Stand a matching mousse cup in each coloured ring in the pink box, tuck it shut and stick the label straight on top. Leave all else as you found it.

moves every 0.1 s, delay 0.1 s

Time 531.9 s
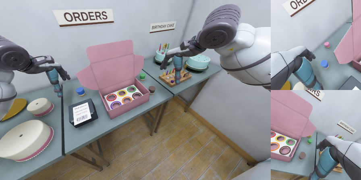C543 R547567354501600501472499596119t521486652i530630654m506630655e652563293 L403579344501600500528500404119t521514652i530370654m506370654e355590241

hold
R500497500e500495500 L500497500
R500490500e502486498 L500489500e505496503
R500480500501500500500e503475497 L500479500501500500500e508491504
R500472499e502471498 L500472500e509486505
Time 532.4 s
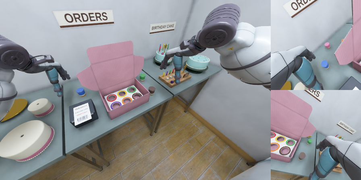C543 R547567354501600501472499596119t521486652i530630654m506630655e652563293 L403578345501600500529500404119t521514652i530370654m506370654e356592242

R500470499e500472499 L500470499e507481505
R500473500e500474499 L500473500e507480504
R500476501e500475498 L500476500e506480501
R500477500e501475497 L500477501e506480500
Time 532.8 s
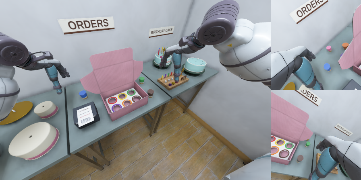C543 R546565357501600501472499596119t521486652i530630654m506630655e652561296 L402576348501600501528501404119t521514652i530370654m506370654e359594247

R500480500e501475496 L500480500e507482498
R500487500e503476493 L500488500e508486494
R500497501499500500500e503485494 L500498500499500500500e507495495
L500503500
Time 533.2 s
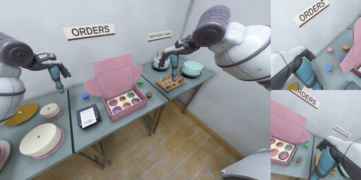C543 R545569361501600501472499596119t521486652i530630654m506630655e651562298 L401580351501600501528501404119t521513652i530370654m506370654e360598250

hold
hold
hold
hold
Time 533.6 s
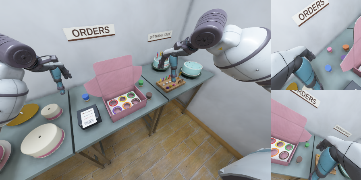C543 R545570361501600500472500596119t521486652i530630654m506630655e651561297 L401581351501600500528500404119t521514652i530370654m506370654e361599249

R500499499 B500499501
B499496503
B498490506
B497485509
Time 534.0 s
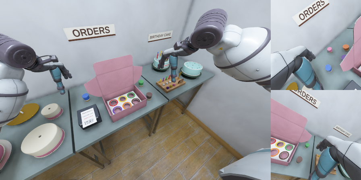C543 R545570361501600501472500596119t521486652i530630654m506630655e652561297 L401581351501600500528500404119t521514652i530370654m506370654e361599249

B496480512
B494475514
L501500500 B494471517
B493467520
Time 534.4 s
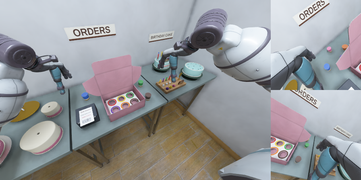C543 R545570361501600501472500596119t521486652i530630654m506630655e651561296 L401581351501600500528500404119t521514652i530370654m506370654e360599250

B493465522
B492462523
B492461523
B492460524
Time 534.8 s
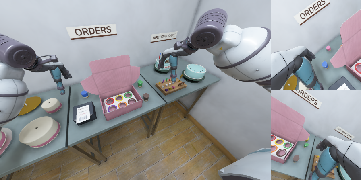C543 R545570361501600501472500596119t521486652i530630654m506630655e651561297 L401581351501600500528500404119t521514652i530370654m506370654e361599249

B492460524
B492460524
B493462523
B493464522
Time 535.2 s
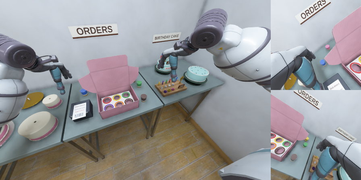C543 R545570361501600501472500596119t521486652i530630654m506630655e650561296 L401581351501600500528500404119t521514652i530370654m506370654e359599250

B493467520
B494470518
B495474516
B496478513
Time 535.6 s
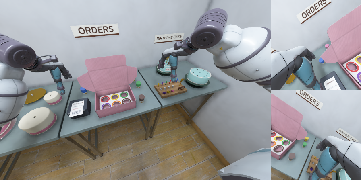C543 R545570361501600501472500596119t521486652i530630654m506630655e650561296 L401581351501600500528500404119t521514652i530370654m506370654e360599250

B496483510
B497488507
B498494504
hold
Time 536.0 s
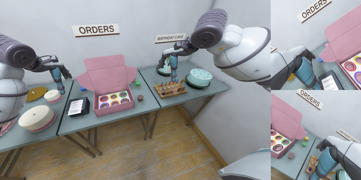C543 R545570361500600501472500596119t521486652i530630654m506630655e651561297 L401581351501600500528500404119t521514652i530370654m506370654e360599249

hold
hold
hold
hold
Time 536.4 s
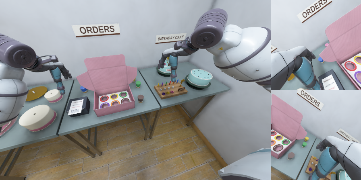C543 R545570361501600501472500596119t521486652i530630654m506630655e652561297 L401581351501600500528500404119t521514652i530370654m506370654e361599249

hold
hold
hold
hold
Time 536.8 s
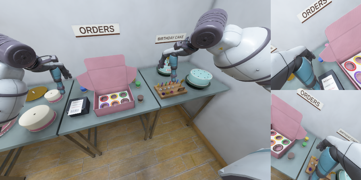C543 R545570361501600501472500596119t521486652i530630654m506630655e651561297 L401581351501600500528500404119t521514652i530370654m506370654e361599249

R499501500
R496502498498500502500
R492504496495500504500e500498501
R488506494493499506500e501495500
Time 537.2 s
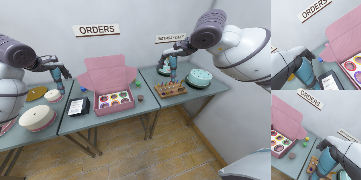C543 R544571360498600498471502596119t521486652i530630654m506630655e651562298 L401581351501600500528500404119t521514652i530370654m506370654e361599249

R484507492491499508500e500494501
R480508489488500510500e500494502
R477507487485501512500e499493503
R475506485482502514500e500492502
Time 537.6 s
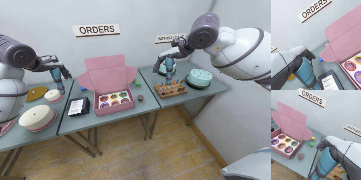C543 R537573356488598485470511595119t521486652i530630654m506630655e651560298 L401581351501600500528500404119t521514652i530370654m506370654e361599249

R473505483480503515500e500492502
R472502483477505517500e500490502
R471499483475507518500e501490501
R471494485472509518500e502489501
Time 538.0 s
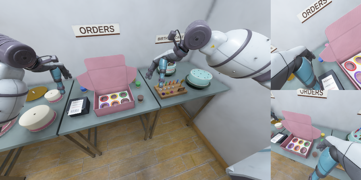C543 R525574348466585459470532590119t521486652i530630654m506630655e650557300 L401581351501600500528500404119t521514652i530370654m506370654e361599249

R472490487470511518500e500488502
R474486492468513518500e501488501
R477482497467516518500e502489499
R480478504465518517500e502489499
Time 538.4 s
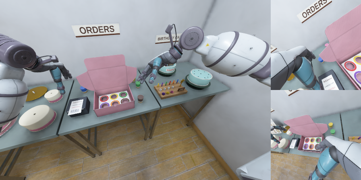C543 R512569342441551438472560575119t521486652i530630654m506630655e650552301 L401581351501600500528500404119t521514652i530370654m506370654e361599249

R483477512464519517500e503489498
R486476520464520516500e502489499
R490478527465521515500e502489498
R495479533465521513500e502490498
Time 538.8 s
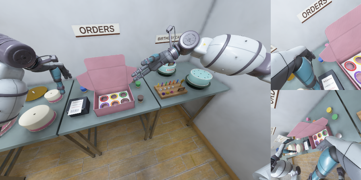C543 R504556350416498446471586543119t521486652i530630654m506630655e651547301 L401581351501600500528500404119t521514652i530370654m506370654e361599249

R500482537466521513500e501490498
R504487540467520512500e503491497
R508491543469520511500e503491497
R511494543471519509500e504493496
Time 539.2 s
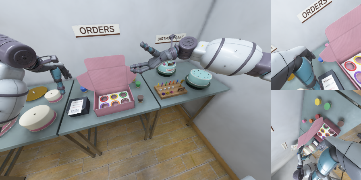C543 R504549365409468475464592513119t521486652i530630654m506630655e651544300 L401582351501600500528500404119t521514652i530370654m506370654e361599249

R513496541474518508500e502494497
R513499537476516508500e502495497
R514501533479514507500e501495498
R513504528482512506500e502495498
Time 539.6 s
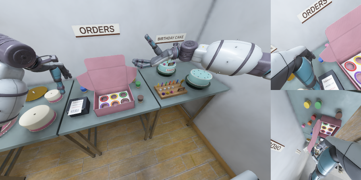C543 R510548384413454514452587488119t521486652i530630654m506630655e652541299 L401582351501600500528500404119t521514652i530370654m506370654e361599249

R512503523486510504500e502497497
R509503517490507503500e501497499
R507500511494505502500
R503504505
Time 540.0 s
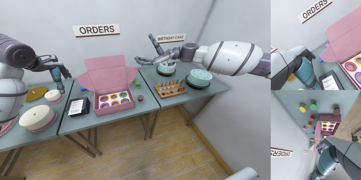C543 R514548392417453530446582481119t521486652i530630654m506630655e653539298 L401581351501600501529500404119t521514652i530370654m506370654e361598249

R501498502499501501500
hold
hold
hold
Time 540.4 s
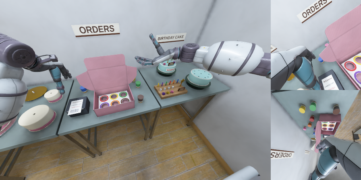C543 R515548392418452532445581480119t521486652i530630654m506630655e653539298 L401581351501600500528500404119t521514652i530370654m506370654e361598249

hold
R499499502500501500500
R499496507498503502500
R498492516496505504500
R497488525493508506500
R496485533491511508500
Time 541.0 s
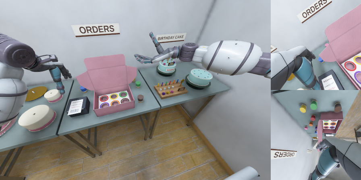C543 R515545399423451540440577480119t521486652i530630654m506630655e651539300 L401581351501600500528500404119t521514652i530370654m506370654e361598249

R497483540488514510500
R499483546485516512500e486499517
R500485551482518513500
R502488554478520514500
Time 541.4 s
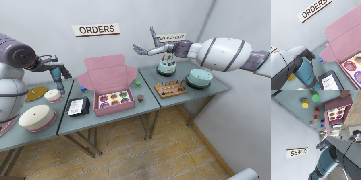C543 R515538418442450564425563480119t521486652i530630654m506630655e646540308 L401581351501600501528500404119t521514652i530370654m506370654e361599249

R503497555475520514500
R503502553473521515500
R502510549471521514500
R501518543468520514500e476503523
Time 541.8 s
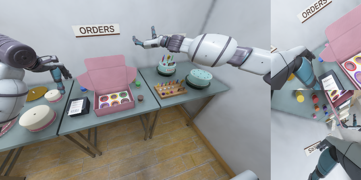C543 R517539438468466588411542484119t521486652i530630654m506630655e640542314 L401582351501600500528500404119t521514652i530370654m506370654e361599249

R499524535466518513500e475505522
R495533525464516512500e475508521
R490534516465514511500e474507520
R486540506465512509500e474508519
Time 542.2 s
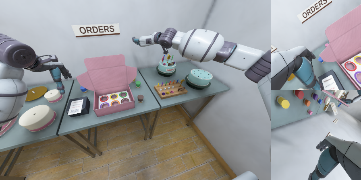C543 R518551452493507600402519492119t521486652i530630654m506630654e630543323 L401581351501600500529500404119t521514652i530370654m506370654e361598249

R483535498467510508500e475507517
R482533491468508507500e477506515
R481529486471506506500e479506513
R481524483474504505500e481506511
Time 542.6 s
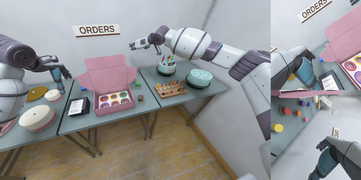C543 R510569449503554584400505500119t521486652i530630654m506630654e618547331 L401581351501600500528500404119t521514652i530370654m506370654e361599249

R483520483478502504500
R485515484482501503500
R489510488487501502500
R492506491492500501500
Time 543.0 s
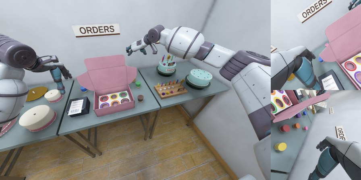C543 R505576443502573569400500502119t521486652i530630654m506630654e613548334 L401582351501600500528500404119t521514652i530370654m506370654e361599249

R497503496496500500500
hold
hold
hold
hold
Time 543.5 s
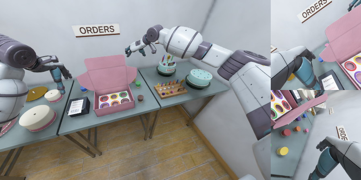C543 R503578441501576565400500502119t521486652i530630654m506630654e612548335 L401582351501600500528500404119t521514652i530370654m506370654e361599249

Le493493497
Le484481492
Le477471488
Le476467486
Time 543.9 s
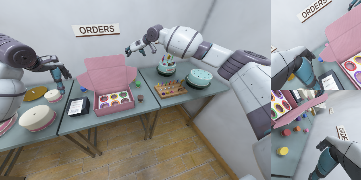C543 R503577441501576565400500502119t521486652i530630654m506630654e612548335 L401581351501600500529500404119t521514652i530370654m506370654e358595248

Le478467486
Le480467487
R500500500 Le482467488
Le484468488
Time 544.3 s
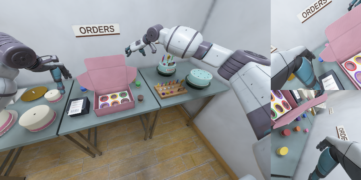C543 R503577441501576565400500502119t521486652i530630654m506630654e612548335 L401581351500600500529500404119t521514652i530370654m506370654e348579242

Le486468489
Le487468490
Le488469491
Le490470491
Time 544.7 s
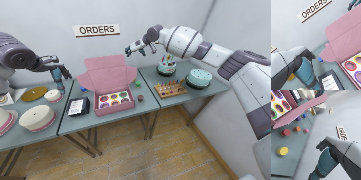C543 R503577441502576565400500502119t521486652i530630654m506630654e612548335 L401581351500600500529500404119t521514652i530370654m506370654e343569239

Le492472492
hold
hold
Le499497499
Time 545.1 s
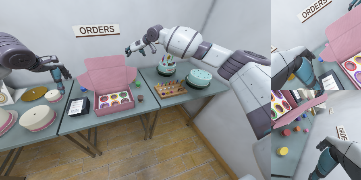C543 R503577441501576565400500502119t521486652i530630654m506630654e612548335 L401582351500600500528500404119t521514652i530370654m506370654e340559236

hold
hold
hold
R510518492496505501500t500502501i500498501m500498500 L491515507503507498500t500498501i500502501m500502500
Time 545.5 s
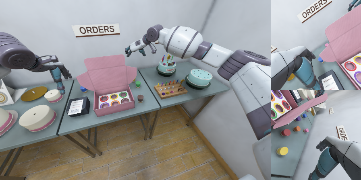C543 R503577441501576565400500502119t521486652i530630654m506630654e612548335 L401581351501600500528500404119t521514652i530370654m506370654e340558236

R519537484492510501500t500505501i500494501m500494500 L483529515507514496500t500495501i500506501m500506500
R525550479490513500500t500509501i500491501m500491500 L477539518509518494500t500491501i500509501m500509500
R524547479490513501500t500510501i500490500m500489500 L478536519509518493500t500490501i500510500m500511500
R525545478490512502500t500511500i500490500m500489500 L480535521507518493500t500489500i500510500m500511500
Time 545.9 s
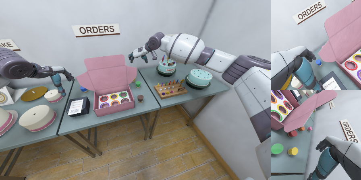C543 R511591434509582556401500515109t522493653i530622655m506623654e617552332 L395592357507599508510507401109t522507653i530378655m506377654e339562229

R526542476489512502500t500511500i500490500m500489500 L485532523506518492500t500489500i500510500m500511500
R525533472488511503500t500511500i500490500m500489500e522503484 L492527527504519491500t500489500i500510500m500511500
R524524467486509503500t500504500i500497500m500498500 L497522530501519491500t500496500i500503500m500502500
R522512460484508505500t500516500i500490500m500495500 L506516534497519491500t500484500i500510500m500505500e515513543
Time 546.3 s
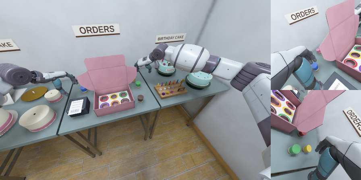C543 R521607423513590541405500531082t522507653i530609655m506610654e625556325 L391604367520597510485513402082t522493653i530391655m506391654e339568226

R519505455482508506500t500501500i500499500m500498500 L514510537493518492500t500499500i500501500m500502500
R514500453482510508500t500504500i500497500 L522505539491518493500t500496500i500503500
R507499453482513509500t500496500i500501500m500498500 L527503539491518495500t500504500i500499500m500502500
R500501453483515510500e519497482 L530504536492519496500
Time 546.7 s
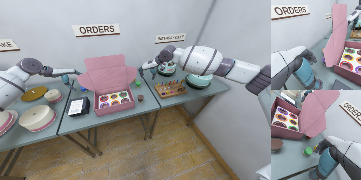C543 R528609404508598518410500543074t522512653i530606655m506607654e635555317 L398608381532595494462507408074t522488653i530394655m506393654e348573247

R493502453485516510500e516497484 L532505532492519497500
R485504453487515509500e511500488 L535505527494519498500
R479504454489513506500e505502494 L538506523496519499500
R474506457491510502500e498503502 L538510519498518500500
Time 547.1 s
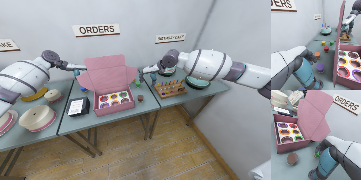C543 R523611384497600498421499562075t522511654i530605655m506606655e642554311 L411610392532592476438501421075t522489654i530395655m506394654e364573273

R472508461492507500500 L535512515499516500500
R475514468494504498500 L527517511500512500500
R481516477496502498500 L518518507500508500500
R489513486498501499500 L509514503500504500500
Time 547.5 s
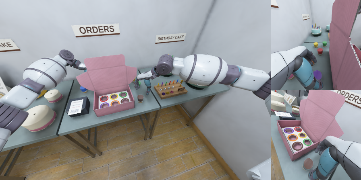C543 R513615369497599489428505569075t522511654i530605655m506606655e640556312 L424615398526591469423500436075t522489654i530395655m506394654e379573288

R495506494 L504506501
R499501498
L500500500
R500501500499500500500
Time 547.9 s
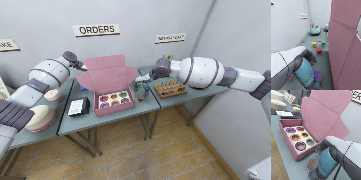C543 R511617367497599488428506569075t522511654i530605655m506606655e638558314 L425618398526591468422500437075t522489654i530395655m506394654e382574290

hold
R500500501
hold
hold
R500508500t500501500i500499500m500498500
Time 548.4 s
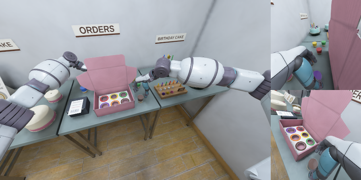C543 R511617367497599487428507569075t522511654i530605655m506606655e638558314 L425618398526591468422500437075t522489654i530395655m506394654e382574290

R500517500t500504500i500496500m500495500
R500523500
R500523500t500504500i500496500m500495500 L500500500500501500500
R500520500t500504500i500495500m500495500
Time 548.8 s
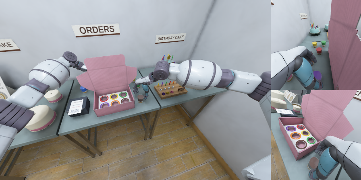C543 R511624367497599487428507569068t522514654i530602655m506602655e637561314 L425618398526591468422500437075t522489654i530395655m506394654e382574290

R500515500i500495500m500495500e499502500
R500507500t500503500i500495500m500495500
R500502500t499504500i500495500m500495500
Ri500495500m500495500
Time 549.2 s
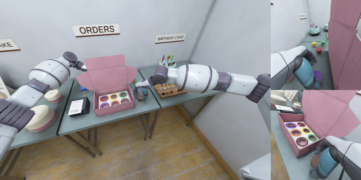C543 R511629367497599487428507569060t522517654i530597655m506597655e637562314 L425618398526591468422500438075t522489654i530395655m506394654e383574291

Rt500504500i500494500m500495500
Rt500504500i500494500m500495500
Rt500505500i500494500m500495500
Rt500505500i500494500m500495500
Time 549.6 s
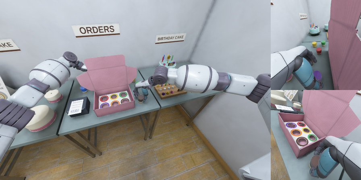C543 R511630367497599487428507569048t521522654i530589655m506590655e637562314 L425618398526591468422500438075t522489654i530395655m506394654e383574291

Rt500501500i500498500m500499500
Rt500505499i500497499m500499499
R500498500t501509499i500496499m500498499
R500494500t501511498i500494498
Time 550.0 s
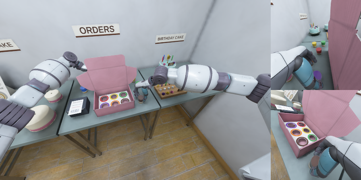C543 R511629367497599487428507569046t521522654i530587655m506589655e637562314 L425618398526591468422500438075t522489654i530395655m506394654e383574291

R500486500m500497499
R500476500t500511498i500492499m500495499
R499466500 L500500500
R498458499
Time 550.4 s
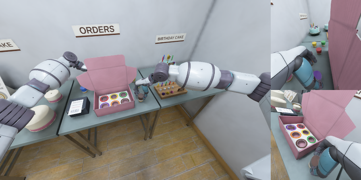C543 R511623367497599487428507569043t522524653i530587655m506588654e638561314 L425618398526591468422500438075t522489654i530395655m506394654e383574291

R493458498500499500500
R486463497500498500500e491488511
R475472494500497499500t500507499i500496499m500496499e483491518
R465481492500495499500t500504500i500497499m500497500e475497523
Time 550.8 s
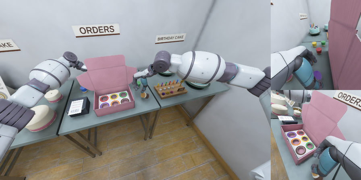C543 R507607366497599488427506568028t522533652i530580654m506584654e636556316 L425618398526591468422500438075t522489654i530395655m506394654e383574291

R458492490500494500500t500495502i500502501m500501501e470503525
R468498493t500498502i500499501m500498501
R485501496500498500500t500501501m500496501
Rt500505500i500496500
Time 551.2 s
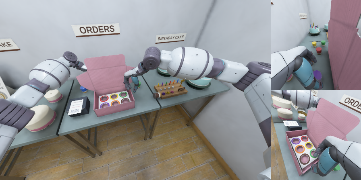C543 R494603363499599488423507564029t522532653i530579654m506583654e627555324 L426618398526591468422500438075t522489654i530395655m506394654e383574290

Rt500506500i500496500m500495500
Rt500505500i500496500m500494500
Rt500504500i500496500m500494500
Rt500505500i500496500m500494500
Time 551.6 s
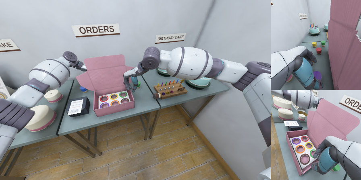C543 R494603363499599488423507563016t522538653i530574654m506575655e625556325 L425618398525591468422500438075t522489654i530395655m506394654e382574291

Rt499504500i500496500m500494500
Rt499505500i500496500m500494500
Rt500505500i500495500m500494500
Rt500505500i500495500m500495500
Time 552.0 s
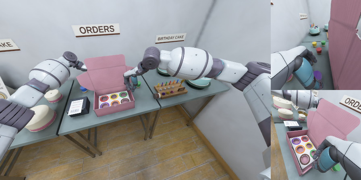C543 R494603363499599488423507563003t521544653i530569655m506567655e626556325 L425618398526591468422500438075t522489654i530395655m506394654e382574291

R504500501502501498500t500497500i500505500m500507500
R513501503506504495500t500492500i500510500m500512500
R521501504510507493500t500489500i500514500m500515500
R524501504512508492500t500488500i500513500m500513500
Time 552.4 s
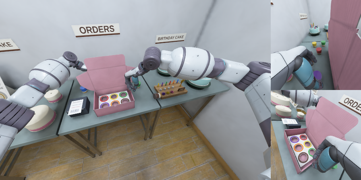C543 R497604364502600493425507566013t521541653i530574654m506574655e627555324 L426618398526591468422500438075t522489654i530395655m506394654e383574290

R524501504512508491500t500488500i500512500m500512500
R523501505511508490500t500488500i500512500m500511500
R523502506510508489500t500488500i500511500m500511500
R523502506510508489500t500488500i500511500m500511500
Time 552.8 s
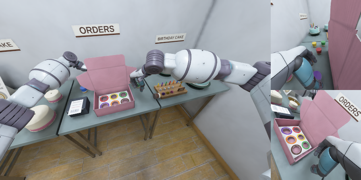C543 R507604366514599508434504575042t521527653i530589655m506589655e630554322 L425618398526591468422500438075t522489654i530395655m506394654e382574291

R522503505510508489500t500488500i500511500m500511500e498495502
R522504505510508489500t500489500i500511500m500511500
R521505505510509488500t500491500i500510500m500509500
R519509505509509488500t500494500i500506500
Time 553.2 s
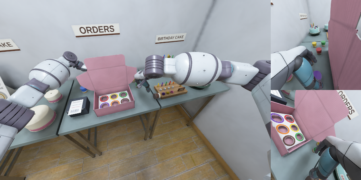C543 R518605369532593519445502584072t521512653i530604655m506604655e630553323 L425618398526591468422500438075t522489654i530395655m506394654e382574291

R517512505509508487500
R517515505508508487500
R516517504508509487500
R515518505508509487500
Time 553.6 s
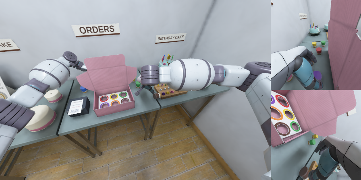C543 R526610371550583524456500590077t521509653i530607655m506607655e625556325 L425618398526591468422500438075t522489654i530395655m506394654e383574291

R514519504507509487500
R513520504506508487500e481508511
R512521504506508488500
R511520504505507488500
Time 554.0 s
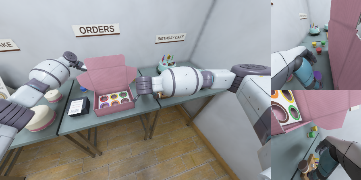C543 R532616373564573525465498594077t521509653i530607655m506607655e620559328 L425618398525591468422500438075t522489654i530395655m506394654e383574291

R510521503504506490500
R507518503503504493500
R504515501501503496500
R501508500
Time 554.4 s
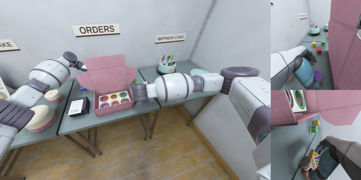C543 R536623374574563523473497596077t521509653i530607655m506607655e615563331 L425618398526591468422500438075t522489654i530395655m506394654e383574290

R500503500500500499500
hold
hold
hold
R502508501501501499500t500503500i500497500m500497500
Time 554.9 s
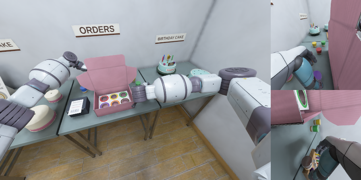C543 R536625374575562522473498596077t521509653i530607655m506607655e613565331 L425618398526591468422500438075t522489654i530395655m506394654e383574291

R505517501501502498500t500505500i500495500m500495500e496505501
R507523501501502496500m500495500
R507522502501502496500t500504500i500495500m500495500
R506519501501502497500t500504500i500495500m500494500
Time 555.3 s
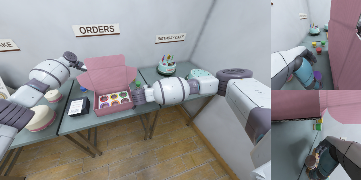C543 R538631374578559521475497597069t521513653i530602655m506602655e612566332 L426618398526591468422500438075t522489654i530395655m506394654e383574291

R505514501501502498500i500495500m500494500
R503508500t500503500i500495500m500494500
R501503500t500504500i500495500m500494500
Rt500504500i500495500m500494500
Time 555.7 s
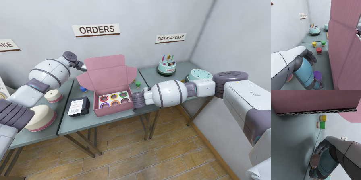C543 R540636375580557520478497597059t521517653i530596655m506595655e611570331 L425618398526591468422500438075t522489654i530395655m506394654e383574291

Rt500504500i500495500m500494500
Rt500504500i500495500m500494500
Rt500504500i500495500m500494500
Rt500505500i500495500m500494500
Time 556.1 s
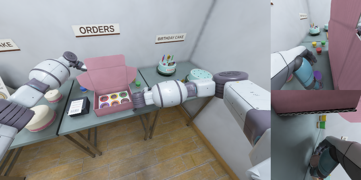C543 R540636375580557520477497597048t521521654i530590655m506588655e611570331 L425618398526591468422500438075t522489654i530395655m506394654e383574291

Rt500501500i500499500m500499499
Rt500505499i500498499m500499499
Rt500509498i500496499m500498498
Rt501511498i500495499m500496499
R499497500
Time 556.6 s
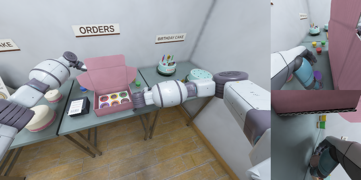C543 R540636375580557520477497597044t522523653i530589654m506586654e611570331 L425618398526591468422500438075t522489654i530395655m506394654e383574291

R498491500499500501500t500509499i500494499m500495499
R496483499499499503500e505491500
R495477498498498507500e510486498
R493472497496496511500e518483494
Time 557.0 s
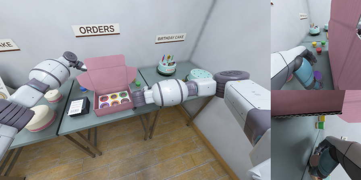C543 R539633374578559520477497597043t522524653i530588654m506586655e612568331 L425618398526591468422500438075t522489654i530395655m506394654e383574290

R492468496494494515500e526482488
R490467496492492519500e533480483
R490467496490490522500e538479478
R488469496489489524500e539480475
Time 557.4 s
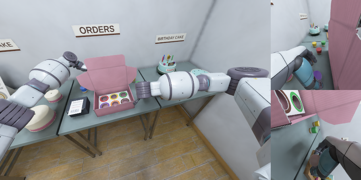C543 R534620373561577521468500595043t522523653i530588654m506586655e625559325 L425618398526591468422500438075t522489654i530395655m506394654e383574291

R486471496488489524500
R483473497486490524500
R479476496485490523500
R475479495485490523500
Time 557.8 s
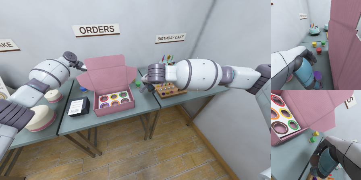C543 R528611371534593515455502589043t522523653i530587654m506586655e634554318 L425618398526591468422500438075t522489654i530395655m506394654e382574291

R472482495484490523500
R470484495483491522500e506496495
R468486495483492520500e500498501
R464488494483492519500e492503507
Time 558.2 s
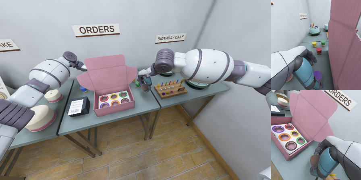C543 R516603368504600496442505581043t522523653i530587654m506586655e639552314 L425618398526591468422500438075t522489654i530395655m506394654e382574291

R458493493484493517500e485509513
R453498493486494514500e478512518
R450504491488495511500e473515521
R453511491490496509500e473518519
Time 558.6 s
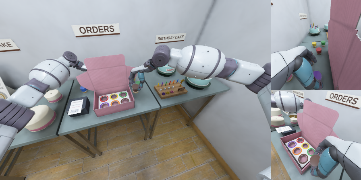C543 R499600365483595475433508574043t522523653i530587654m506586655e633554319 L425618398525591468422500438075t522489654i530395655m506394654e382574291

R460521492492497507500e476520515
R472529495495498505500e483519509
R485535497497499503500e490518503
R494532498e496515499
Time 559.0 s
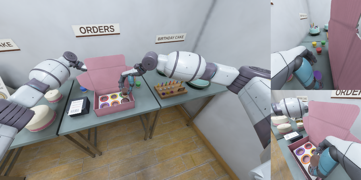C543 R482607361476590463428509569043t522523653i530587654m506586655e623561326 L426618398526591468422500438075t522489654i530395655m506394654e383574290

R498518499e500509498
R499506500500500501500e500503499
R500502500
hold
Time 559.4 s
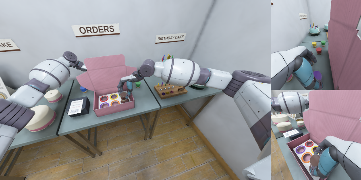C543 R480616361474589462428509569043t522523653i530587654m506586655e621566326 L425618398526591468422500438075t522489654i530395655m506394654e383574291

Rt499509499
hold
L500501500t500499500i500501500m500502500
R502502501 L497508500t500496500i500504500m500505500
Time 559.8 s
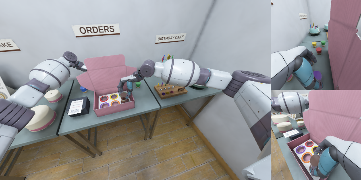C543 R480616361474589462428509569043t521523653i530587654m506586655e622566326 L425618398526591468422500438075t522489654i530395655m506394654e383574291

R504507502 L495516500m500505500
R504513502 L495522501t500496500i500504500m500505500
R502517501 L497523501t500496500i500505500m500505500
R501519500 L498520500i500505500m500505500
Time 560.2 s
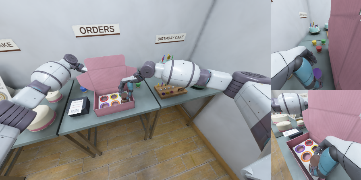C543 R482618362474589462428509569043t521523653i530587654m506586655e622567325 L424623398526591468422500438067t522486654i530398655m506399655e384576291

R500519500 L499515500t500497500i500505500m500505500
R500514500 L499507500t500496500i500505500m500505500
R500510500 L500503499i500505500m500505500
Lt500496500i500506500m500505500
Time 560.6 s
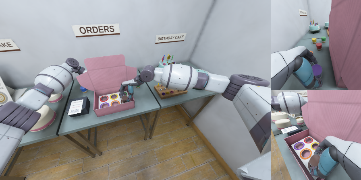C543 R482625362474589462428509569043t521523653i530587654m506586655e622570324 L424629398526591468422500438057t522482654i530404655m506405655e385578291

R500503500 Lt499496500i500506500m500505500
L500500500t499496500i500506500m500505500
Lt499500500i500501500m500505500
Lm500505500
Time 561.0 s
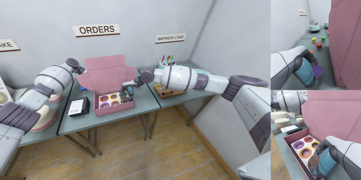C543 R482627362474589462428509569043t521523653i530587654m506586655e622571324 L424630398526591468422500438047t521479654i530410655m506411655e385579291

Lm500505500
Lm500502500
Rt500505500i500498500m500498500 L500498500t501494499i500504499m500500499
Rt499500500i500499500m500499500 L500495500t501490499i500506499m500501499
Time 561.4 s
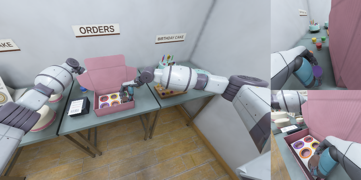C543 R482627362474589462428509569043t521523653i530587654m506586655e622571324 L424630398526591468422500438047t521480654i530410655m506416655e385578291

Rt500499500i500501500m500501500 L500487500t501487499i500508499m500502499
L500477500t501489499m500503499
R500499499t500499500i500501500m500501500 L498468500500499500500m500504499e490486499
R500498499i500502500m500501500e501496501 L495462499500497500500i500508498e486484496
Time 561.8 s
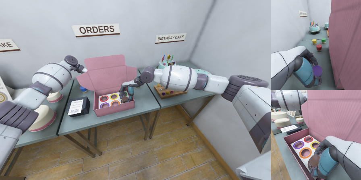C543 R482627362474589462428509569046t521521653i530589654m506587655e622571324 L424623398526591468422500438043t521477654i530411655m506415654e384577290

R500494499t500495500i500506500m500506500 L487463496500494500500e481486490
R500487500t501492500i500511500m500512500 L478465493500490500500e475490482
R502480501500501500500t501490500i500512500m500514499 L468475490500485500500e468495472
R504472502499502500500t501490500i500511500m500513499 L459484487500481499500e463500464
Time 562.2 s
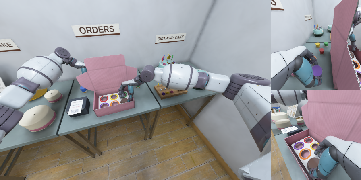C543 R482624361474589462428509569060t521516653i530597655m505596655e622569325 L417609397528591471429500430043t521477654i530412654m506416654e377571287

R512466504498504500500t500495500 L455489484500479499500e461501457
R522467507496507500500t500499500 L455492479500478499500e461502452
R534472512494512501500 L462494473500480500500e463502449
R545478516492516502500 L470498467500483500500e466503447
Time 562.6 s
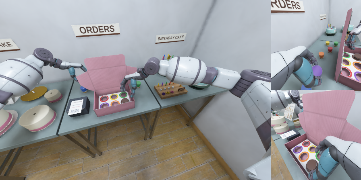C543 R490610364469587461436512576076t521510653i530605655m505606654e630561321 L398604389537591481455500411043t521477654i530412654m506416654e358571265

R553484518491518503500 L479502461500487500500e469503446
R556485519490520503500 L485503455500490500500e471501442
R553488521491518504500 L490502450500491500500e473497441
R547492523493515504500 L494500448500492500500e476494440
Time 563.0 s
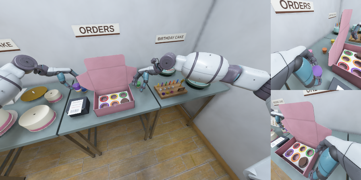C543 R508604371457581460454519587075t521510653i530605655m505606654e640557311 L392605374538591487469500405043t521477654i530412654m506416654e348572248

R536499529496509503500 L498498449500493499500e479491443
R523506536500502502500 L502495453500493499500
R508513542503494502500 L509495461499494499500
R494518547506488501500 L518494470499495499500
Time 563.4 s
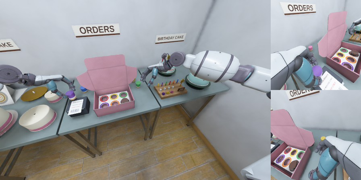C543 R521604385450577461460519590075t521510653i530605655m505606654e645557307 L392603353540591493480501402043t521477654i530412654m506416654e338567221

R481518548508483499500 L529497481499496500500
R471514546509481498500e451517542 L538498491499497500500
R463507541510479497500e444512544 L546499499499498499500
R456502536510478496500e438508543 L550500503500499499500
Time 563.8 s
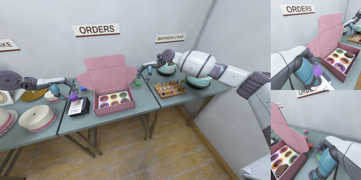C543 R514609401459581458441512580075t521510653i530605655m505606654e632563318 L404602347540591494485500401043t521477654i530412654m506416654e337566217

R452500529509477496500e434506541 L552500504500499499500
R452499522509476497500e434503536 L552500505500498500500
R454501514508474499500e435503530 L551502504
R456501507507474501500e438502524 L549503504501499500500
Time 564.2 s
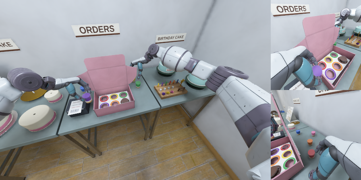C543 R496610412477588457418506557075t521510653i530605655m505606654e606566335 L425603349541591494487499401043t521477654i530412654m506416654e340569226

R459504502506474501500e440502520 L543510503501499500500
R461507498506475501500e442501516 L535516503
R467511497504478501500e448502511 L525523502500499499500
R474514498503483501500e457503507 L514528502
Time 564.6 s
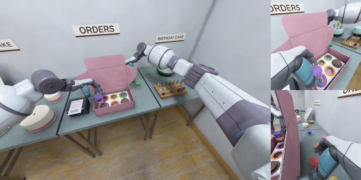C543 R480613413491591458403501524075t521510653i530605655m505606654e581567344 L441607350541591495488500401043t521477654i530412654m506416654e344575235

R484516499502489501500e471504503 L505528500
R492510500 L502515500
R498502501501499500500 L501505499
L501501499
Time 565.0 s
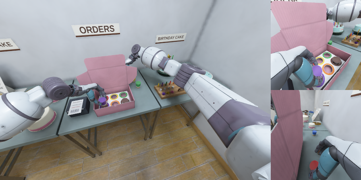C543 R475617413495591460401500511075t521510653i530605655m505606654e568568346 L444616350541591495489500401043t521477654i530412654m506416654e346580236

hold
R500500500500500500500
hold
R500502500t500502500i500498500m500498500 L500500500
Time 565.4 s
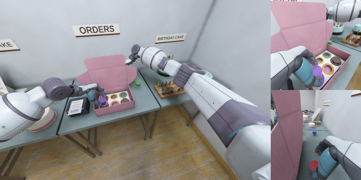C543 R475617413495591460401500511075t521510653i530605655m505606654e568568346 L444616350541591495489500401043t521477654i530412654m506416654e346580236

R501508500t500505500i500495500m500495500 L500502499
R502516500i500495500 L500506499500500501500
R502522501t500504500i500495500m500495500 L499512499
R501524501t500504500i500495500m500495500 L499517500
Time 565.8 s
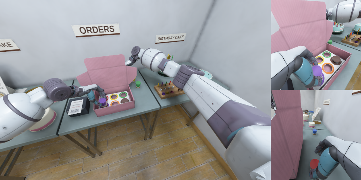C543 R475622414495591460401500511067t521514653i530601655m505602654e568569346 L444618350541591495489500401043t521477654i530412654m506416654e346580236

R500521500i500495500m500495500 L499519500
R500515500t500504500i500495500m500495500 L500518500
R500507500t500504500i500495500m500495500 L500513500e500502498
Rt500504500i500495500m500495500 L500509499
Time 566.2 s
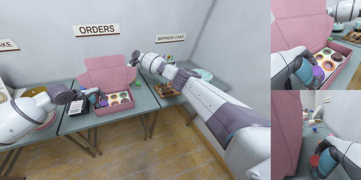C543 R475629414495591460401500511056t522519653i530594655m506595654e566574344 L444626350541591495489500401043t521477654i530412654m506416654e347583235

Rt500504500i500495500m500495500 L499504500
Rt500504500i500495500m500495500
Rt500504500i500495500m500495500 L500501500
Rt499500500i500501500m500495500
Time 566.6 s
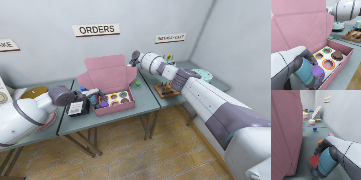C543 R475629414495591460401500511048t522522654i530590655m506589654e566574344 L443627350541591495489500401043t521477654i530412654m506416654e347583235

Rt500499500i500501500m500495500
Rm500495500
Rt500505500i500497500m500501500
R500500499t500510498i500494499m500501499 L500500499
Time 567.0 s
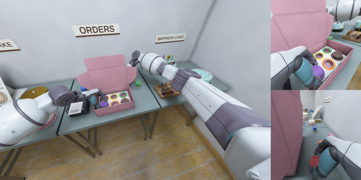C543 R475629414495591460401500511047t522520654i530591655m505585655e566574344 L443627350541591495489500401043t521477654i530412654m506416654e347583235

R501500497t500513498i500492499m500500499 L500500497 B502500500
R501500495i500493499m500497499 L501500495 B505500500
R502500494t501509499i500492499m501496499 L502499494t500489498i499507499 B508500500
R503501492 L503500492 B510500500
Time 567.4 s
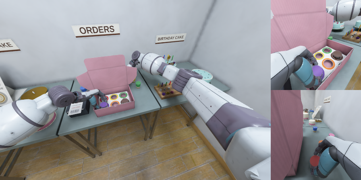C543 R476629412496591460401500511043t521524653i530589655m505586654e568574344 L444627348541591496489500401043t521477654i530412654m506416654e346583234

R504501490 L504500490 B511500500
R504500487e517500497 L504500487 B513500500
R505500486 L504499486 B515500500
R505500485 L504500485 B516500500
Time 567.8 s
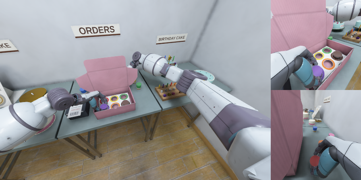C543 R477630408496592460401500511043t521524653i530588655m506586654e573575343 L445627344540591496489500401043t521477653i530412655m506416654e346583231

R505501485 L505502485 B516500500
R505500485 L505500484 B516500500
R505500484t502510499 L505499484 B517500500
R504500485 L505499485 B516500500
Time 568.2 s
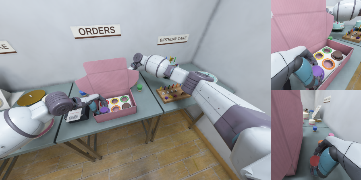C543 R479630401496592460401500511043t521524653i530588655m506586654e581576340 L447627337541591496489500401043t521477653i530412655m506416654e345583227

R504500486 L504500486 B515500500
R504500487 L504500488 B513500500
R504500488 L503499489 B512500500
R504500491 L503499490 B510500500
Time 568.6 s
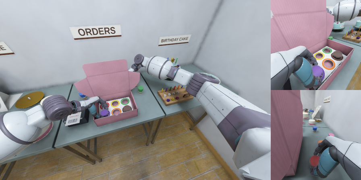C543 R481630395496592460401500511043t522524653i530588655m506586654e588578339 L449627332541591495489500401043t521477653i530412655m506416654e344583223

R502500493 L502499493 B508500500
R501500495e505497500 L502500495 B505500500
hold
hold
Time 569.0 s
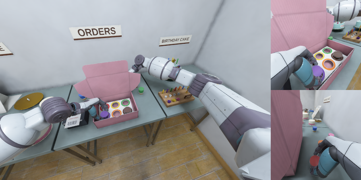C543 R481630393496591460401500511043t522524653i530588655m506586654e590577338 L449627329541591495489500401043t521477653i530412655m506416654e343582222

hold
hold
hold
hold
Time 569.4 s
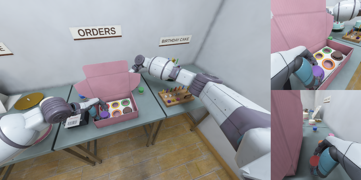C543 R481630393495591460401500511043t522524653i530588655m506586654e590577338 L449627329541591495489500401043t521477653i530412655m506416654e343582222

Le498494502
Le496486504
Le494480505
Le494479506
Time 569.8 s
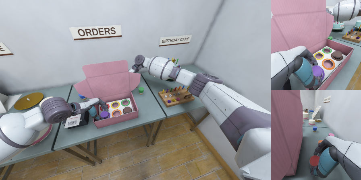C543 R481630393496591460401500511043t522524653i530588655m506586654e590577338 L450627329540591495489500401043t521477653i530412655m506416654e342580223

Le494479506
Le495479506
Le496479506
Le496480506
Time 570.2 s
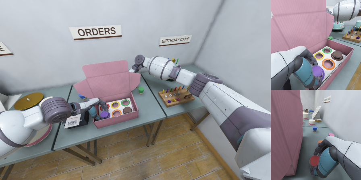C543 R481629393495591460401500511043t522524653i530588655m506586654e590577338 L450627329540591495489500401043t521477653i530412655m506416654e340572225

Le497480507
Le497481506
Le498480507
Le498481506
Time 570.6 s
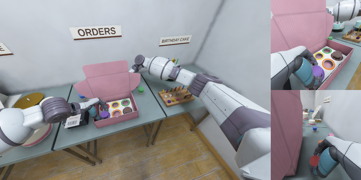C543 R481630393495591460401500511043t522524653i530588655m506586654e590577338 L450627329540591495489500401043t521477653i530412655m506416654e339562228

Le498481506
Le499481507
Le499483506
hold
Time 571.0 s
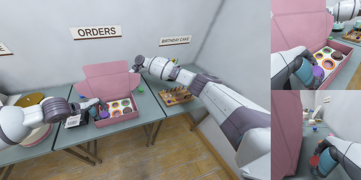C543 R481630393495591460401500511043t522524653i530588655m506586654e590577338 L449627329540591495489500401043t521477653i530412655m506416654e338556230

hold
hold
R500496500 Lt501494499i500504499m500501499
R500490500 Lt500499500i500501500m500501500
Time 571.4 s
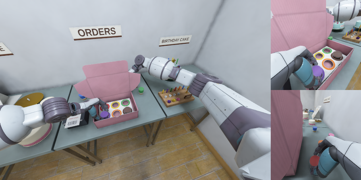C543 R481630393496591460401500511043t522524653i530588655m506586654e590577338 L449628329540591495489500401043t521477653i530412655m506416654e338554231

R500478500 Lt500501500i500499500m500499500
R501469500
R504462501500503500500t502510499m499498500 L500498500t500501500i500499500m500499500
R508460502500506500500e516482500 L500496500i500499500m500499500
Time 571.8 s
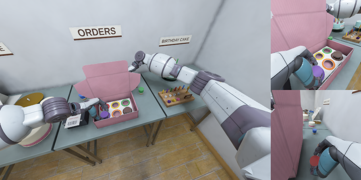C543 R482621393495592460401500511043t522524653i530588655m506586654e591574339 L449627329540591495489500401046t520479653i530410655m506414654e338554231

R514463504500512500500e526481496 L500490500t500504500i500495500m500495500
R521469506499517500500e534484491 L500483499t501507500i500492500m500487500
R527477507499521500500e541487486 L497474499501501501500t501509500i500490500m500484500
R531482508500524500500 L492469497501502502500t501509500i500490500m500486500
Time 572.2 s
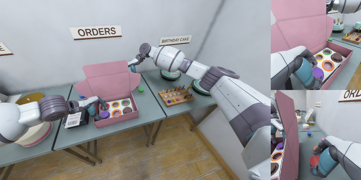C543 R488606395488591461405500530043t522524653i530589655m505586654e600567337 L449622329540591495489500401058t521484653i530404655m506406655e338552231

R533484508500526500500 L482467494502504503500i500492500m500491500e494478481
R533484507500527501500 L472470490503507505500t500503500m500496500e493476472
R534487503500527501500 L459477486505510508500t500500499
R534491499500527500500 L451484483507512510500t500499500
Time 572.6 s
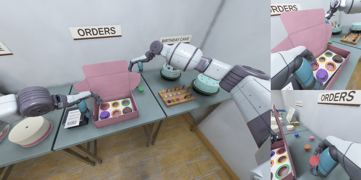C543 R500600398475591468421500562043t522524653i530589655m505586654e618562329 L440610326535594496481503402076t521491653i530395655m506394655e335544223

R536495493500527500500 L447487482508513510500
R537499487500527499500 L446489482508514510500
R537502480500526499500 L446490484508514509500
R533503474500526500500 L448492488508514509500
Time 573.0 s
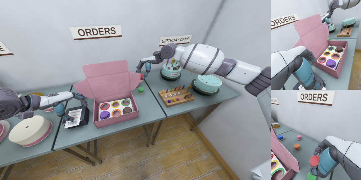C543 R516599394465592481454500589043t522524653i530589655m505586654e639555313 L416604319520598504461512409075t521490653i530395655m506394655e333541197

R525502466500525500500 L451496498506515507500
R515500460499524500500e524489472 L455501511504517506500e499497500
R504496454499523500500 L461508527500519505500e498497526
R495495451499522500500 L467513541498519504500e499499549
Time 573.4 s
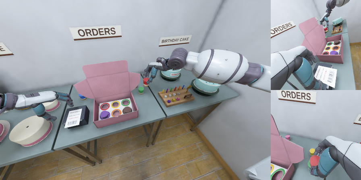C543 R523599382460591493483499598043t522524653i530589655m505586654e649553303 L399604321513599508443514419075t521490653i530395655m506394655e333541192

R486496451499521499500 L476515550497518504500e501503562
R479495456499519499500 L484510555498515503500e505502567
R469500463499516499500t500509498i499493498m501498499 L494508555498511502500e508503565
R461501472499513499500 L504504555499508502500e511502562
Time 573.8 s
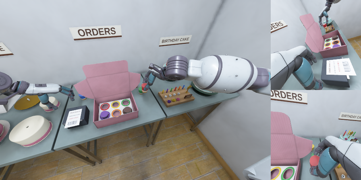C543 R517597363459591505511499599043t522524653i530589655m505586654e649553302 L390609341511599502425509434075t521490653i530395655m506394655e334541214

R452505480499510499500 L516504551498505502500e514502560
R446506486499508499500 L527503547498504501500e516501556
R443506489499507499500 L537501542497503501500e519499555
R443507489499507499500 L544503538496503501500e522498555
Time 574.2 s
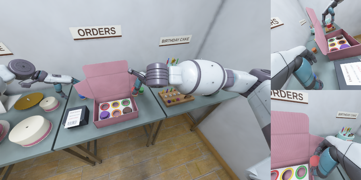C543 R498598356460591511525500597043t522524653i530588654m506585654e631561320 L398609360510599498420507440075t521490653i530395655m506394655e339542238

R443506489500508499500 L549502536496502501500e525497554
R444506489500508499500 L550503535496502501500e527498551
R444506490500507499500 L550502535496502501500e530499551
R444507489500507500500 L549503534495503501500e534500551
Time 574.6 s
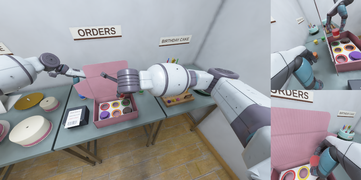C543 R475601352462591515536500593043t522524653i530588654m506585654e601569337 L417611375509599490418502443075t521490653i530395655m506394655e349542260

R445508489500507500500e427511516 L550503534495503501500e537500550
R449509490500507500500e433496514 L550502535496502501500e540500548
R457516492500506500500e446496509 L547505533496502501500e541503545
R467522494500505500500e459504503 L543507530497502501500e541505540
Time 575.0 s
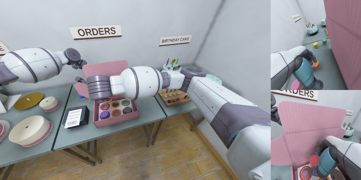C543 R452605348464591518546500589043t522524653i530588654m506585654e567571345 L440612389507598482416496446075t521490653i530395655m506394655e369542285

R479530496500503500500e476515497 L535513524498502501500
R489531498e490516495 L526517517498501501500
R496522499e498512496 L514513510
R500511499e501506498 L507507504
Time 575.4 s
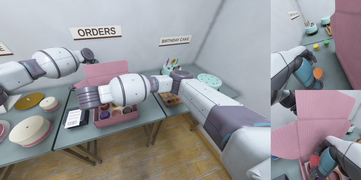C543 R446616347465592519548500588043t522524653i530588654m506585654e560576344 L450618397505597478415493448075t521490653i530395655m506394655e380545294

R500502499
hold
hold
hold
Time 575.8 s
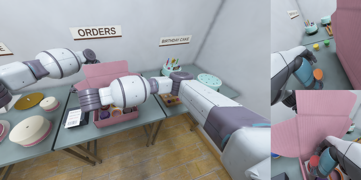C543 R446617347465591519548500588043t522524653i530588654m506585654e560577344 L451618397505598478415493448075t521490653i530395655m506394655e382545296

hold
R501503503 L499508501t500497500i500502500m500504500
R501506505 L498515501t500496500i500504500m500505500
R501512505 L498522501t500496500m500505500
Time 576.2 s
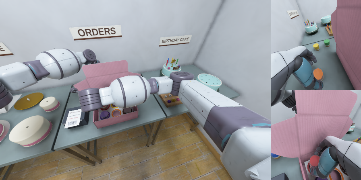C543 R446618348465591519548500588043t522524653i530588654m506585654e560577344 L451620398505598479415493448072t521488653i530395655m506396655e382546296

R501516503 L500522501t500496500i500504500m500505500
R500519501e502507498 L500519501t500496500i500504500m500505500
R500517500e501506498 L500514500t500496500i500505500m500505500
R500513500e500505498 L500507500t500496500i500505500m500505500
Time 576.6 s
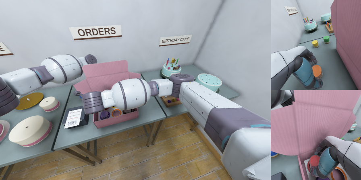C543 R446625349465592519548500588043t522524653i530588654m506585654e561580343 L451628398505597478415493448062t522484653i530401655m506402655e383551296

R500509499e500504498 Lt500496500i500505500m500505500
R500505500 Lt500496500i500506500m500505500
Lt500496500i500506500m500505500
R500500500 Lt500496500i500506500m500505500
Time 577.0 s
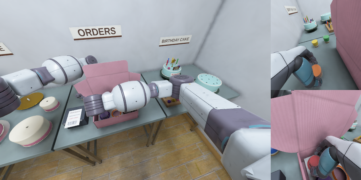C543 R446628349465591519548500588043t522524653i530588654m506585654e562582342 L451629398505598479415493448051t522479653i530407655m506408655e383552296

Lt500496500i500506500m500505500
Lt499500500i500501500m500505500
Lt500498500i500503500m500501500
Lt500494499i500504499
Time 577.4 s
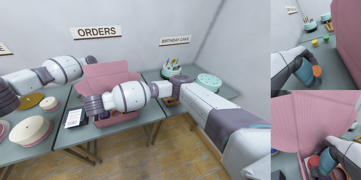C543 R446628349465591519548500588043t522524653i530588654m506585654e562582342 L451629398505598478415493448046t521479654i530411655m506413655e383552296

R500500500t500505500i500497500m500499500 L500498500t501490499i500507499m500501499
Rt500501500i500499500m500499500 L500495500t501489498i500507498m500503498
Rt500499500i500501500m500501500 L500487500m500503499
L500477500t501489498i500508498m500504499e498485501
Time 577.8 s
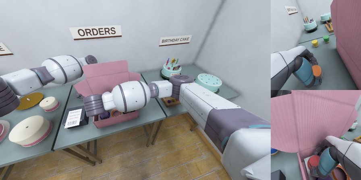C543 R446628349465592519548500588044t521523653i530589655m506586654e562582342 L451628398505597478415493448044t521477653i530412655m506413654e383552296

R500499500t500499500i500501500m500502500 L498468500e496480499
R500498500i500501500m500502500 L495463498e493479497
R500494500t500495500i500506500m500506500 L489465495e489482493
R500487499t500492500i500509500m500513500 L480470491e484484488
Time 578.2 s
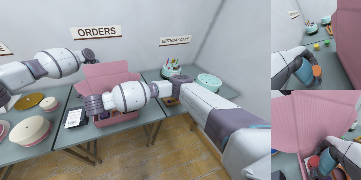C543 R446627349465592519548500588050t521521653i530592655m506589654e561581342 L449614397505598479415493448043t521476653i530412655m506414654e380543295

R502477500t500490500i500511500m500514500 L470476488e480488484
R505470499t500491500i500513500m500513500 L462485484500499500500e476493480
R513467499499501500500t500495500i500511500m500507500 L456492482e473496475
R523469499498501501500t500498500i500509499 L453496480499499500500e474498475
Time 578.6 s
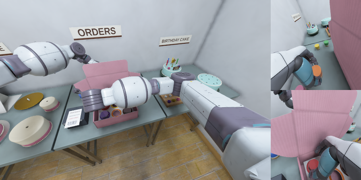C543 R448618349464591519548500588073t521511653i530604655m506604654e562578343 L437607392505598479415493447043t521476653i530412655m506414654e373540289

R537477499497502501500i500503500 L452497480499499500500e474499472
R549485498497502502500i500498500 L453496480499499500500e476499473
R557491497496502502500 L453496480500498500500e477499474
R560494496496502502500i500497500 L453496480e479499473
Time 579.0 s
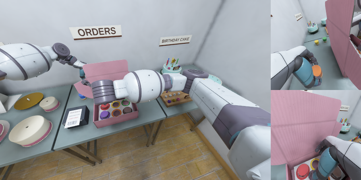C543 R464609347463591517550504586077t521510653i530608655m506606654e575574343 L417606384506598479416493446043t521476653i530412655m506414654e362539278

R560495496496502502500 L454496478e480499473
R560495496496502502500 L456497476499499500500e481499473
R560495497495502502500 L460499471e480499470
R560494497495502502500 L466499467e479499465
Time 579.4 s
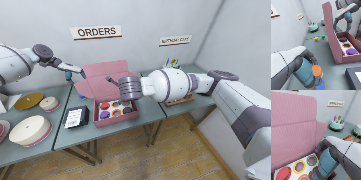C543 R488607346460591513552511585076t521510653i530606655m506606654e602571335 L399605375506598479417493444043t521476653i530412655m506414654e354539267

R560494496496502503500 L472499461e479499463
R556495498496502502500 L477500456499501500500e479499459
R536497500497501501500 L485500463e484499466
R514500500 L493502480499501500500
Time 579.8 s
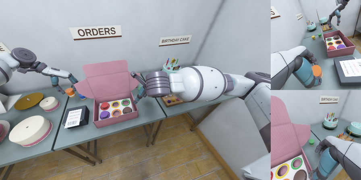C543 R510605344457590509554517582076t521510653i530606655m506606654e629564320 L388604359506598479417493445043t521476653i530412655m506414654e344539251

L498500497
hold
hold
hold
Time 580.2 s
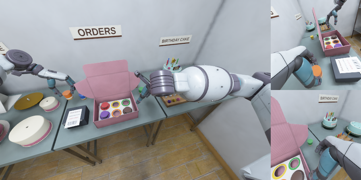C543 R512605344457590508554518582076t521510653i530606655m506606654e634562316 L387605356506597478417493445043t521476653i530412655m506414654e343539246

hold
R500499499 L500498499
L500499499
hold
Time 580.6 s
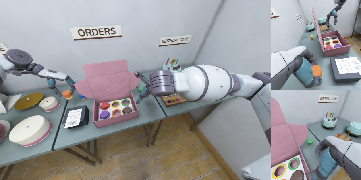C543 R512605344457590509554518582076t521510653i530606655m506606654e633563317 L387604356506597478417493445043t521476653i530412655m506414654e343539247

hold
R500499500 Lt502490499i499508499
hold
L500499500
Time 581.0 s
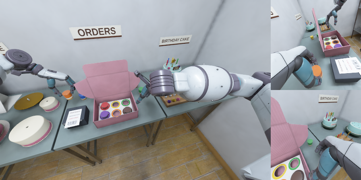C543 R512604344457590508554518582076t521510653i530606655m506606654e633562317 L387604356506597478417493445043t522476653i530412655m506414654e343539247

L500499501 B499500500
R500500501 L499499502 B498500500
R499500502 L499500504 B496500500
R499500504 L499500505 B494500500
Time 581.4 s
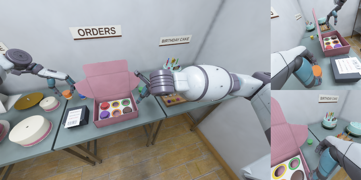C543 R512605344457590508554518582076t521510653i530606655m506606654e633562317 L387604357506597478417493445043t522477653i529412655m505414654e343539247

R498500507 L498500507 B493500500
R498500508 L497499508 B491500500
R497500510 L497499510 B490500500
R496500511 L497500511 B488500500
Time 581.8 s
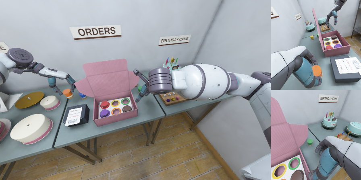C543 R511605347457590508554518582076t521510653i530606655m506606654e633563318 L386604360506597478417493445043t522477653i529412655m505414654e344539250

R496499512 L497499512 B487500500
R496499513 L496500513 B485500500
R496499514 L495500514e507498513 B485500500
R496500515 L495500515 B484500500
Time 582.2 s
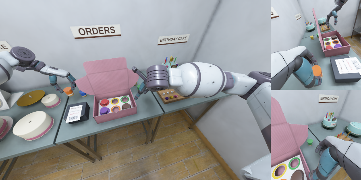C543 R509605352457590508554518582076t521510653i530606655m506606654e631563320 L384604365506597478417493445043t522477653i529412655m505414654e346540255

R495500516 L495499516501500501500 B483500500
R495501517e495498505 L495501516 B482500500
R495499516 L495499516 B482500500
R495499516 L495499517 B483500500
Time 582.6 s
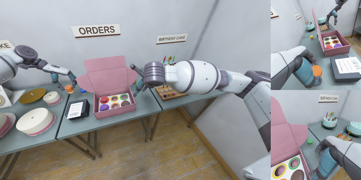C543 R507605359457590508554518582076t521510653i530606655m506606654e629563322 L382605371506598479417493445043t522477653i529412655m505414654e349540261

R495500516 L495499517 B483500500
R495501517 L495500517 B483500500
R495500517 L495500516e511499517 B483500500
R495499515 L496500515e511498516 B483500500
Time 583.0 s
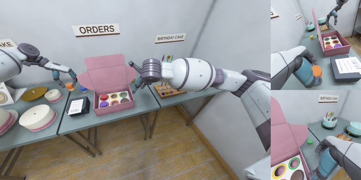C543 R505605366457590508554518582076t521510653i530606655m506606654e626563323 L380604378506598479417493445043t522477653i529412655m505414654e353541267

R496499514 L496499515e512499517 B484500500
R496501513 L496500514e511501515 B485500500
R496500513 L496499513t500489498e510501513 B486500500
R496501512 L496502512e510502513 B487500500
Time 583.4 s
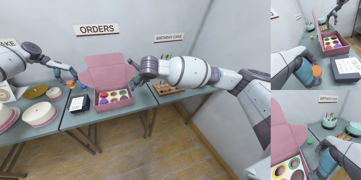C543 R503604372457590508554518582076t521510653i530606655m506606654e624563325 L379604384506598479417493445043t522477653i529412655m505414654e358541274

R496499511 L496499511e510500512 B489500500
R497500509 L497499509 B491500500
R498500507 L498501507 B492500500
R499500507 L498501506 B494500500
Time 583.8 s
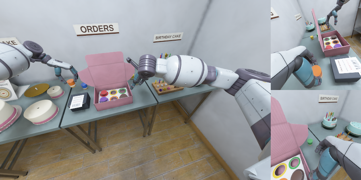C543 R502605376457590508554518582076t521510653i530606655m506606654e622564327 L377604388506598479417493445043t521476653i529412655m505414654e362541279

R499500505 L499500505 B495500500
hold
hold
hold
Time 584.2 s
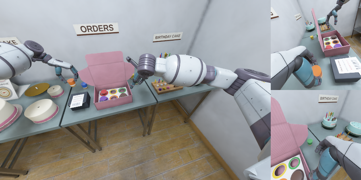C543 R502605377457590508554518582076t521510653i530606655m506606654e621564326 L377604390505598479417493445043t521476653i529412655m505414654e364542281

hold
R508503511498496497500 L501500484500492500500
R516505522497492494500 L503499468500485500500
R520505529496489493500 L504498455500480500500e452491431
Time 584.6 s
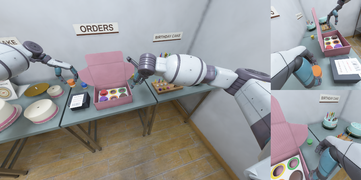C543 R504606379459591505551518584076t521510653i530606655m506606654e622563325 L377605386506598479420492440043t521476653i529412655m505414654e361541277

R518505531497486493500 L512495452501479500500e459486433
R517506535498484493500 L522495453501479499500e465487433
R513506537501483495500 L534493460501481499500e475487446
R508507535502482497500 L543496469500485499500e485488463
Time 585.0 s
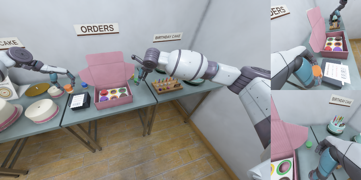C543 R512609394469595493533517593076t521510653i530606655m506606654e625560325 L385603367512598483443492418043t521476653i529412655m505414654e342536246

R502503535504480500500 L550493481500491499500e494489483
R497501534505479501500 L554496491500496499500e501491501
R493503535505479503500 L556500499e506495515
R489502537504478503500 L557500506500502499500e511494526
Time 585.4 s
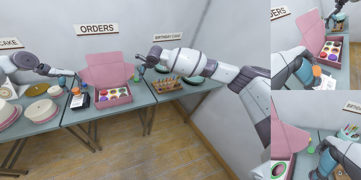C543 R512609406472596490508513599076t521510653i530606655m506606654e624560326 L403602361514598484450493413043t521476653i529412655m505414654e341532242

R486502538503478503500 L559502509499504499500e514494531
R483500540503478503500 L559502509500504500500
R480501542502478502500 L559502509500504500500
R478503543501478501500 L558502508500504500500e519497534
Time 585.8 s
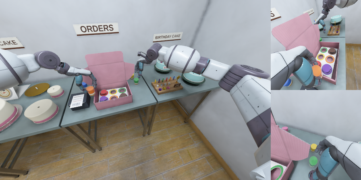C543 R506610424474595483473510596076t521510653i530606655m506606654e613562332 L430603364513598483446492416043t521476653i529412655m505414654e348530257

R476502543502479501500 L556502509500504499500e520495533
R477504541503480502500 L553506508501503499500e521496532
R479506537504482503500 L545514506501503500500e519502528
R482509531504485503500 L535522504500502500500e515507522
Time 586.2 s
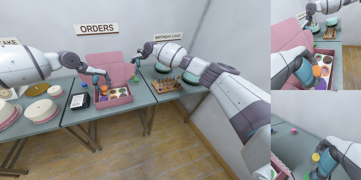C543 R498611438477595478449508586076t521510653i530606655m506606654e599563339 L450604367512598482442492419043t521476653i529412655m505414654e355528267

R486515522505490503500 L521530503e510513515
R490517513504494503500 L510531501e507514511
R495513506503497502500 L503520500t502489499e503509505
R499505502502499501500 L502508499
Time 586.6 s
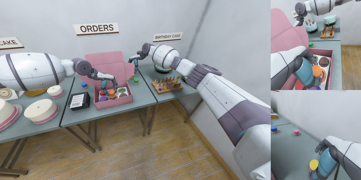C543 R493617446476595480438501578076t521510653i530606655m506606654e585566343 L458615368512598481441492420043t521476653i529412655m505414654e360532275

R500500500 L501500500
hold
hold
hold
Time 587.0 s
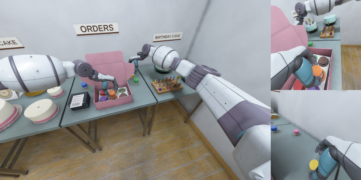C543 R493617447476595481438500578076t521510653i530606655m506606654e584568343 L458616368512598482441492419043t522476653i529412655m505414654e360533276

hold
hold
R500499500
R500500501 L499500501
hold
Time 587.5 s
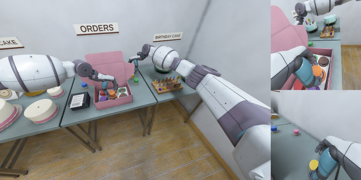C543 R493617447476595481438500578076t521510653i530606655m506606654e584568343 L458616368512598482441492419043t522476653i529412655m505414654e360533275

hold
hold
hold
R500508501t500502500i500497500m500498500 L502503502
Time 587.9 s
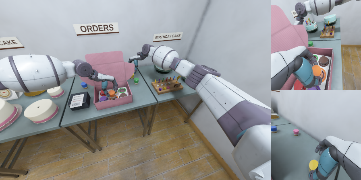C543 R493618447476595481438500578076t521510653i530606655m506606654e584568343 L458617368512598482441492419043t522476653i529412655m505414654e360533275

R501516501t500505500i500495500m500495500 L504507503
R501524501i500495500 L503513503
R501523501t500505500i500495500m500495500e497507498 L502517502
R500520500t500504500i500495500m500495500e497505499 L500519500
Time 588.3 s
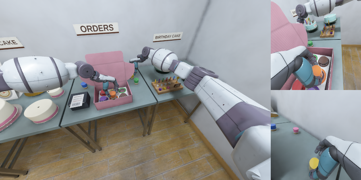C543 R493624447476595481438500578067t521514653i530601655m506601654e583570342 L459620369512598482441492419043t522476653i529412655m505414654e361535277

R500514500t500504500i500495500m500495500 L500517499
R501508500t500504500i500495500m500495500 L499514499
Rt500504500i500495500m500495500 L500509500
R500499500t500504500i500495500m500495500 L500505500
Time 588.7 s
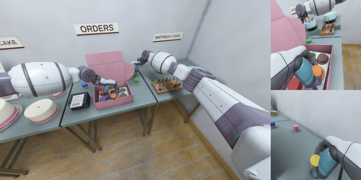C543 R493629448476595481438500578055t521519653i530595655m506595654e582572342 L459627369512598482441492419043t522476653i529412655m505414654e362539278

Rt500504500i500495500m500495500
Rt500504500i500495500m500495500
Rt500504500i500495500m500495500 L500500500
Rt500499500i500501500m500495500
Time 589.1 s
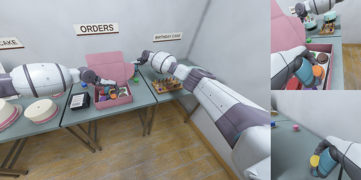C543 R493630447476595481438500578047t521522653i530590655m506589654e582573342 L459628369512598482441492419043t522476653i529412655m505414654e362539278

Rt500499500i500501500m500495500
Rt500502500i500498500m500500499
R500497500t501508499i500495499m500500499 Lt500495499i500504499m500501500
R500492500t501512498i500493499m500500499 Lt500501500i500501500m500501500
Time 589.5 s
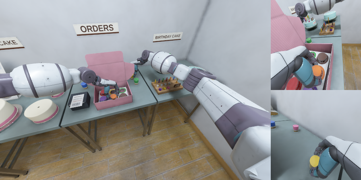C543 R493630447476595481438500578047t521521653i530590655m506586654e582573342 L459628369512598482441492419043t522476653i529412655m505414654e362540278

R501482500i500493499m500498500 Li500499500m500499500
R501471500m500497500
R503463497500502500500i500492498m500496499 L500499500t501500500i500499500m500498500
R506460491500505500500 L500498500t500501500i500499500
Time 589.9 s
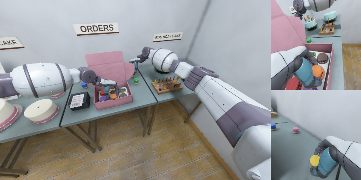C543 R494621447476595481438500578043t521524653i530589655m506587654e583570342 L459628369512598482441492419047t521479653i530411655m505413654e362540278

R514464483500511500500e540482492 L500494500t500504500i500495500m500494500
R522472475499516500500e553483485 L501487499t500507500i500490500m500489500
R528482465499520500500 L500478499501501500500t500505500i500493500e497488496
R530490457499522501500 L497471498501503500500t500501500m500495500e496485495
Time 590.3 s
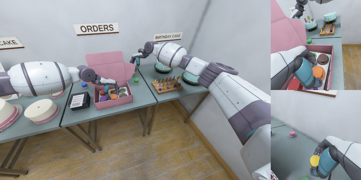C543 R500608440473595485452500588043t521524653i530588654m506586654e597563339 L459624369512598482441493419059t521483653i530404655m505404655e362538277

R528493452500522501500 L491465498502506501500t500497500m501500500
R524497448499520500500 L484465496504510501500
R516495446499517500500 L474469495506515501500
R507494444499515500500 L464475493508520501500
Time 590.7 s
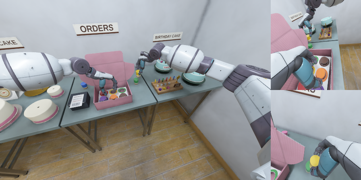C543 R510606421469595495480499598043t521524653i530588654m506586654e620560328 L454611368510598486433496426059t522482653i530402655m506402655e358533274

R497495444499514500500e518496486 L459481491509524501500e481510474
R487494446498515499500e506497495 L456483490510525501500e482511475
R477495454498516499500e490501507 L455483490510526500500e484512475
R466497463498518499500e473508519 L454485490510526499500e486515476
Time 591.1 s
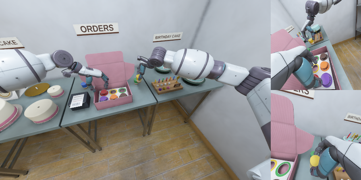C543 R508603399469595501502499600043t521524653i530588654m506586654e630559321 L438603365505600497413503451059t522481653i530402655m506402655e351537263

R455499475499519499500e455511530 L454485492510526497500e489514480
R445500485499521499500e437513537 L454486494509525496500e492513485
R439501492499522499500e424513539 L456486500509525495500e498511495
R437501494499523499500e415512536 L459486509508525494500e505509508
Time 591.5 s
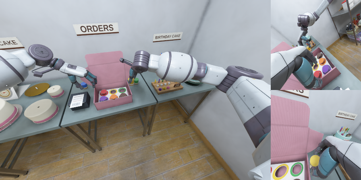C543 R488603390470595511533500594043t521524653i530588654m506586654e607565335 L418595363512599511401513490059t522481653i530402655m506402655e346543254

R438502494499523499500e412511531 L463487521507525494500e514509526
R439504494499523499500e410510524 L468488532506525493500e525507543
R446507496499519498500e420510516 L472488539505523493500e533504553
R458512497500514498500e438510508 L477490538504520493500e540500556
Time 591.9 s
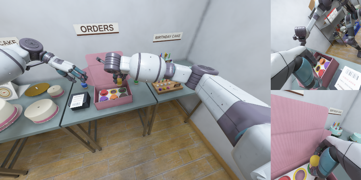C543 R467604388474595518558501582043t521524653i530588654m506586654e582568343 L406590372525596514405522522059t522481653i530402655m506402655e351546262

R470517497500511499500e455510503 L480492535503518494500
R480522497500508500500 L488493524502512497500
R488530498500505500500
R494527499 L500500502500501501500
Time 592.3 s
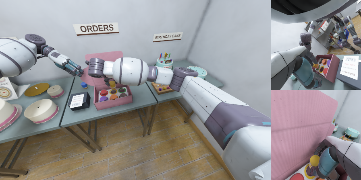C543 R456611387478595521569500573043t521524653i530588654m506586654e562572345 L399587383536592512414528542059t522481653i530402655m506402655e366546282

R496513498
R498504499
R500501500
hold
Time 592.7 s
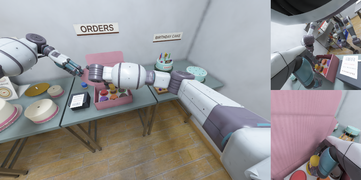C543 R455617388478595522569500572043t521524653i530588654m506586654e560576344 L399586384536593512414528542059t522481653i530402655m506402655e368546284

hold
R500499500500501500500
hold
hold
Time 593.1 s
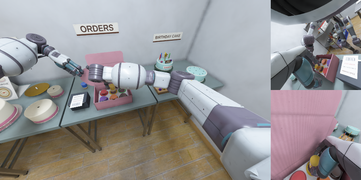C543 R455617388478595522570500572043t521524653i530588654m506586654e560576344 L399586384536593512414528542059t522481653i530402655m506402655e367546284

R500503500
R500507500
R500513500e501504499
R500517500e502505498
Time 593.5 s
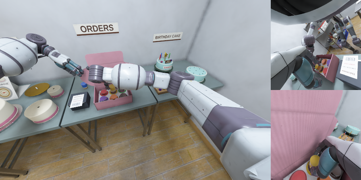C543 R455619388478595522570500572043t521524653i530588654m506586654e560577344 L399586384536593512414528542059t522481653i530402655m506402655e367546284

R500519500e502507497
R500518499e501508497
R500515499
R500510500
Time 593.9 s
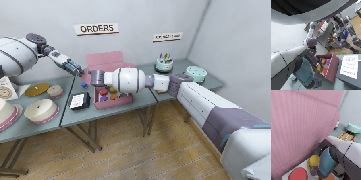C543 R455626387478595521570500572043t521524653i530588654m506586654e560580343 L399587384536593512414528542059t522481653i530402655m506402655e367546284

R500504501
hold
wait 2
R500500500t500505500i499497500m500499500
Rt500499500i500499500m500499500
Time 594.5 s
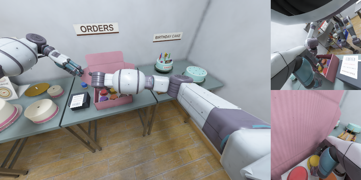C543 R455628388478595522570500572043t521524653i530588654m506586654e560581342 L399586384536593512414528542059t522481653i530402655m506402655e367546284

Ri500501500m500501500
hold
Rt501500500i500501500m500502500
Rt500499500i500501500m500502500
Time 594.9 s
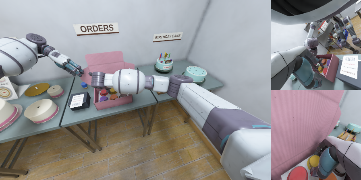C543 R455628388478595522570500572046t521521653i530590654m505586654e560581342 L399587384536593512414528542059t522481653i530402655m506402655e367546284

Rt500495500i500506500m500506500
Rt500491500i500511500m500513500
Rt500490500i500512500m500514500
Rt500491500i500510500m500513500
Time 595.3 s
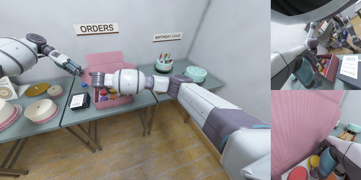C543 R455628388478595522570500572056t521517653i530595654m505593654e560581342 L399586384536593512414528542059t522481653i530402655m506402655e367546284

Rt500495500
Rt500499500
hold
hold
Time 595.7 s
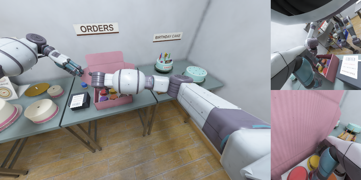C543 R455628388478595522570500572075t521510653i530605654m505606654e560581342 L399586384536593512414528542059t522481653i530402655m506402655e367546284

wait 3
R500499500
R500494500
R500488500
R502479500500499500500
R504471500500498500500e506484505
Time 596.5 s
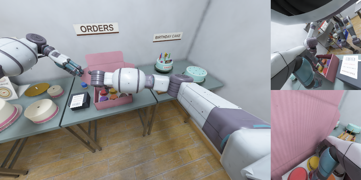C543 R455625387478595522570500572075t521510653i530605654m505606654e560580343 L399586384536593512414528542059t522481653i530402655m506402655e367546284

R511467500499495500500e516480505
R521469499499491499500e529481503
R534477499498486499500e548484499
R546486498498481498500e565485494
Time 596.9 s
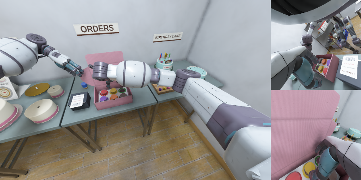C543 R461613387477595519563500578075t521510653i530605654m505606654e566574344 L399587384536593512414528542059t522481653i530402655m506402655e368546284

R555492499498478498500e577485487
R559496498498476498500e582485479
R560497498498475498500e581483473
R560498497498475498500
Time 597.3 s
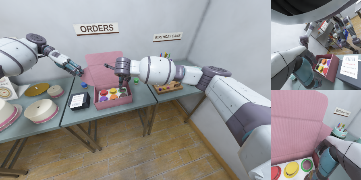C543 R482610386476597509536500593075t521510653i530605654m505606654e594568340 L399587384536593512414528542059t522481653i530402655m506402655e367546283

R560499498498475498500
R559498499498475497500
R555498504499475497500e561480460
R548499511500474498500e547481465
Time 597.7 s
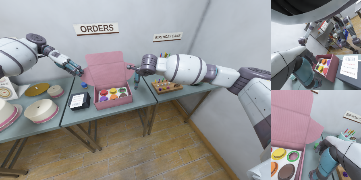C543 R505609384479598499503501600075t521510653i530605654m505606654e624562325 L399586384536593512414528542059t522481653i530402655m506402655e367546284

R539501523502475498500e534485473
R528502536503475498500
R518504546505475499500
R509505552506475499500
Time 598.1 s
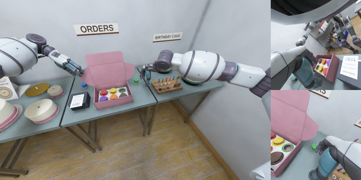C543 R521609397484599496463498593075t521510653i530605654m505606654e637555315 L399586384536593512414528542059t522481653i530402655m506402655e367546284

R499506552508476499500
R487505547509477499500
R475507539511479499500e472507522
R466509531513480499500e470508522
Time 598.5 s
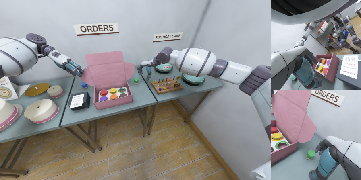C543 R519611414486599501438491578075t521510653i530605654m505606654e632557320 L399587384536593512414528542059t522481653i530402655m506402655e367546284

R465513523513483500500
R470519515511487500500
R480519509507492500500
R490512504
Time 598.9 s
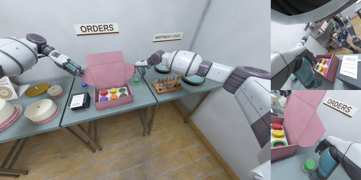C543 R506617423486598513422481560075t521510653i530605654m505606654e621561327 L399587384536593512414528542059t522481653i530402655m506402655e368546284

R496504502502499501500
hold
hold
hold
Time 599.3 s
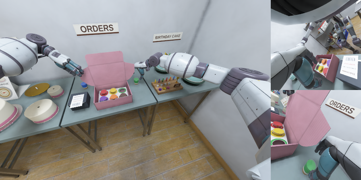C543 R504619424485598515421479558075t521510653i530605654m505606654e619564328 L399587384536593512414528542059t522481653i530402655m506402655e367546284

hold
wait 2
R501508500t500505500i499496500m500497500
R501516500t500506500i499495500m500495500
R501524500i500495500
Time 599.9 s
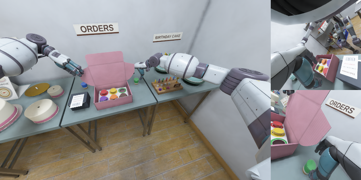C543 R505621424485598515421479558071t521512653i530603654m505605654e619564328 L399587384536593512414528542059t522481653i530402655m506402655e368546284

R500523500t500505500i500495500m500495500
R500520500t500504500i500495500m500495500e498505500
R500515500t500504500i500495500m500495500
R500507500t500503500i500495500m500495500
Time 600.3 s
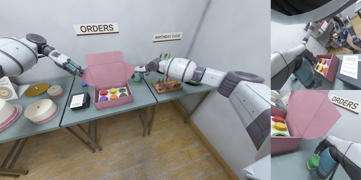C543 R505629424485598515421479558059t521518653i530597655m505598654e618567328 L399587384536593512414528542059t522481653i530402655m506402655e367546284

Rt500504500i500495500m500495500
Ri500495500m500495500
Rt500504500i500495500m500495500
Rt500504500i500495500m500495500
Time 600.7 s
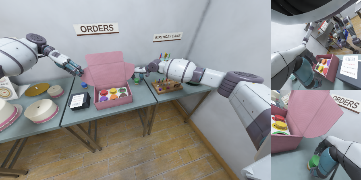C543 R505631424485598515421479558050t521522653i530591655m505592654e618568328 L399587384536593512414528542059t522481653i530402655m506402655e367546284

Rt500504500i500495500m500495500
Rt500499500i500501500m500495500
Rt500502500i500499500m501500500
Rt500507499i500497499m500500499
R500498500t501511498i500494499m500499499
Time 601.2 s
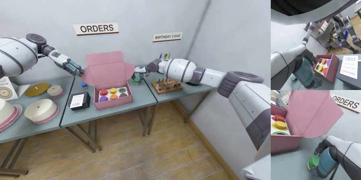C543 R505630424485598515421479558046t521523653i530589655m506589655e618568328 L399587384536593512414528542059t522481653i530402655m506402655e367546284

R500493500
R500482501i500493499m500496500
R500471501
R501463499500502500500
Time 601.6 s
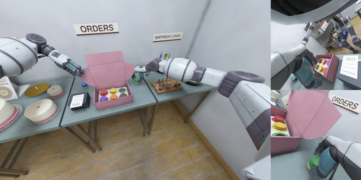C543 R505628424485598515421479558043t522525653i530588655m505589654e618567328 L399587384536593512414528542059t522481653i530402655m506402655e367546283

R504459497500504500500t500509499e508481499
R508461496499509499500
R513468495499514499500
R516480490499519500500
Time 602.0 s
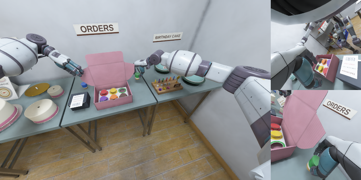C543 R506612424486598516425479563043t521524653i530587655m505588655e621560327 L399587384536593512414528542059t522481653i530402655m506402655e368546284

R518486487500523500500
R515490479500524500500
R510492470500522499500
R503493460500519499500
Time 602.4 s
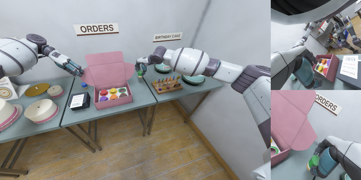C543 R514605417492598519450479584043t521524653i530587655m505588655e628559322 L399587384536593512414528542059t522481653i530402655m506402655e367546284

R496493451500516499500e507500495
R490493447500515499500e501500500
R486495446500514499500e493502505
R480496454500515499500e481506514
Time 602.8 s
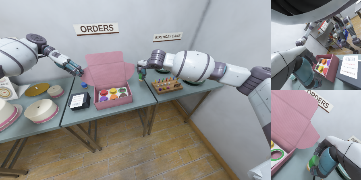C543 R513602400496598521469479593043t521524653i530587655m505588655e630559321 L399587384536593512414528542059t522481653i530402655m506402655e367546284

R472498466499517499500e463509525
R461501482498520499500e444514535
R450502496499522499500e426516540
R444505505499523498500e414515540
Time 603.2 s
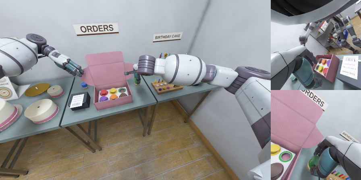C543 R500601387501598521496479598043t521524653i530587655m505588655e611564333 L399586384536593512414528542059t522481653i530402655m506402655e367546284

R442507510499524498500e409513535
R446511510499522498500e415511526
R455519508500518499500
R468527506500513499500
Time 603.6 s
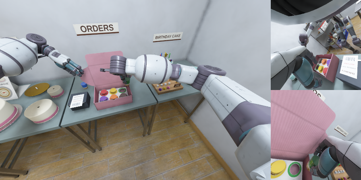C543 R480604390508598519526480594043t521524653i530587655m505588655e579569343 L399587384536593512414528542059t522481653i530402655m506402655e368546283

R482534503500508499500
R491529501
R497518500500501500500
R499506501
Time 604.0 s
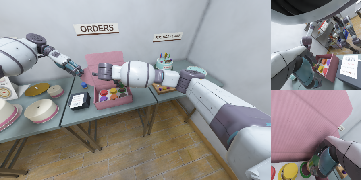C543 R473615391511598518535480591043t521524653i530587655m505588655e571575343 L399587384536593512414528542059t522481653i530402655m506402655e368546283

hold
hold
hold
hold
R500503499e500498501
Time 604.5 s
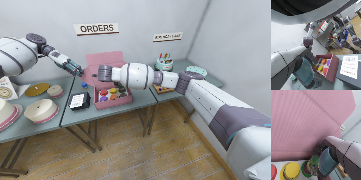C543 R472617392511598518536480591043t521524653i530587655m505588655e570576343 L399586384536593512414528542059t522481653i530402655m506402655e368546284

R500507498
R500513498
R500517499
R499520500
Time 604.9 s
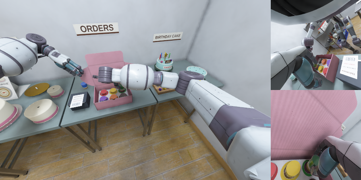C543 R472619391510598518536480591043t521524653i530587655m505588655e571576343 L399586384536593512414528542059t522481653i530402655m506402655e367546284

R499519500
R499515500
R499510501501500500500e499501499
hold
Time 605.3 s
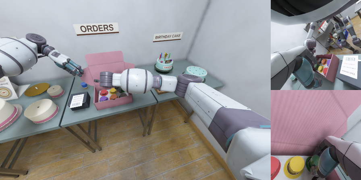C543 R472627391511598518535480591043t521524653i530587655m505588655e570580342 L399586384536593512414528542059t522481653i530402655m506402655e367546283

R500502500
hold
Ri500495499m501497498
hold
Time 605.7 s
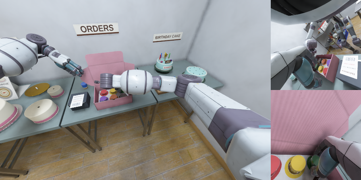C543 R472628392511598518536479591043t521525653i530587655m505588655e570580342 L399587384536593512414528542059t522481653i530402655m506402655e368546284

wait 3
R500501500
hold
hold
Rt500505500i500497500m500498500
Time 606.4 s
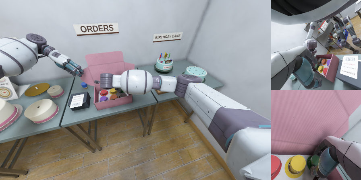C543 R472628392511598518536479591043t521525653i530587655m506588654e570581342 L399587384536593512414528542059t522481653i530402655m506402655e367546284

Rt500499500i500499500m500499500
Ri500501500m500501500
Rt500499500
Rt500499500i500501500m500501500
Rt500498500i500501500m500501500
Rt500494500i500505500m500505500
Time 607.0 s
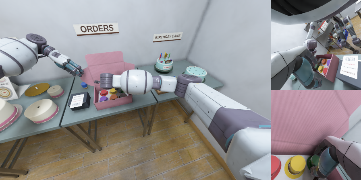C543 R472628392510598518536479591046t521524653i530589655m506590654e570581342 L399587384536593512414528542059t522481653i530402655m506402655e367546284

Rt500492500i500509500m500508500
Rt500491500m500508500
Rt500491500i499504500m500504500
Rm500501500
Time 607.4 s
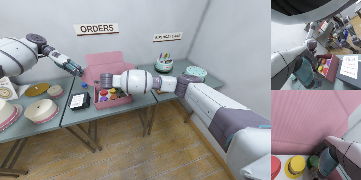C543 R472628392510598518536479591057t521520653i530597655m506598654e570580342 L399587384536593512414528542059t522481653i530402655m506402655e367546284

hold
Rt500494501
Rt501495501
Ri500499500m500499500
R500501500t501496501
R500496500m499500500
R500489500
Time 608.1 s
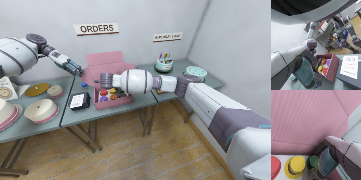C543 R472628392510598518535479591061t521516653i529597655m506597654e570580342 L399587384536593512414528542059t522481653i530402655m506402655e367546284

R501478500500499500500t500501500
R502468499500498500500t500505499
R506463497500494499500e513480505
R511466493499489499500e524477503
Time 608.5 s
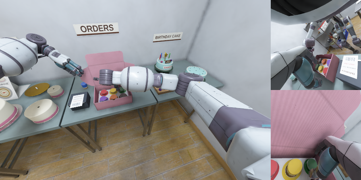C543 R472618391510598518533479592061t522516654i529597655m505597654e572575343 L399587384536593512414528542059t522481653i530402655m506402655e368546284

R518472491498483498500t499502500
R523479488498477498500
R526484486498474498500
R528487484498472498500e560483484
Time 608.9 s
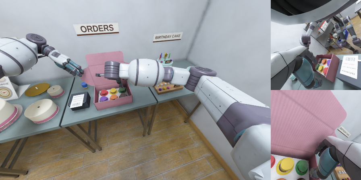C543 R480608387509598519508480598058t521519653i529597655m505597654e590568341 L399587384536593512414528542059t522481653i530402655m506402655e368546284

R528487484498472498500e561481481
R528487484498472498500e560482477
R527487485498472498500e557483474
R527487485499472498500e555482471
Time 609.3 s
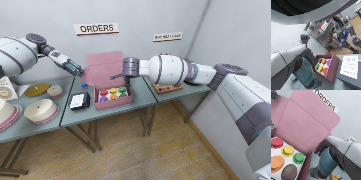C543 R489603381506598520474482595058t521519653i530597655m505597654e608562335 L399586384536593512414528542059t522481653i530402655m506402655e367546284

R528487485499471498500
R528487484499471498500
R527487486500471498500
R525488487500472498500
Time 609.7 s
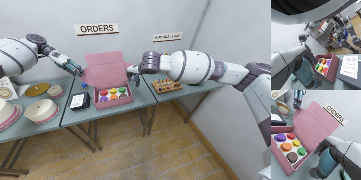C543 R500598375502598521439485578058t521519653i530597655m505597654e628555323 L399587384536593512414528542059t522481653i530402655m506402655e367546284

R522489493500472498500
R516491501501472499500
R509493511501471501500e512490489
R502494520501471502500
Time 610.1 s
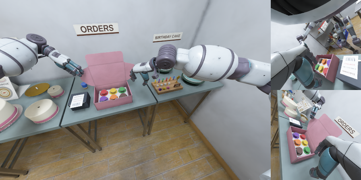C543 R508594372497597522413486548058t521519653i530597655m505597654e640550313 L399587384536593512414528542059t522481653i530402655m506402655e367546284

R498495527501472503500
R496497530501472503500
R495497531502472503500
R495496530502472503500
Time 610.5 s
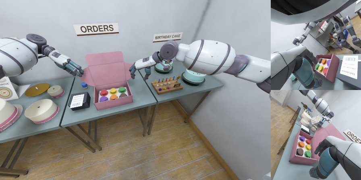C543 R507591382484597520402483505058t521519653i530597655m505597654e636551317 L399587384536593512414528542059t522481653i530402655m506402655e367546284

R494497529501472503500e468513526
R494497529501471503500e463511528
R494497530501471503500e457510530
R494496531500472503500e452506531
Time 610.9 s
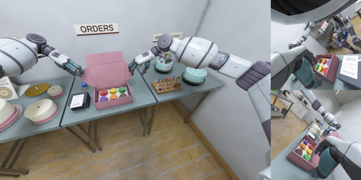C543 R505590392474595515407479471058t521519653i530597655m505597654e627555325 L399587384535593512414528542059t522481653i530402655m506402655e367546284

R493497530500472503500
R493496531500472502500
R493497530500473502500
R493498529500474501500
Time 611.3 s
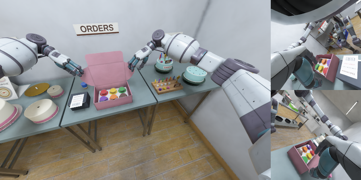C543 R503588404465594503427474437058t521519653i530597655m505597654e606557337 L399586384535593512414528542059t522481653i530402655m506402655e367546283

R495498522500479500500
R496498512500488499500
R499499505500495498500
hold
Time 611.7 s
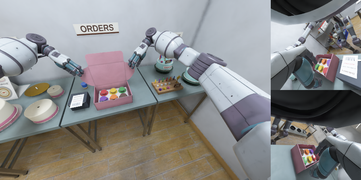C543 R501587412463592491449471419058t521519653i530597655m505597654e581554346 L399587384536593512414528542059t522481653i530402655m506402655e368546283

R502500500
hold
hold
hold
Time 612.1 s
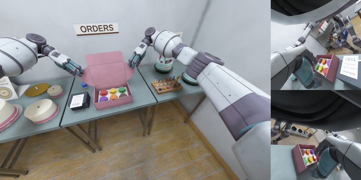C543 R501587412464593491449472419058t521519653i530597655m505597654e580554346 L399586384536593512414528542059t522481653i530402655m506402655e367546284

hold
R491500497501498500500t500503500i500496500m501497500e496496501 L509501502500502500500t500497500i500504500m500504500
R483500494501497500500t500505500i500495500m501495500 L518502505500504500500t500495500i500506500m500505500
R476500493500496500500i500494500 L523503507500505500500i500506500m500505500
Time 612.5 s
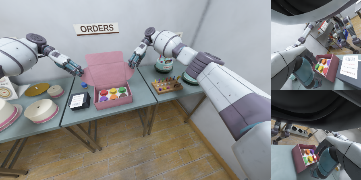C543 R500587412464593491450472418057t521519653i530596655m505597654e580554346 L400587384536593511414528543058t522481653i530403655m506403655e368546284

R479502494500497500500t500504500i500494500m500495500 L520503506500504501500t500496500i500507500m500505500
R486502492501504499500t500504500i500494500m500496500 L515502500500497502500t500496500i500507500m500505500
R496501489503513498500t500504500i500494500m500496500 L509502493501487504500t500496500i500507500m500505500e473498472
R502500486505521496500t500504500i500494500m500496500 L506500487503479506500t500496500i500507500m500505500e459496456
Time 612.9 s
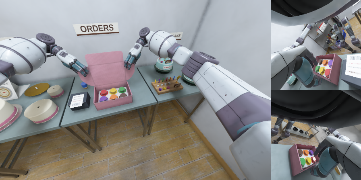C543 R492588409465593491451473417045t521525653i529589655m506591654e577554346 L409588385535593510415527546045t522476653i530411655m506410655e371546286

R501499483507525496500t500504500i500494500m500496500 L508498486503475507500t499495500i500507500m499505500e459494452
R499500483506525495500t500505500i500494500m500496500e552497483 L510500487503475507500t499495500i500507500m499505500e465494456
R498501486505523495500t500499500i500494500m500496501e542493485 L510501489502477507500t500500499i500508500m499500500
R495501488505521495500i500494500m500496501e533489487 L510501492502478507500t501501500i500508500m500499500
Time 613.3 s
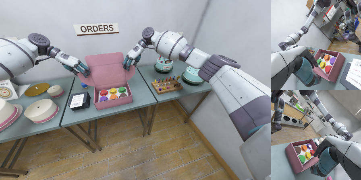C543 R492588405472596508426484435035t521528654i529581655m506586654e597555342 L411588382520596521403516518034t521471654i530420655m506415655e356544271

R494503488505520494500t501499500i500494500m500495500e526491489 L511502492501479507500i500508500
R494501487504518494500i500493500m500500499e517491493 L512501492500482507500i500508499
R493500487503515494500i500493500e510490496 L513500493500485507500i500508499
R492500488502513496500i500493500e506490498 L513499495500487505500t501495499i500503499m500502499
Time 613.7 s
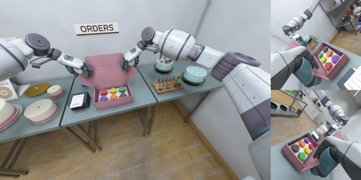C543 R490589400485597521410495457032t520526654i529574655m506581655e607550337 L414589379503597526401505490032t521474654i530430655m506414655e350539261

R491500490501512498500i500493499 L513500496500489503500t501491499i500502499
R491499491501509499500t501507499i500498499m500499500 L513500497500492501500t501493499
R490499491500505500500t501511498i500498498m500498500 L513499498500495500500t501494499m500501500
R490499492500503500500t501512498i500498498 L513499499500496500500t501495499i500501500m500502500
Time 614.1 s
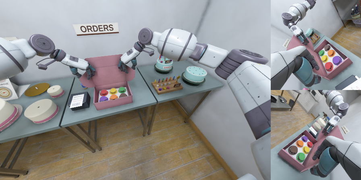C543 R487589396493597525404500472029t521526654i529566654m506583654e609547336 L419589377493597525403500475024t521469653i530434654m506416654e349534259

R489499494500503500500t501509499i500498499 L512499500500497500500t501496499m500501500
R490499496t501505499i501500500 L511499501500498500500t501496500i500501500m500501500
R493500496501501501500t501504499i500500501 L507500501501498500500t501495499i500502499m500501500
R499504492505501502500t501504499i500499500 L505504494505499501500t501495499
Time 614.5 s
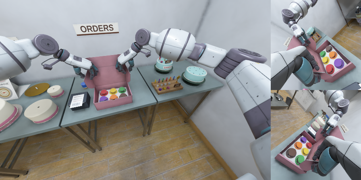C543 R483589393494597525403500476019t521534653i530564653m506582654e608547337 L424589377492597525404500470021t521468653i530435654m506417654e349533260

R504508486510501503500t501505499m500499499 L505508486510500503500t500494499i500502499m500502500
R507512480515500504500i500498499e529503484 L505512479515500504500t500494499i500502500e485502471
R507514477517500505500t501506499i500496499m500497499 L507513477517500505500
R507518476519500506500m500497500 L507517477519500505500t501496499i500502499
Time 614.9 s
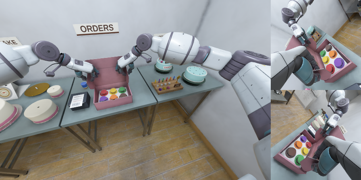C543 R483591389491593537403500477015t522536652i530563653m506581653e614548333 L426591373488593536405500469015t521464652i530437653m506419654e346534253

R506521477519500506500 L507520478520501505500t501494499i500504499m500503499
R505520481517499506500t500504499 L505521481518501505500
R503511490510499503500t500504500i500499500m500498500 L503512489i500502500
R501504497504500501500t500503500 Lt501496500i500502500m500502500
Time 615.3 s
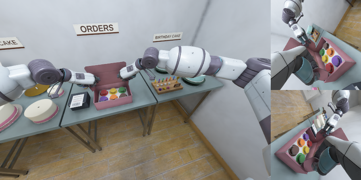C543 R486598381485579559403499476009t522539651i530560652m506578653e626553326 L428598365483579559405501470009t521460652i530440652m506421653e340538241

Rt500501500m500499500 L500500502500500500500
Rt500498501i500502501m500501501 Lt501498500
Rt500500501i500500501m500500501 Lt500499500i500501500
R500500500 L500500500t500497500i500502500
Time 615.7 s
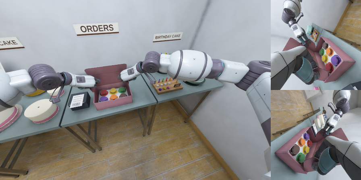C543 R486599381484577562403499476009t521539652i530560653m506577653e627554324 L428599364482577561405501470007t522459652i530441653m506423653e340539240

Rt500503499i500498500m500499500 Lt500496499m500501500
Rt501504499m500499500 Lt501498500i500501500m500500501
Ri500498500m500499500 Li500502500m500501501
R500501499501500500500t500501500i500500501 L500501500501500500500t501497499i500503499m500502500
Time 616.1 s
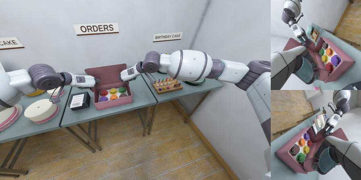C543 R486599381484577562403499476009t521539653i530560654m506576654e627554324 L428599364482577561405501470007t521459652i530441654m506424653e340539240

R503505493505500502500t500502500i500498500m500498500 L503506494505500501500t500497499i500502499
R506510485510500503500t500503500 L506513487511500503500m500501500
R507517482514500504500i500497499m500498500 L507520483515500504500
R505520483517500505500t501504499 L505522484517500505500t501495499
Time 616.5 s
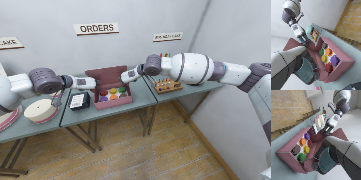C543 R487601378483573567403498476007t521539653i530559654m506575654e630556321 L429601362481573566405502470006t521460653i530442653m506425654e339542237

R503524486518500505500t501505499 L503525486518500505500t502493499e498542477
R502525489518500506500i500497499m500499500 L503526489519500505500t502492499i500501500m500501500e500542478
R502525491517500505500t501506498 L503525491517501505500t502492498i500502499e502541480
R502522494515500504500t500507498i500496498m500499499 L502523493515501505500t502491498m500501499e504540482
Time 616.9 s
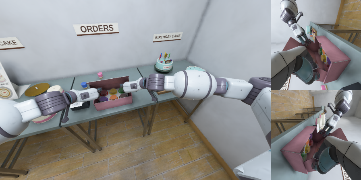C543 R488610373478551583403497476006t522540653i530559654m506573654e636573312 L431611357476551583404503471006t521460653i530442653m506426654e338562227

R501515497511500503500t500508498m500499499 L501516496511500503500t502493498i499505498e504532485
R501509498506500502500 L501509498506500502500t502492498i499506498m500502499e504522491
Rt500508498m500498500 L500503499503500501500m500502500
Ri499495498
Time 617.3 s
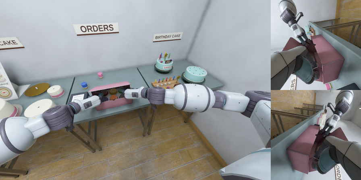C543 R489614372476540589403497475004t522541653i530559654m506572653e637580307 L431615356475540588404503471005t521459653i530441654m506427653e339570223

L500501500
Rt500506498
Rt500503499i500497499m500501500 Lt502493498i500505498
Rt500502500m500502501 Lt502492498
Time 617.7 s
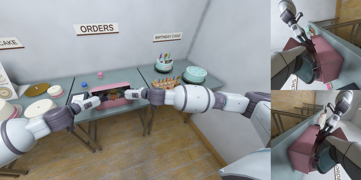C543 R489615372476539589403497475003t521541653i530559654m506570653e637580307 L431615356475539589404503471004t521459653i530441654m506428653e339572222

Rt500502500i500498500 Lt501494499i500503499
Rt500501500i500499500m500499500 Lt500498500i499500500
Rt500501500i500501500 Lt500499500i500499501
Rt500500499i500502500m500500499 Lt500500499i500499500m500499500
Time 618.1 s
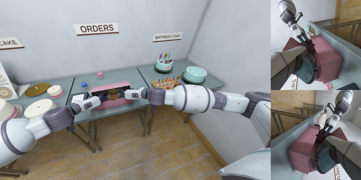C543 R489615371476539589403497475005t521540653i530559654m506571654e637580307 L431616356475539589404503471005t520460653i529441654m506428653e340572222

Lt501500499i500499500m500498500
Rt500499499i500502500m500502500 Lt501501499i500498500
Rt500497500i500504500m500504500 Lt501503500i500496501m500496500
Rt500493500i500511500m500508500 Lt501507501i500490501m500492501
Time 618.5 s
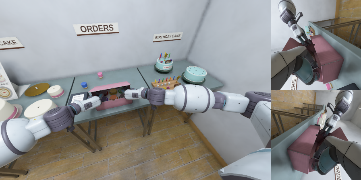C543 R489615372476539589403497475008t521539652i530561654m506572653e637580307 L431616356475539589404503471008t521462652i529440654m506427653e340572222

Rt500489501i500517501m500511501 Lt501511501i500481502m500489501
Rt500492500i500518501m500508501 Lt500508501i500481502
Rt500497500i500513501 Lt500503500i500486500m500496500
Rt500501500 Lt500499500m500500501
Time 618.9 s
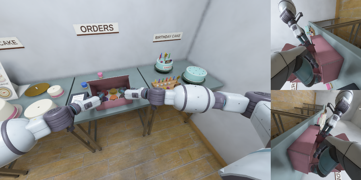C543 R489615372476539589403497475031t521529653i530579654m506583654e637580307 L431616356475539589404503471033t521471653i530421656m506416654e340572222

Rt500503500 Lt500497500m500501500
Rt500503500 Lt500497500
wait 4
L500499498
R501499497 L501498495
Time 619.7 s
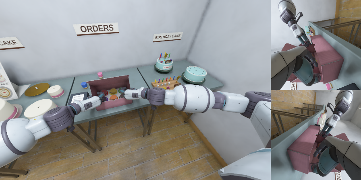C543 R489615372476539589403497475030t521532653i530583655m506583654e637580307 L431616356475539589404503471031t522468653i530417655m506417654e340572222

R502497494 L503496490
R503494488 L506492482
R505491482 L508488476
R508488476 L509482472498498499500
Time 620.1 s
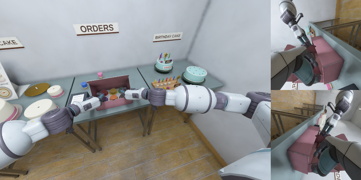C543 R489614369476539589403497475030t521532653i530583655m506583654e638580306 L432614352475539589404503471031t522468653i530417655m506417654e339571220

R513486474498501500500 L508477473495496497500
R519483478495502500500 L508470479492494494500
R525480487491503499500 L505467487489492491500e496476507
R530478499487504499500 L504462495486490487500
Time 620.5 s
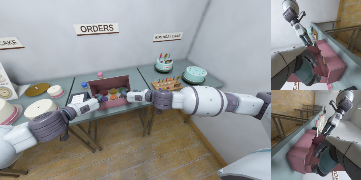C543 R494608360477542588403496477030t521532653i530583655m506583654e643575302 L435606341472545585406505467031t522468653i530417655m506417654e337566217

R533478509483505500500 L502459500484488485500
R530481518480505500500 L501459503484488484500
R525483524478504501500 L500460503485488484500
R516487528478503501500 L499462503487489483500
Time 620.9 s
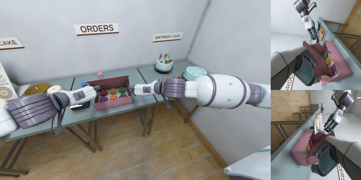C543 R507601361482560578402492484030t521532653i530583655m506583654e651560298 L436591340471567569414514451031t522468653i530417655m506417654e336556223

R508491531478501502500 L499464503488490483500e500479509
R502495533478499502500 L501467504490490484500
R498497535478498502500 L503470507492489484500
R494500537477497503500e476501529 L507475509495486484500
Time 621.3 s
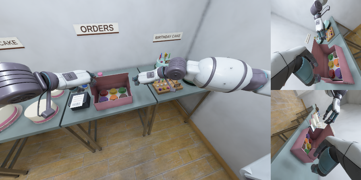C543 R512597372482580558402486489030t521532653i530583655m506583654e650553302 L437576340480583552426522436031t522468653i530417655m506417654e336548227

R490503540476496503500e469506534 L511479512498484485500
R486506543476494503500e462511538 L514483515500482486500
R481510545477492504500 L517486518502481487500
R476514544479491504500 L518489519504480488500
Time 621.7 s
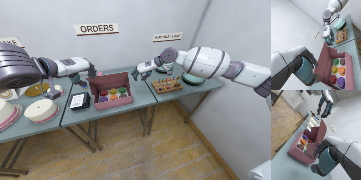C543 R508599387476593528403478489030t521532653i530583655m506583654e638555315 L441568344488589545448533421031t522468653i530417655m506417654e339548236

R471516541481491503500 L519490518506479488500
R466517534484492502500 L519490517507480489500e520511542
R461518528487493502500 L520489516508480490500
R457518521490494501500e437511527 L520489516509481491500
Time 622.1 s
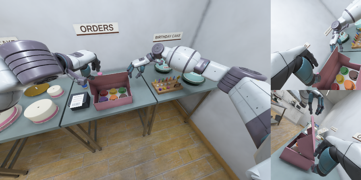C543 R497605402469595498406469483030t521532653i530583655m506583654e614564331 L449563351491588547478544413031t522468653i530417655m506417654e346553252

R454519517492495501500e438509523 L521489516510481492500
R453519514494496501500e441508518 L520490517510481493500
R454521512495497501500e441510515 L519492516509482494500
R464514509496497501500e452506510 L516493512508486496500
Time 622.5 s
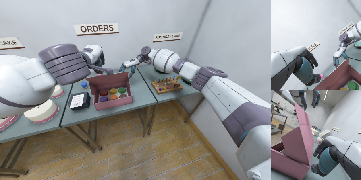C543 R479612409467593482409464480030t521532653i530583655m506583654e588569341 L457558358489583554508555417031t522468653i530417655m506417654e358557270

R479507505 L509496507505492499500
R493502502 L504498502
L501498499501499501500
hold
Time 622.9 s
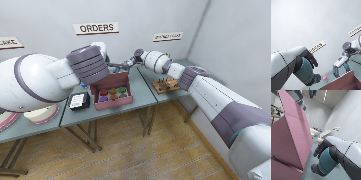C543 R469616411467592478410462479030t521532653i530583655m506583654e574571344 L461556361484580558521560423031t522468653i530417655m506417654e366558279

R500501500
hold
hold
hold
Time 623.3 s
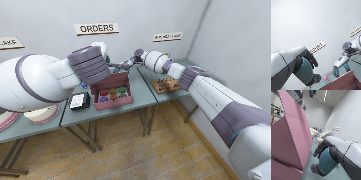C543 R469616411467592478410462479030t521532653i530583655m506583654e574571344 L461556361484579559521561423031t522468653i530417655m506417654e366559280

R491503497t500502501i500496500m499497501 L503508490505500501500t500497500i500504500m500503500
R481506495t500504501i500495500m499496501 L506516481509500503500t500495500i500505500m500504500
R474509493500499500500t500504500i500495500m500495500 L507523475512499503500i500506500m500504500e499517494
R475507494t500506500i500494500m500494500 L505521478511499503500t500496500i500506500m500504500
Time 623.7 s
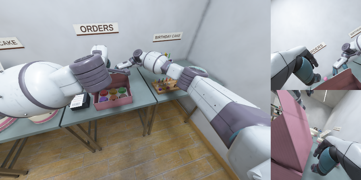C543 R465617410467592478410462479026t521534654i530580655m506581655e572572344 L462559358483576563520565427026t522465653i530420655m506419654e365562279

R478507493t500506500i500494500m500494500 L503519489507499502500t500496500i500506500m500504500
R482507493i500494500m500495500 L500516502503500501500t500496500i500506500m500504500
R487505494t500505500i500494500m500494500 L497517512502500501500t500496500i500506500m500504500
R491505495500500500500t500505500i500494500m500494500 L495520515503500501500t499496500i500506500m500504500e497508493
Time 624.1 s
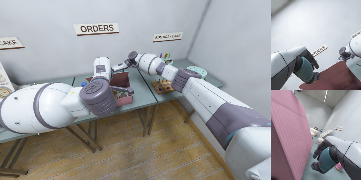C543 R456620408467592478410462478013t521540654i530573655m506574655e566574345 L463566354480567571519574435015t522461653i530427655m506424654e366567277

R493504494t500506500i500494500m500494500 L495520514503500501500t499496500i500506500m500504500
R496503494t500506500i500494500m500494500 L496516512503500501500t500495500i500505499m500505500
R498503495t500506500 L498511507504500501500t500495500m500505500
R498503496t500502499i499497499m500499499e502499500 L499506504506500502500t500495500i500502500m500505500
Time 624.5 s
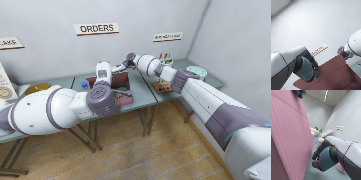C543 R453622405467592478410463478000t522547654i530566655m506566655e566575344 L461574360479564574518577439003t521455653i529434655m506430654e365572274

R498501497t500506498i499495498m500497499 L499501504512500503500t500501500i501500500m500505500
Rt501509497i499494497m500497498 L498499506518500505500t500497499i500503499m500500499e499507496
Rt501513496i500492497m500496498 L499502505522500507500t501491497i500507497m500501499e500509497
Rt501504499i500497499m500499500 L500503503523500507500t502483494i499510496m500502498e501511497
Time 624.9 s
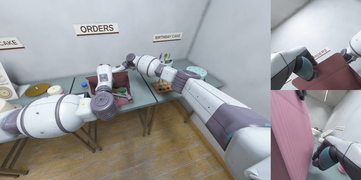C543 R452623404467592478410462478000t521550653i530564655m506563654e566575344 L460574362476551582515586451001t521455654i530434655m506433655e364574273

Ri500497499 L500506501523500507500t502483494i499511495m500504498
Rt500502499i500498499 L500507500523501507500
L500509501523501507500e505513499
L500510502524500507500i500512496e507510503
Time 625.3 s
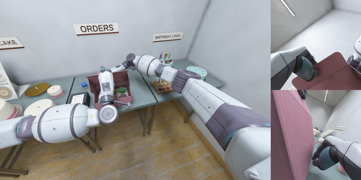C543 R452623404467592478410462478000t521550653i530565655m506563654e566575344 L460574362473521594506598479000t521453653i529434654m506433654e365579271

L500512502524500507500e510511505
Rm500501500 L500513500523500507500e510520500
L501516499516500505500e508527493
L501518498508500503500
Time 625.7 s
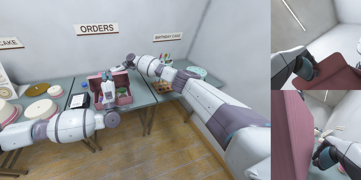C543 R452623404467592478410462478000t521550653i530565655m506563654e566575344 L460577363473489596497599511000t521453653i530434655m506433654e369585272

L500518500503500501500
L499520502
L498520506
L498518508
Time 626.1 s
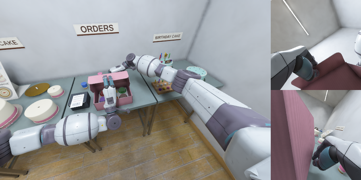C543 R452622404467592478410462478000t521550653i530565655m506563654e566575344 L460584362473481594495598518000t521452653i530435655m506434653e371592270

L498516508
L498516507e504503502
L498514507
L498512507
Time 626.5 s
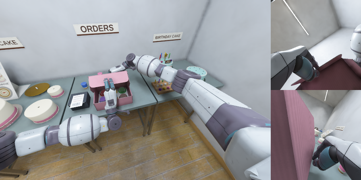C543 R452623404467592478410462478000t521550653i530565655m506564654e566575344 L460590364474480594495598519000t521452653i530434655m506433653e373595270

L498510506
hold
R500501500
hold
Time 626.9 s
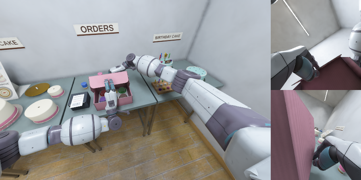C543 R452623405467592478410462478000t521550653i530565655m506564654e566575345 L460592365474479594494598521001t522452653i530432656m505431654e374596271

hold
R500500500 L498507502496500499500t501493498i499508497m500503499
R500497501 L498509500494500498500t499500500i500501500m500501500
R500485501 L498510498490500497500t500501500i500499500m500499500
R500472499501500500500 L498508497486500496500
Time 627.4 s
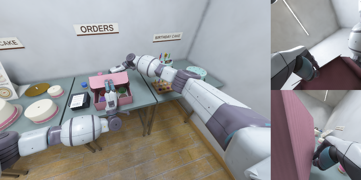C543 R452622405467592478410462478000t521551653i530565655m506564654e566575344 L460594364474480594495598519005t522454653i530430656m505429655e373596270

R499465487506503498500e528481502 L499506495484500495500t500498499i500502499m500502499e492497492
R500468475511506496500e546477499 L501506494484500495500t500498499i500502499m500502499e493497494
R502470466512507497500e550476496 L502506494483499495500t500501498i500499498m500499498e493498494
R506475465507504499500 L502510492480500494500t500504498i500493497m501495498e493500491
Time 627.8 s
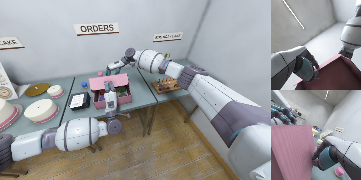C543 R452610400469594486408467479000t521551653i530565655m506564654e576568345 L460597362473499596500600501013t521459654i530426657m505425656e371596267

R508480465 L502513491477500493500t500507498i499489497m501491498e493500491
R509488467 L503517489476500493500t501508498i499488497m501490499e494501492
R508494470 L503517489477500494500t501506499m501492500e496500494
R508501474 L503518489478500494500t500502500i499491500e497500495
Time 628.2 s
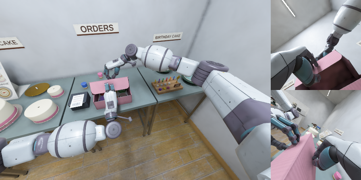C543 R455601388470595495407469481000t521551653i530565655m506564654e590562342 L461603358474527593508596474031t521468652i530417653m506416653e368596264

R507505478 L503518489480500494500t500502501i500497502m500501501e498501496
R505509481 L502519491483500495500e499503496
R504512484 L502521492487500496500t500501501m499503501e500504496
R503512486t502506498i500495498m500498499 L501522494489499497500i501501502m500503501e501505497
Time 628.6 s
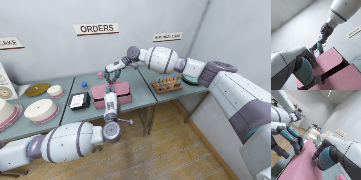C543 R458602378470595494407469480000t520551652i530565655m506564654e597562340 L463611353477552582514585450038t522472653i529413653m506414654e367597262

R504511488t502512497i499491497m501496499 L501520494491499497500i500501501e502505497
R504510489t503516495i499488496m501495498 L502515494493500498500i500503501
R503508492 L502510494495500499500t500495499i500501499m500502499
R501505495500500500500t503512496i499490496m500497498 L501506496t501488498i500505499m500504499
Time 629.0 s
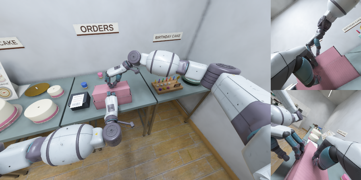C543 R459606373470595494407469480000t520553652i530565655m506562654e600564338 L463619349479562575517578440036t521472653i530415655m506417655e368599260

R500503498t502510497i499492497m500498499 Lt501482496i500509497m500505498
Rt502508497i500493497 Lt500502501i500498501m500499501
Rt501503499i500496499m500501500 Lt499505502i500497501m500497501
Rt501499499i500499499
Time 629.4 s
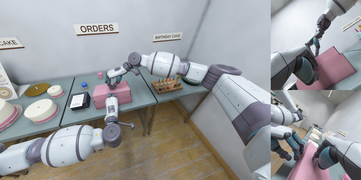C543 R459608372470595494407469480000t520552652i530564655m506562654e601564338 L464620348479564574517577438022t522462652i530419654m506419654e368599260

hold
Ri500498499 L500500499t500501500m500499500
R499504501500501500500 L499498493t500503500i500497500m500497500
R497508501500503500500t501501500 L498495485
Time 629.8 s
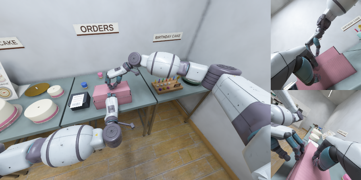C543 R459608372470595494407469480000t520551652i530565655m506563654e601564338 L464620348479564574517577438030t521467653i530417654m506417655e368599260

R497513500 L491492480t500503500e488494488
R499514498 L482491481e481489482
R500516497 L469490484501500500500e473482473
R500516497 L459491485502500500500e467477463
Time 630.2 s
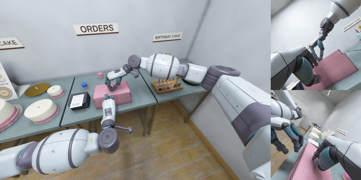C543 R458612372469595494407469483000t520551652i530565655m506563654e601566338 L460618341479564574517577438036t521470653i530414654m506414655e363597255

R500514498 L451490487e461471454
R500511499 L446491487502501501500e462466448
R500510499 L444491488e465464444
R500507499 L443491488502500501500e469462442
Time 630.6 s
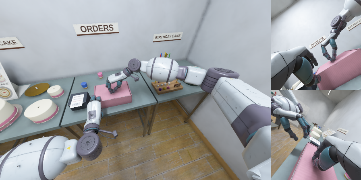C543 R459617371469595494407469483000t520551652i530565655m506563654e601568337 L442614336479562575517578440036t521470653i530414654m506414655e349586238

Rt501505498i500495498m500498499 L445493490502500500500e475464443
R500506500t502510497i499492497m500496499 L446497491502501500500e481466446
R503498502t502513496i499490496m500495498 L452505494502501500500e487474454
R509488505t502512496 L458513497502500501500e492483465
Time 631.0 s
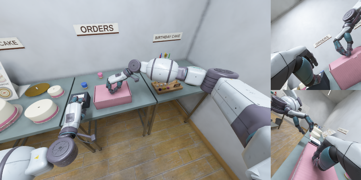C543 R459618371469595495407469483000t520553651i531564655m506563654e601569337 L419611332479560577515580442036t521470653i530414654m506414655e338572215

R519482512501500500500t502510496i500492497m500497498 L466524502502500501500e497494480
R530485518502500499500t501502499i500497499m500499500 L473533505e500502491
R540492524t501498500i501500500m500501500 L485527504501500500500
R545496528502500499500t500498500e523495489 L494511503
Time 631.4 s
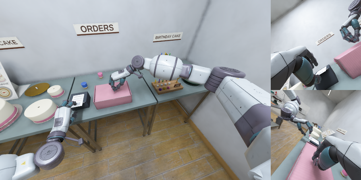C543 R466613375470595496406470482000t520553651i531564655m505562654e606566335 L405619332479558579514581444036t521470653i530414654m506414655e337568205

R549501529502500499500e523497488
R550501529502499499500i499500500e521496489
R550502529502499499500i499499500e519498489
R549507529502500498500e517499490
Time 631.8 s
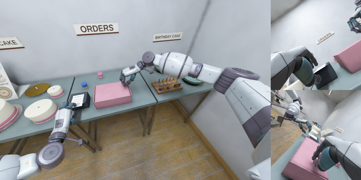C543 R488612388471596499406471481000t520551652i531565655m505563654e617565329 L403622333479557579515582444036t521470653i530414654m506414655e337569205

R546510528502500498500t501501500e514500491
R543512526502500499500e511501493
R531510518502500499500
R516506509
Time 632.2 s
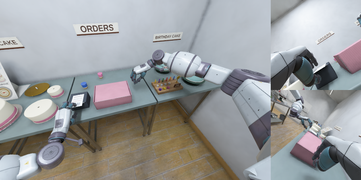C543 R504615397472596501406473480000t520551652i531565655m505563654e621565327 L403622333479558579515582444036t521470653i530414654m506414655e337569205

hold
R500501501i499498499
Rt501502500
hold
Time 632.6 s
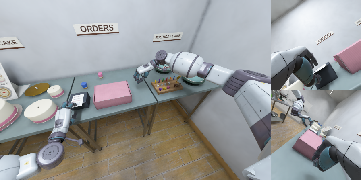C543 R509616400473596502406474480000t520551652i530565655m505563654e622565326 L403622333479558579515582444036t521470653i530414654m506414655e337569205

hold
hold
Rt501500500
Rt508501500i501505501m500504502
Rt538519492i503549503m499528509
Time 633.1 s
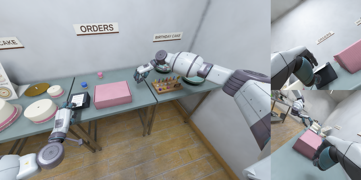C543 R509616399473596502406474480000t520551652i530565655m505563654e622565326 L403622333479558579515582444036t521470653i530414654m506414655e337569205

Rt557537477i506589486m499579504
Rt552553459i506597468m500605482
Rt522557449m502594464
Rt497545458m502548471
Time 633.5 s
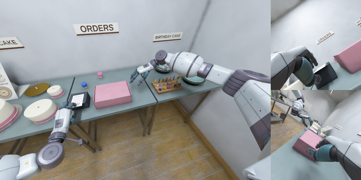C543 R509616399473596502406474480038t576582633i536646646m504635661e622565326 L403622333479558579515582444036t521470653i530414654m506414655e337569205

Rt490526476m501517486
Rt495511489i500504495m500507492
Rt496504498i500504495m500506494 Lt500498500m500501500
Rt497501501i500504495 L498502508t500494500i500504500m500505500
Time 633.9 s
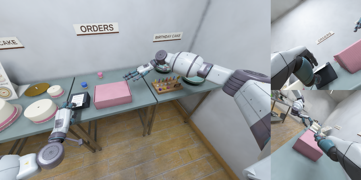C543 R509616399473596502406474480032t575627591i537673625m506686630e622565326 L403622333479558579515582444036t521470653i530414654m506414655e337569205

Rt499500501 L495503517
R500500500t498500501i500501498 L495503520t500495500i500504500m500505500
Rt501500500 L495503517t500496500i500504500m500505500
Rt499500500 L497501512t500496500i500504500m500505500
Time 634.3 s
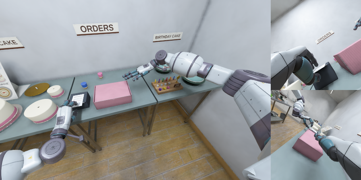C543 R509616399473596502406474480036t574628592i537677620m506690626e622565326 L402623338479558579515582444026t521465653i530418654m506419655e337570208

Rt499500500 L497500510t500496500i500504500m500506500e500498507
Rt501500500 L498499506t500496500i500504500m500506500
Rt498501500 L499500503t500496500i500504500m500506500
Rt497501500 Lt500495500i500504500m500506500
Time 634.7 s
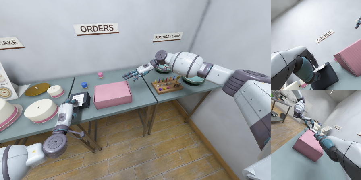C543 R509617400473596502406474480036t575627592i538677619m506690626e622565326 L400623342479557579515582444015t522460653i530423654m506427655e337570211

Rt498501500 Lt500495500i500504500m500506500
Lt500495500i500505500m500506500
Lt500500499i500505500m500501499
Li500505500
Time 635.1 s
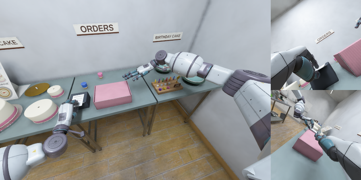C543 R509617400473596502406474480035t573628592i538677619m506690626e622565326 L401623342479557579515582444007t522456654i530427655m506431656e337570211

Rt501500500 Lt500501500i500505500
L500494500i500505500
Rt499500500 L500485501t500498500i500501500
Rt496501500 L499475502t500494498i500502498m500502499
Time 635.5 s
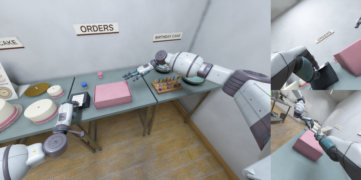C543 R509617399473596502406474480036t575627592i538677619m506690626e622565326 L401623342479558579515582444005t522457654i530432655m506431654e337570210

L499469503t500491497i500503498m500503499
Rt494503500i500499501 L501462505e496484497
Rt497502500 L504458506i500503499m500503499e496484500
Rt497501500 L511461511e498489510
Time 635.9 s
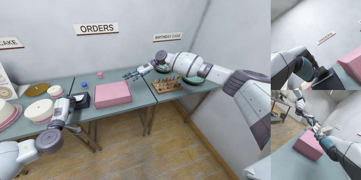C543 R509617400473596502406474480035t573628592i538677619m506690626e622565326 L400611344479558579515582444000t522452652i530435653m506433654e336566209

Rt501499500i500501500 L519470515i500504499
Ri500500501 L530479521
Ri500501500 L538488524t500495499e510513547
Rt497501500 L545494527e515517555
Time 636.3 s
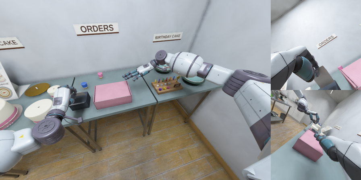C543 R509616400473596502406474480036t575627592i538677620m506690626e622565326 L407598349479558579515582444000t522452652i530435654m506434653e337564217

Rt498501500i500500499 L547497529e519518558
Rt501500500 L548499529t501494498e523519558
Rt500501500 L548500528e526518557
L548499528i500504498m500503499e529517555
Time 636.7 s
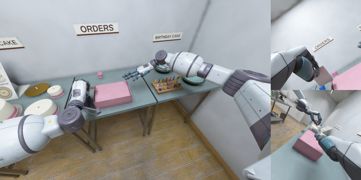C543 R509617400473596502406474480035t572628592i537677620m506690626e622565326 L426596360479558579515582444000t522452652i530435654m506434654e344571239

L547499527e531515551
Rt501500500 L544503523e531515545
Rt498501500i500500501 L541506517e529515537
Rt499500500i500501500 L534513508e525516527
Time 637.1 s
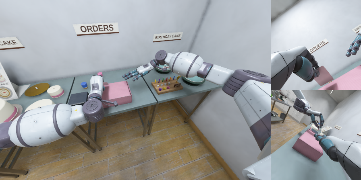C543 R509617400473596502406474480036t574628591i538677619m506690626e622565326 L445596371479558579515582444000t522452652i530435653m506434654e356578260

Rt501499500 L527516501e520515518
Rt501500500 L518515497
Rt499500500 L509508498
Ri500499500
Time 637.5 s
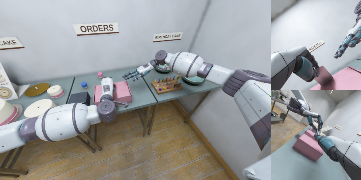C543 R509617399473596502406474480036t574627591i538678619m506690626e622565326 L457602372479558579515582444000t522452652i530435653m506434654e365584268

hold
L500500500
hold
hold
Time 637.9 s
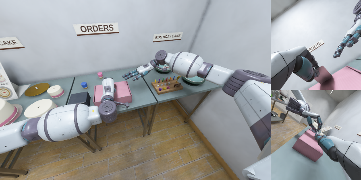C543 R509617400473596502406474480035t572628592i538677619m506690626e622565326 L457603372479557579515582444000t522452652i530435653m506434654e365584269

R480507494 L500504498500500499500
R461514489500499500500 L501509496
R450520486e475511513 L501513495
R454519489e477508512 L500514495500499499500
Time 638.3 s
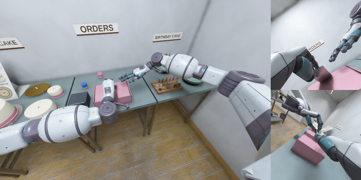C543 R499620397473596502406474479035t572628592i538677619m506690626e618567328 L458605371480558579515582444000t522452652i530435653m506434654e365585268

R462519490e480508509 L501515494
R471520491 L503516493
R481520494 L503516493
R488521497 L503516494e501506497
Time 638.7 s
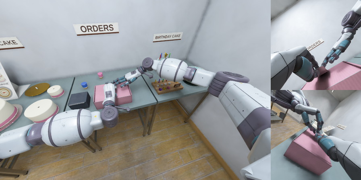C543 R484628393473596502406474479035t572628592i538677619m506690626e609571332 L458611369479558579516582445000t522452652i530435653m506434654e366589267

R494520499 L501510496
R497518499
R500516499i500499501
R500517499i500499502
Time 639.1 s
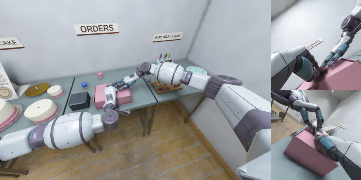C543 R482635393472596502406473479038t572628592i538679617m506692623e606575332 L458615368479558579516582445000t522452652i530435653m506434654e367591266

R500515500i500498503
R500512500i501497504m501496505
Ri501495507m501494507
Rm501493508
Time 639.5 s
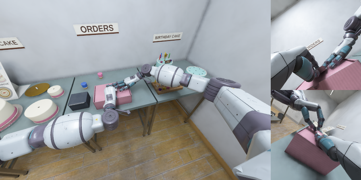C543 R482638393468595501407469479041t572628591i537683612m506695619e606579331 L458615368479558579516582445000t522452652i530435653m506435654e367591266

Rt499501500i501494508m500492509
Ri501493509
Rt500500501i501492510m500489513
Ri501491511m500489513 L500498502495500499500t500497499i500502499m500501499
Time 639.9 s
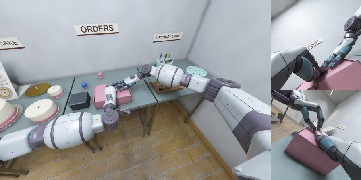C543 R482637393468595501407469479040t572628592i537682613m506694619e606579331 L458615368479558579516582445000t522452652i530435653m506435654e367591266

Ri501490511m500488514 L499495505485501497500t499500500i500501500m500501500
Rt499500500i501490512m500490512 L498492507477501494500t500501500i500499500m500499500e493476509
Ri501489512m500489512 L498491507473501493500e494471512
Rt500500499i501488513m500488513 L498492506472501493500t500501500i500498500m500498500e496473512
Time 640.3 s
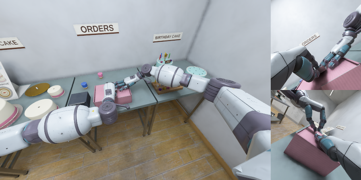C543 R481637393467595501407468479038t572628592i537680616m506692622e606579331 L458614369483574565520567428000t522454653i530435653m506434654e366586268

Ri501489512 L499493506473501493500i500498500m500498500e499476513
Ri501488513m500488513 L499495504475500494500t500505499i500494500m500494500e501478513
Ri501487513m500488513 L499495503478500494500t499511500i500489501m500489501e502481512
Rm500487513 L501495501481500495500t499516500i500487501m500486501e503485510
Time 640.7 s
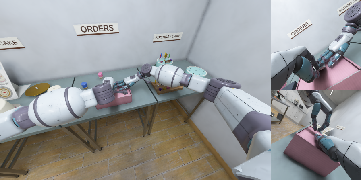C543 R481636393467594501408468480037t573628591i537679617m507691624e607579331 L458612370491593534523536410005t522456652i530431653m506430653e365577273

Rm499488513 L502498497484500495500t499517501i500490501e502490508
Ri501486514 L503496492487500496500t499515500i500494500
L503498488490500497500t499511501
Rm496488512 L502498488492500498500t500498500
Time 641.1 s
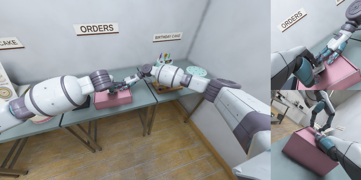C543 R481636393466594501408467479036t573628591i537677620m509690625e607579331 L459611367497599514525515404034t521473653i530419654m506418655e366572276

Rm496489511 L502502489494500499500t500493501
Ri502489511m495489511 L502501492496500499500t500492500
Rm495489511 L501501496
L500501499498500500500t500498500
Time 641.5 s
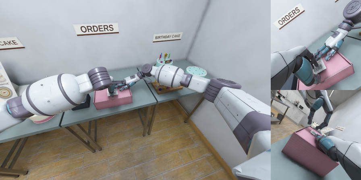C543 R481636393466594501408467479035t573628591i537676620m508689626e607579331 L460610362498600508525508403029t521468653i530418654m506418655e366572276

Ri503490510m494489511
hold
hold
Rm494489511
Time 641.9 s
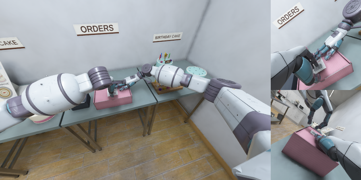C543 R481636393466594501408467479035t573628591i537677620m508690626e607579331 L460611361498600506525507403028t521466653i530418654m506418655e366572277

Rm494489511
Ri504490510 L499502504
Rm494489510
Ri504491510m494489510
L500502502
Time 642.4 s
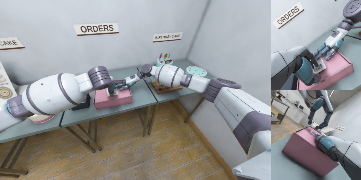C543 R481636393466594501408467479035t573628591i537677620m507690626e607579331 L460611362498600506525507403028t521466653i530418654m506418655e366572277

Ri504490510m494489511
Rm495488512
R500512500m496488512 L497499500t500502500i500498500m500498500
R499507497i504491509e499486505 L487488492t500506500i500494500m500494500
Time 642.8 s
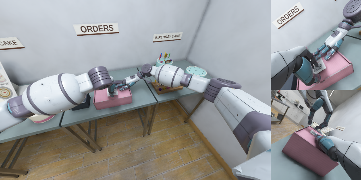C543 R481636393466594501408467479035t573628591i537677620m505689626e607579331 L460611362498600506525507403028t521466653i530418654m506418655e366572277

R497503493501501492500 L475476483501501500500t500509500i500491500m500491500
R489502493m497490510 L465471480502502500500t500511500i499489500m500489500e469480467
R483504494i504493506m498491509 L459476481502504500500t500511500i499489500m500489500e467480461
R484506494i502494505m500493507 L454479488502506500500e467482455
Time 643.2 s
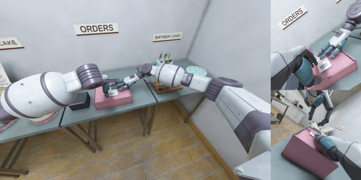C543 R479634391467594501407468480031t573628591i540673624m501685631e606577332 L450602355498600509523509403049t521476653i530407654m506407655e355565265

R492507491501500493500i501496503m501495505 L450484493502507500500e468485450
R500508483i500498502m502495505 L448485497503508500500e471485447
R505508475i500500501m503496504 L448486497504508501500e474486446
R507508470i501500501m504497503 L447486496504508501500e477486446
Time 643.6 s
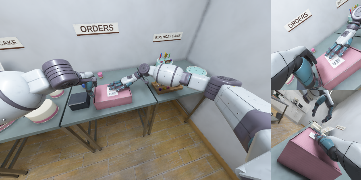C543 R476634388468595502407469481031t573628591i539673624m500685631e607576331 L433596352498599512514512402060t521482653i529402654m506402655e345560249

R508507470m504498503 L447486496504508500500e480486446
R508508474i500499501m505498503 L447487496504508500500e483487447
R509507482m506497503 L451486497504508500500e487487452
R514507491i500498501m507497503 L468492499503505499500
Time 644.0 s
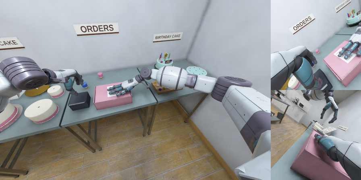C543 R479635377470595503406471481034t573628591i538675622m501688627e614575328 L412590351499598518503518402060t521482653i529402654m506402655e337555228

R519505500i501498501m508496504
R524505504 L500502501500500500500
R526505507i500497503m504496505
R525505507i500496504e510494495
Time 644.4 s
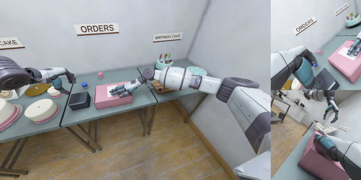C543 R485635376471596502406472481035t573628591i538677619m508690625e619574325 L404587351501598521498521402060t521482653i529402654m506402655e336553220

R521504507m501495506e507494497
R512503513i499496504m500494506e500495502
R502504519i499496505m498495506
R496503526m497494506
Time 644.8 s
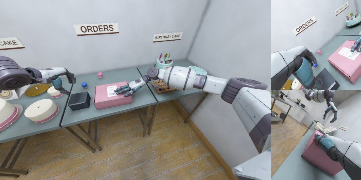C543 R493635379471596502406472480035t573628591i539676620m511690625e622573324 L403587351500598521498521402060t521482653i529402654m506402655e335553220

R493503529
R492504529i498498503m496495505
R492505526i498499502m495496505
R495505518i498500501e485496510
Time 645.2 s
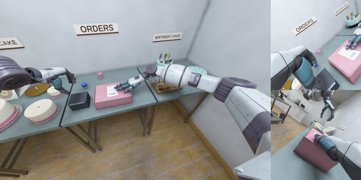C543 R490635389470595502407471479034t573628591i539676621m510689626e615575327 L404587351500598521498521402060t521482653i529402654m506402655e335553220

R499503510m495495505
R505492504i498499501
R511480501i498497503
R520471499i499499500
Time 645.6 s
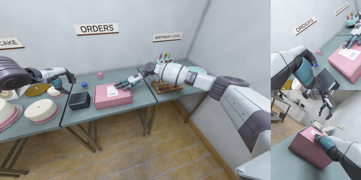C543 R490634393471596502406472479035t573628591i537677621m505688627e612575329 L404588351500598521498521402060t521482653i529402654m506402655e335553220

R527469497i501501498m501502498e523480492
R537471494m502504496e529481487
R543473493i501502498m502504496e532482483
R548476492e534483479
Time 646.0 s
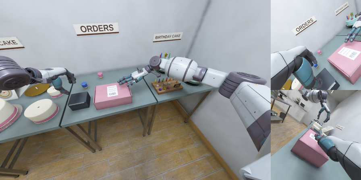C543 R503621392473596503406474480034t573628591i537676620m505688627e625566324 L404587351500598521498521402060t521482653i529402654m506402655e335553220

R550476492m501501499
R550476492
R545479492
R530486494
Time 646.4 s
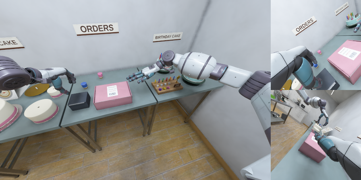C543 R520612389473596503406474480035t573628591i537678619m506689626e635561316 L404588351500598521498521402060t521482653i529402654m506402655e335553220

R515494497
hold
hold
hold
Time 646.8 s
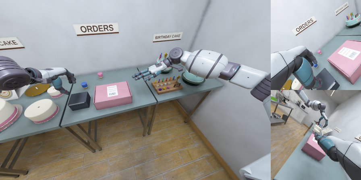C543 R528608387473596503406474480035t573628591i537678619m506689626e640559312 L403588351500598521498521402060t521482653i529402654m506402655e335553220

hold
hold
hold
hold
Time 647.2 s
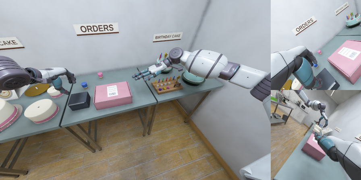C543 R528608387473596502406474480035t573628591i537678619m506689626e640559312 L404588351500598521498521402060t521482653i529402654m506402655e335553220

L500500499
hold
hold
L500500499
hold
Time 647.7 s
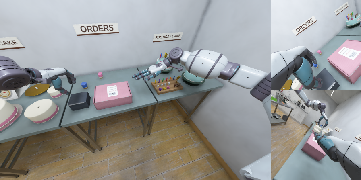C543 R528608387473596502406474480035t573628591i537678619m506689626e640559312 L404587351500598521498521402060t521482653i529402654m506402655e335553220

hold
hold
hold
hold
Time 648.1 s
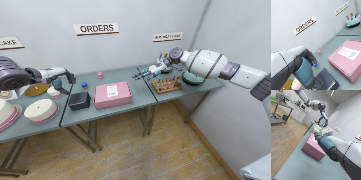C543 R528608387473596502406474480035t573628591i537678619m506689626e640559312 L404587351500598521498521402060t521482653i529402654m506402655e335553220

hold
hold
hold
hold
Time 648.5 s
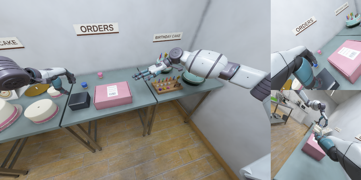C543 R528608387473596502406474480035t573628591i537678619m506689626e640559312 L404587351500598521498521402060t521482653i529402654m506402655e335553220

done
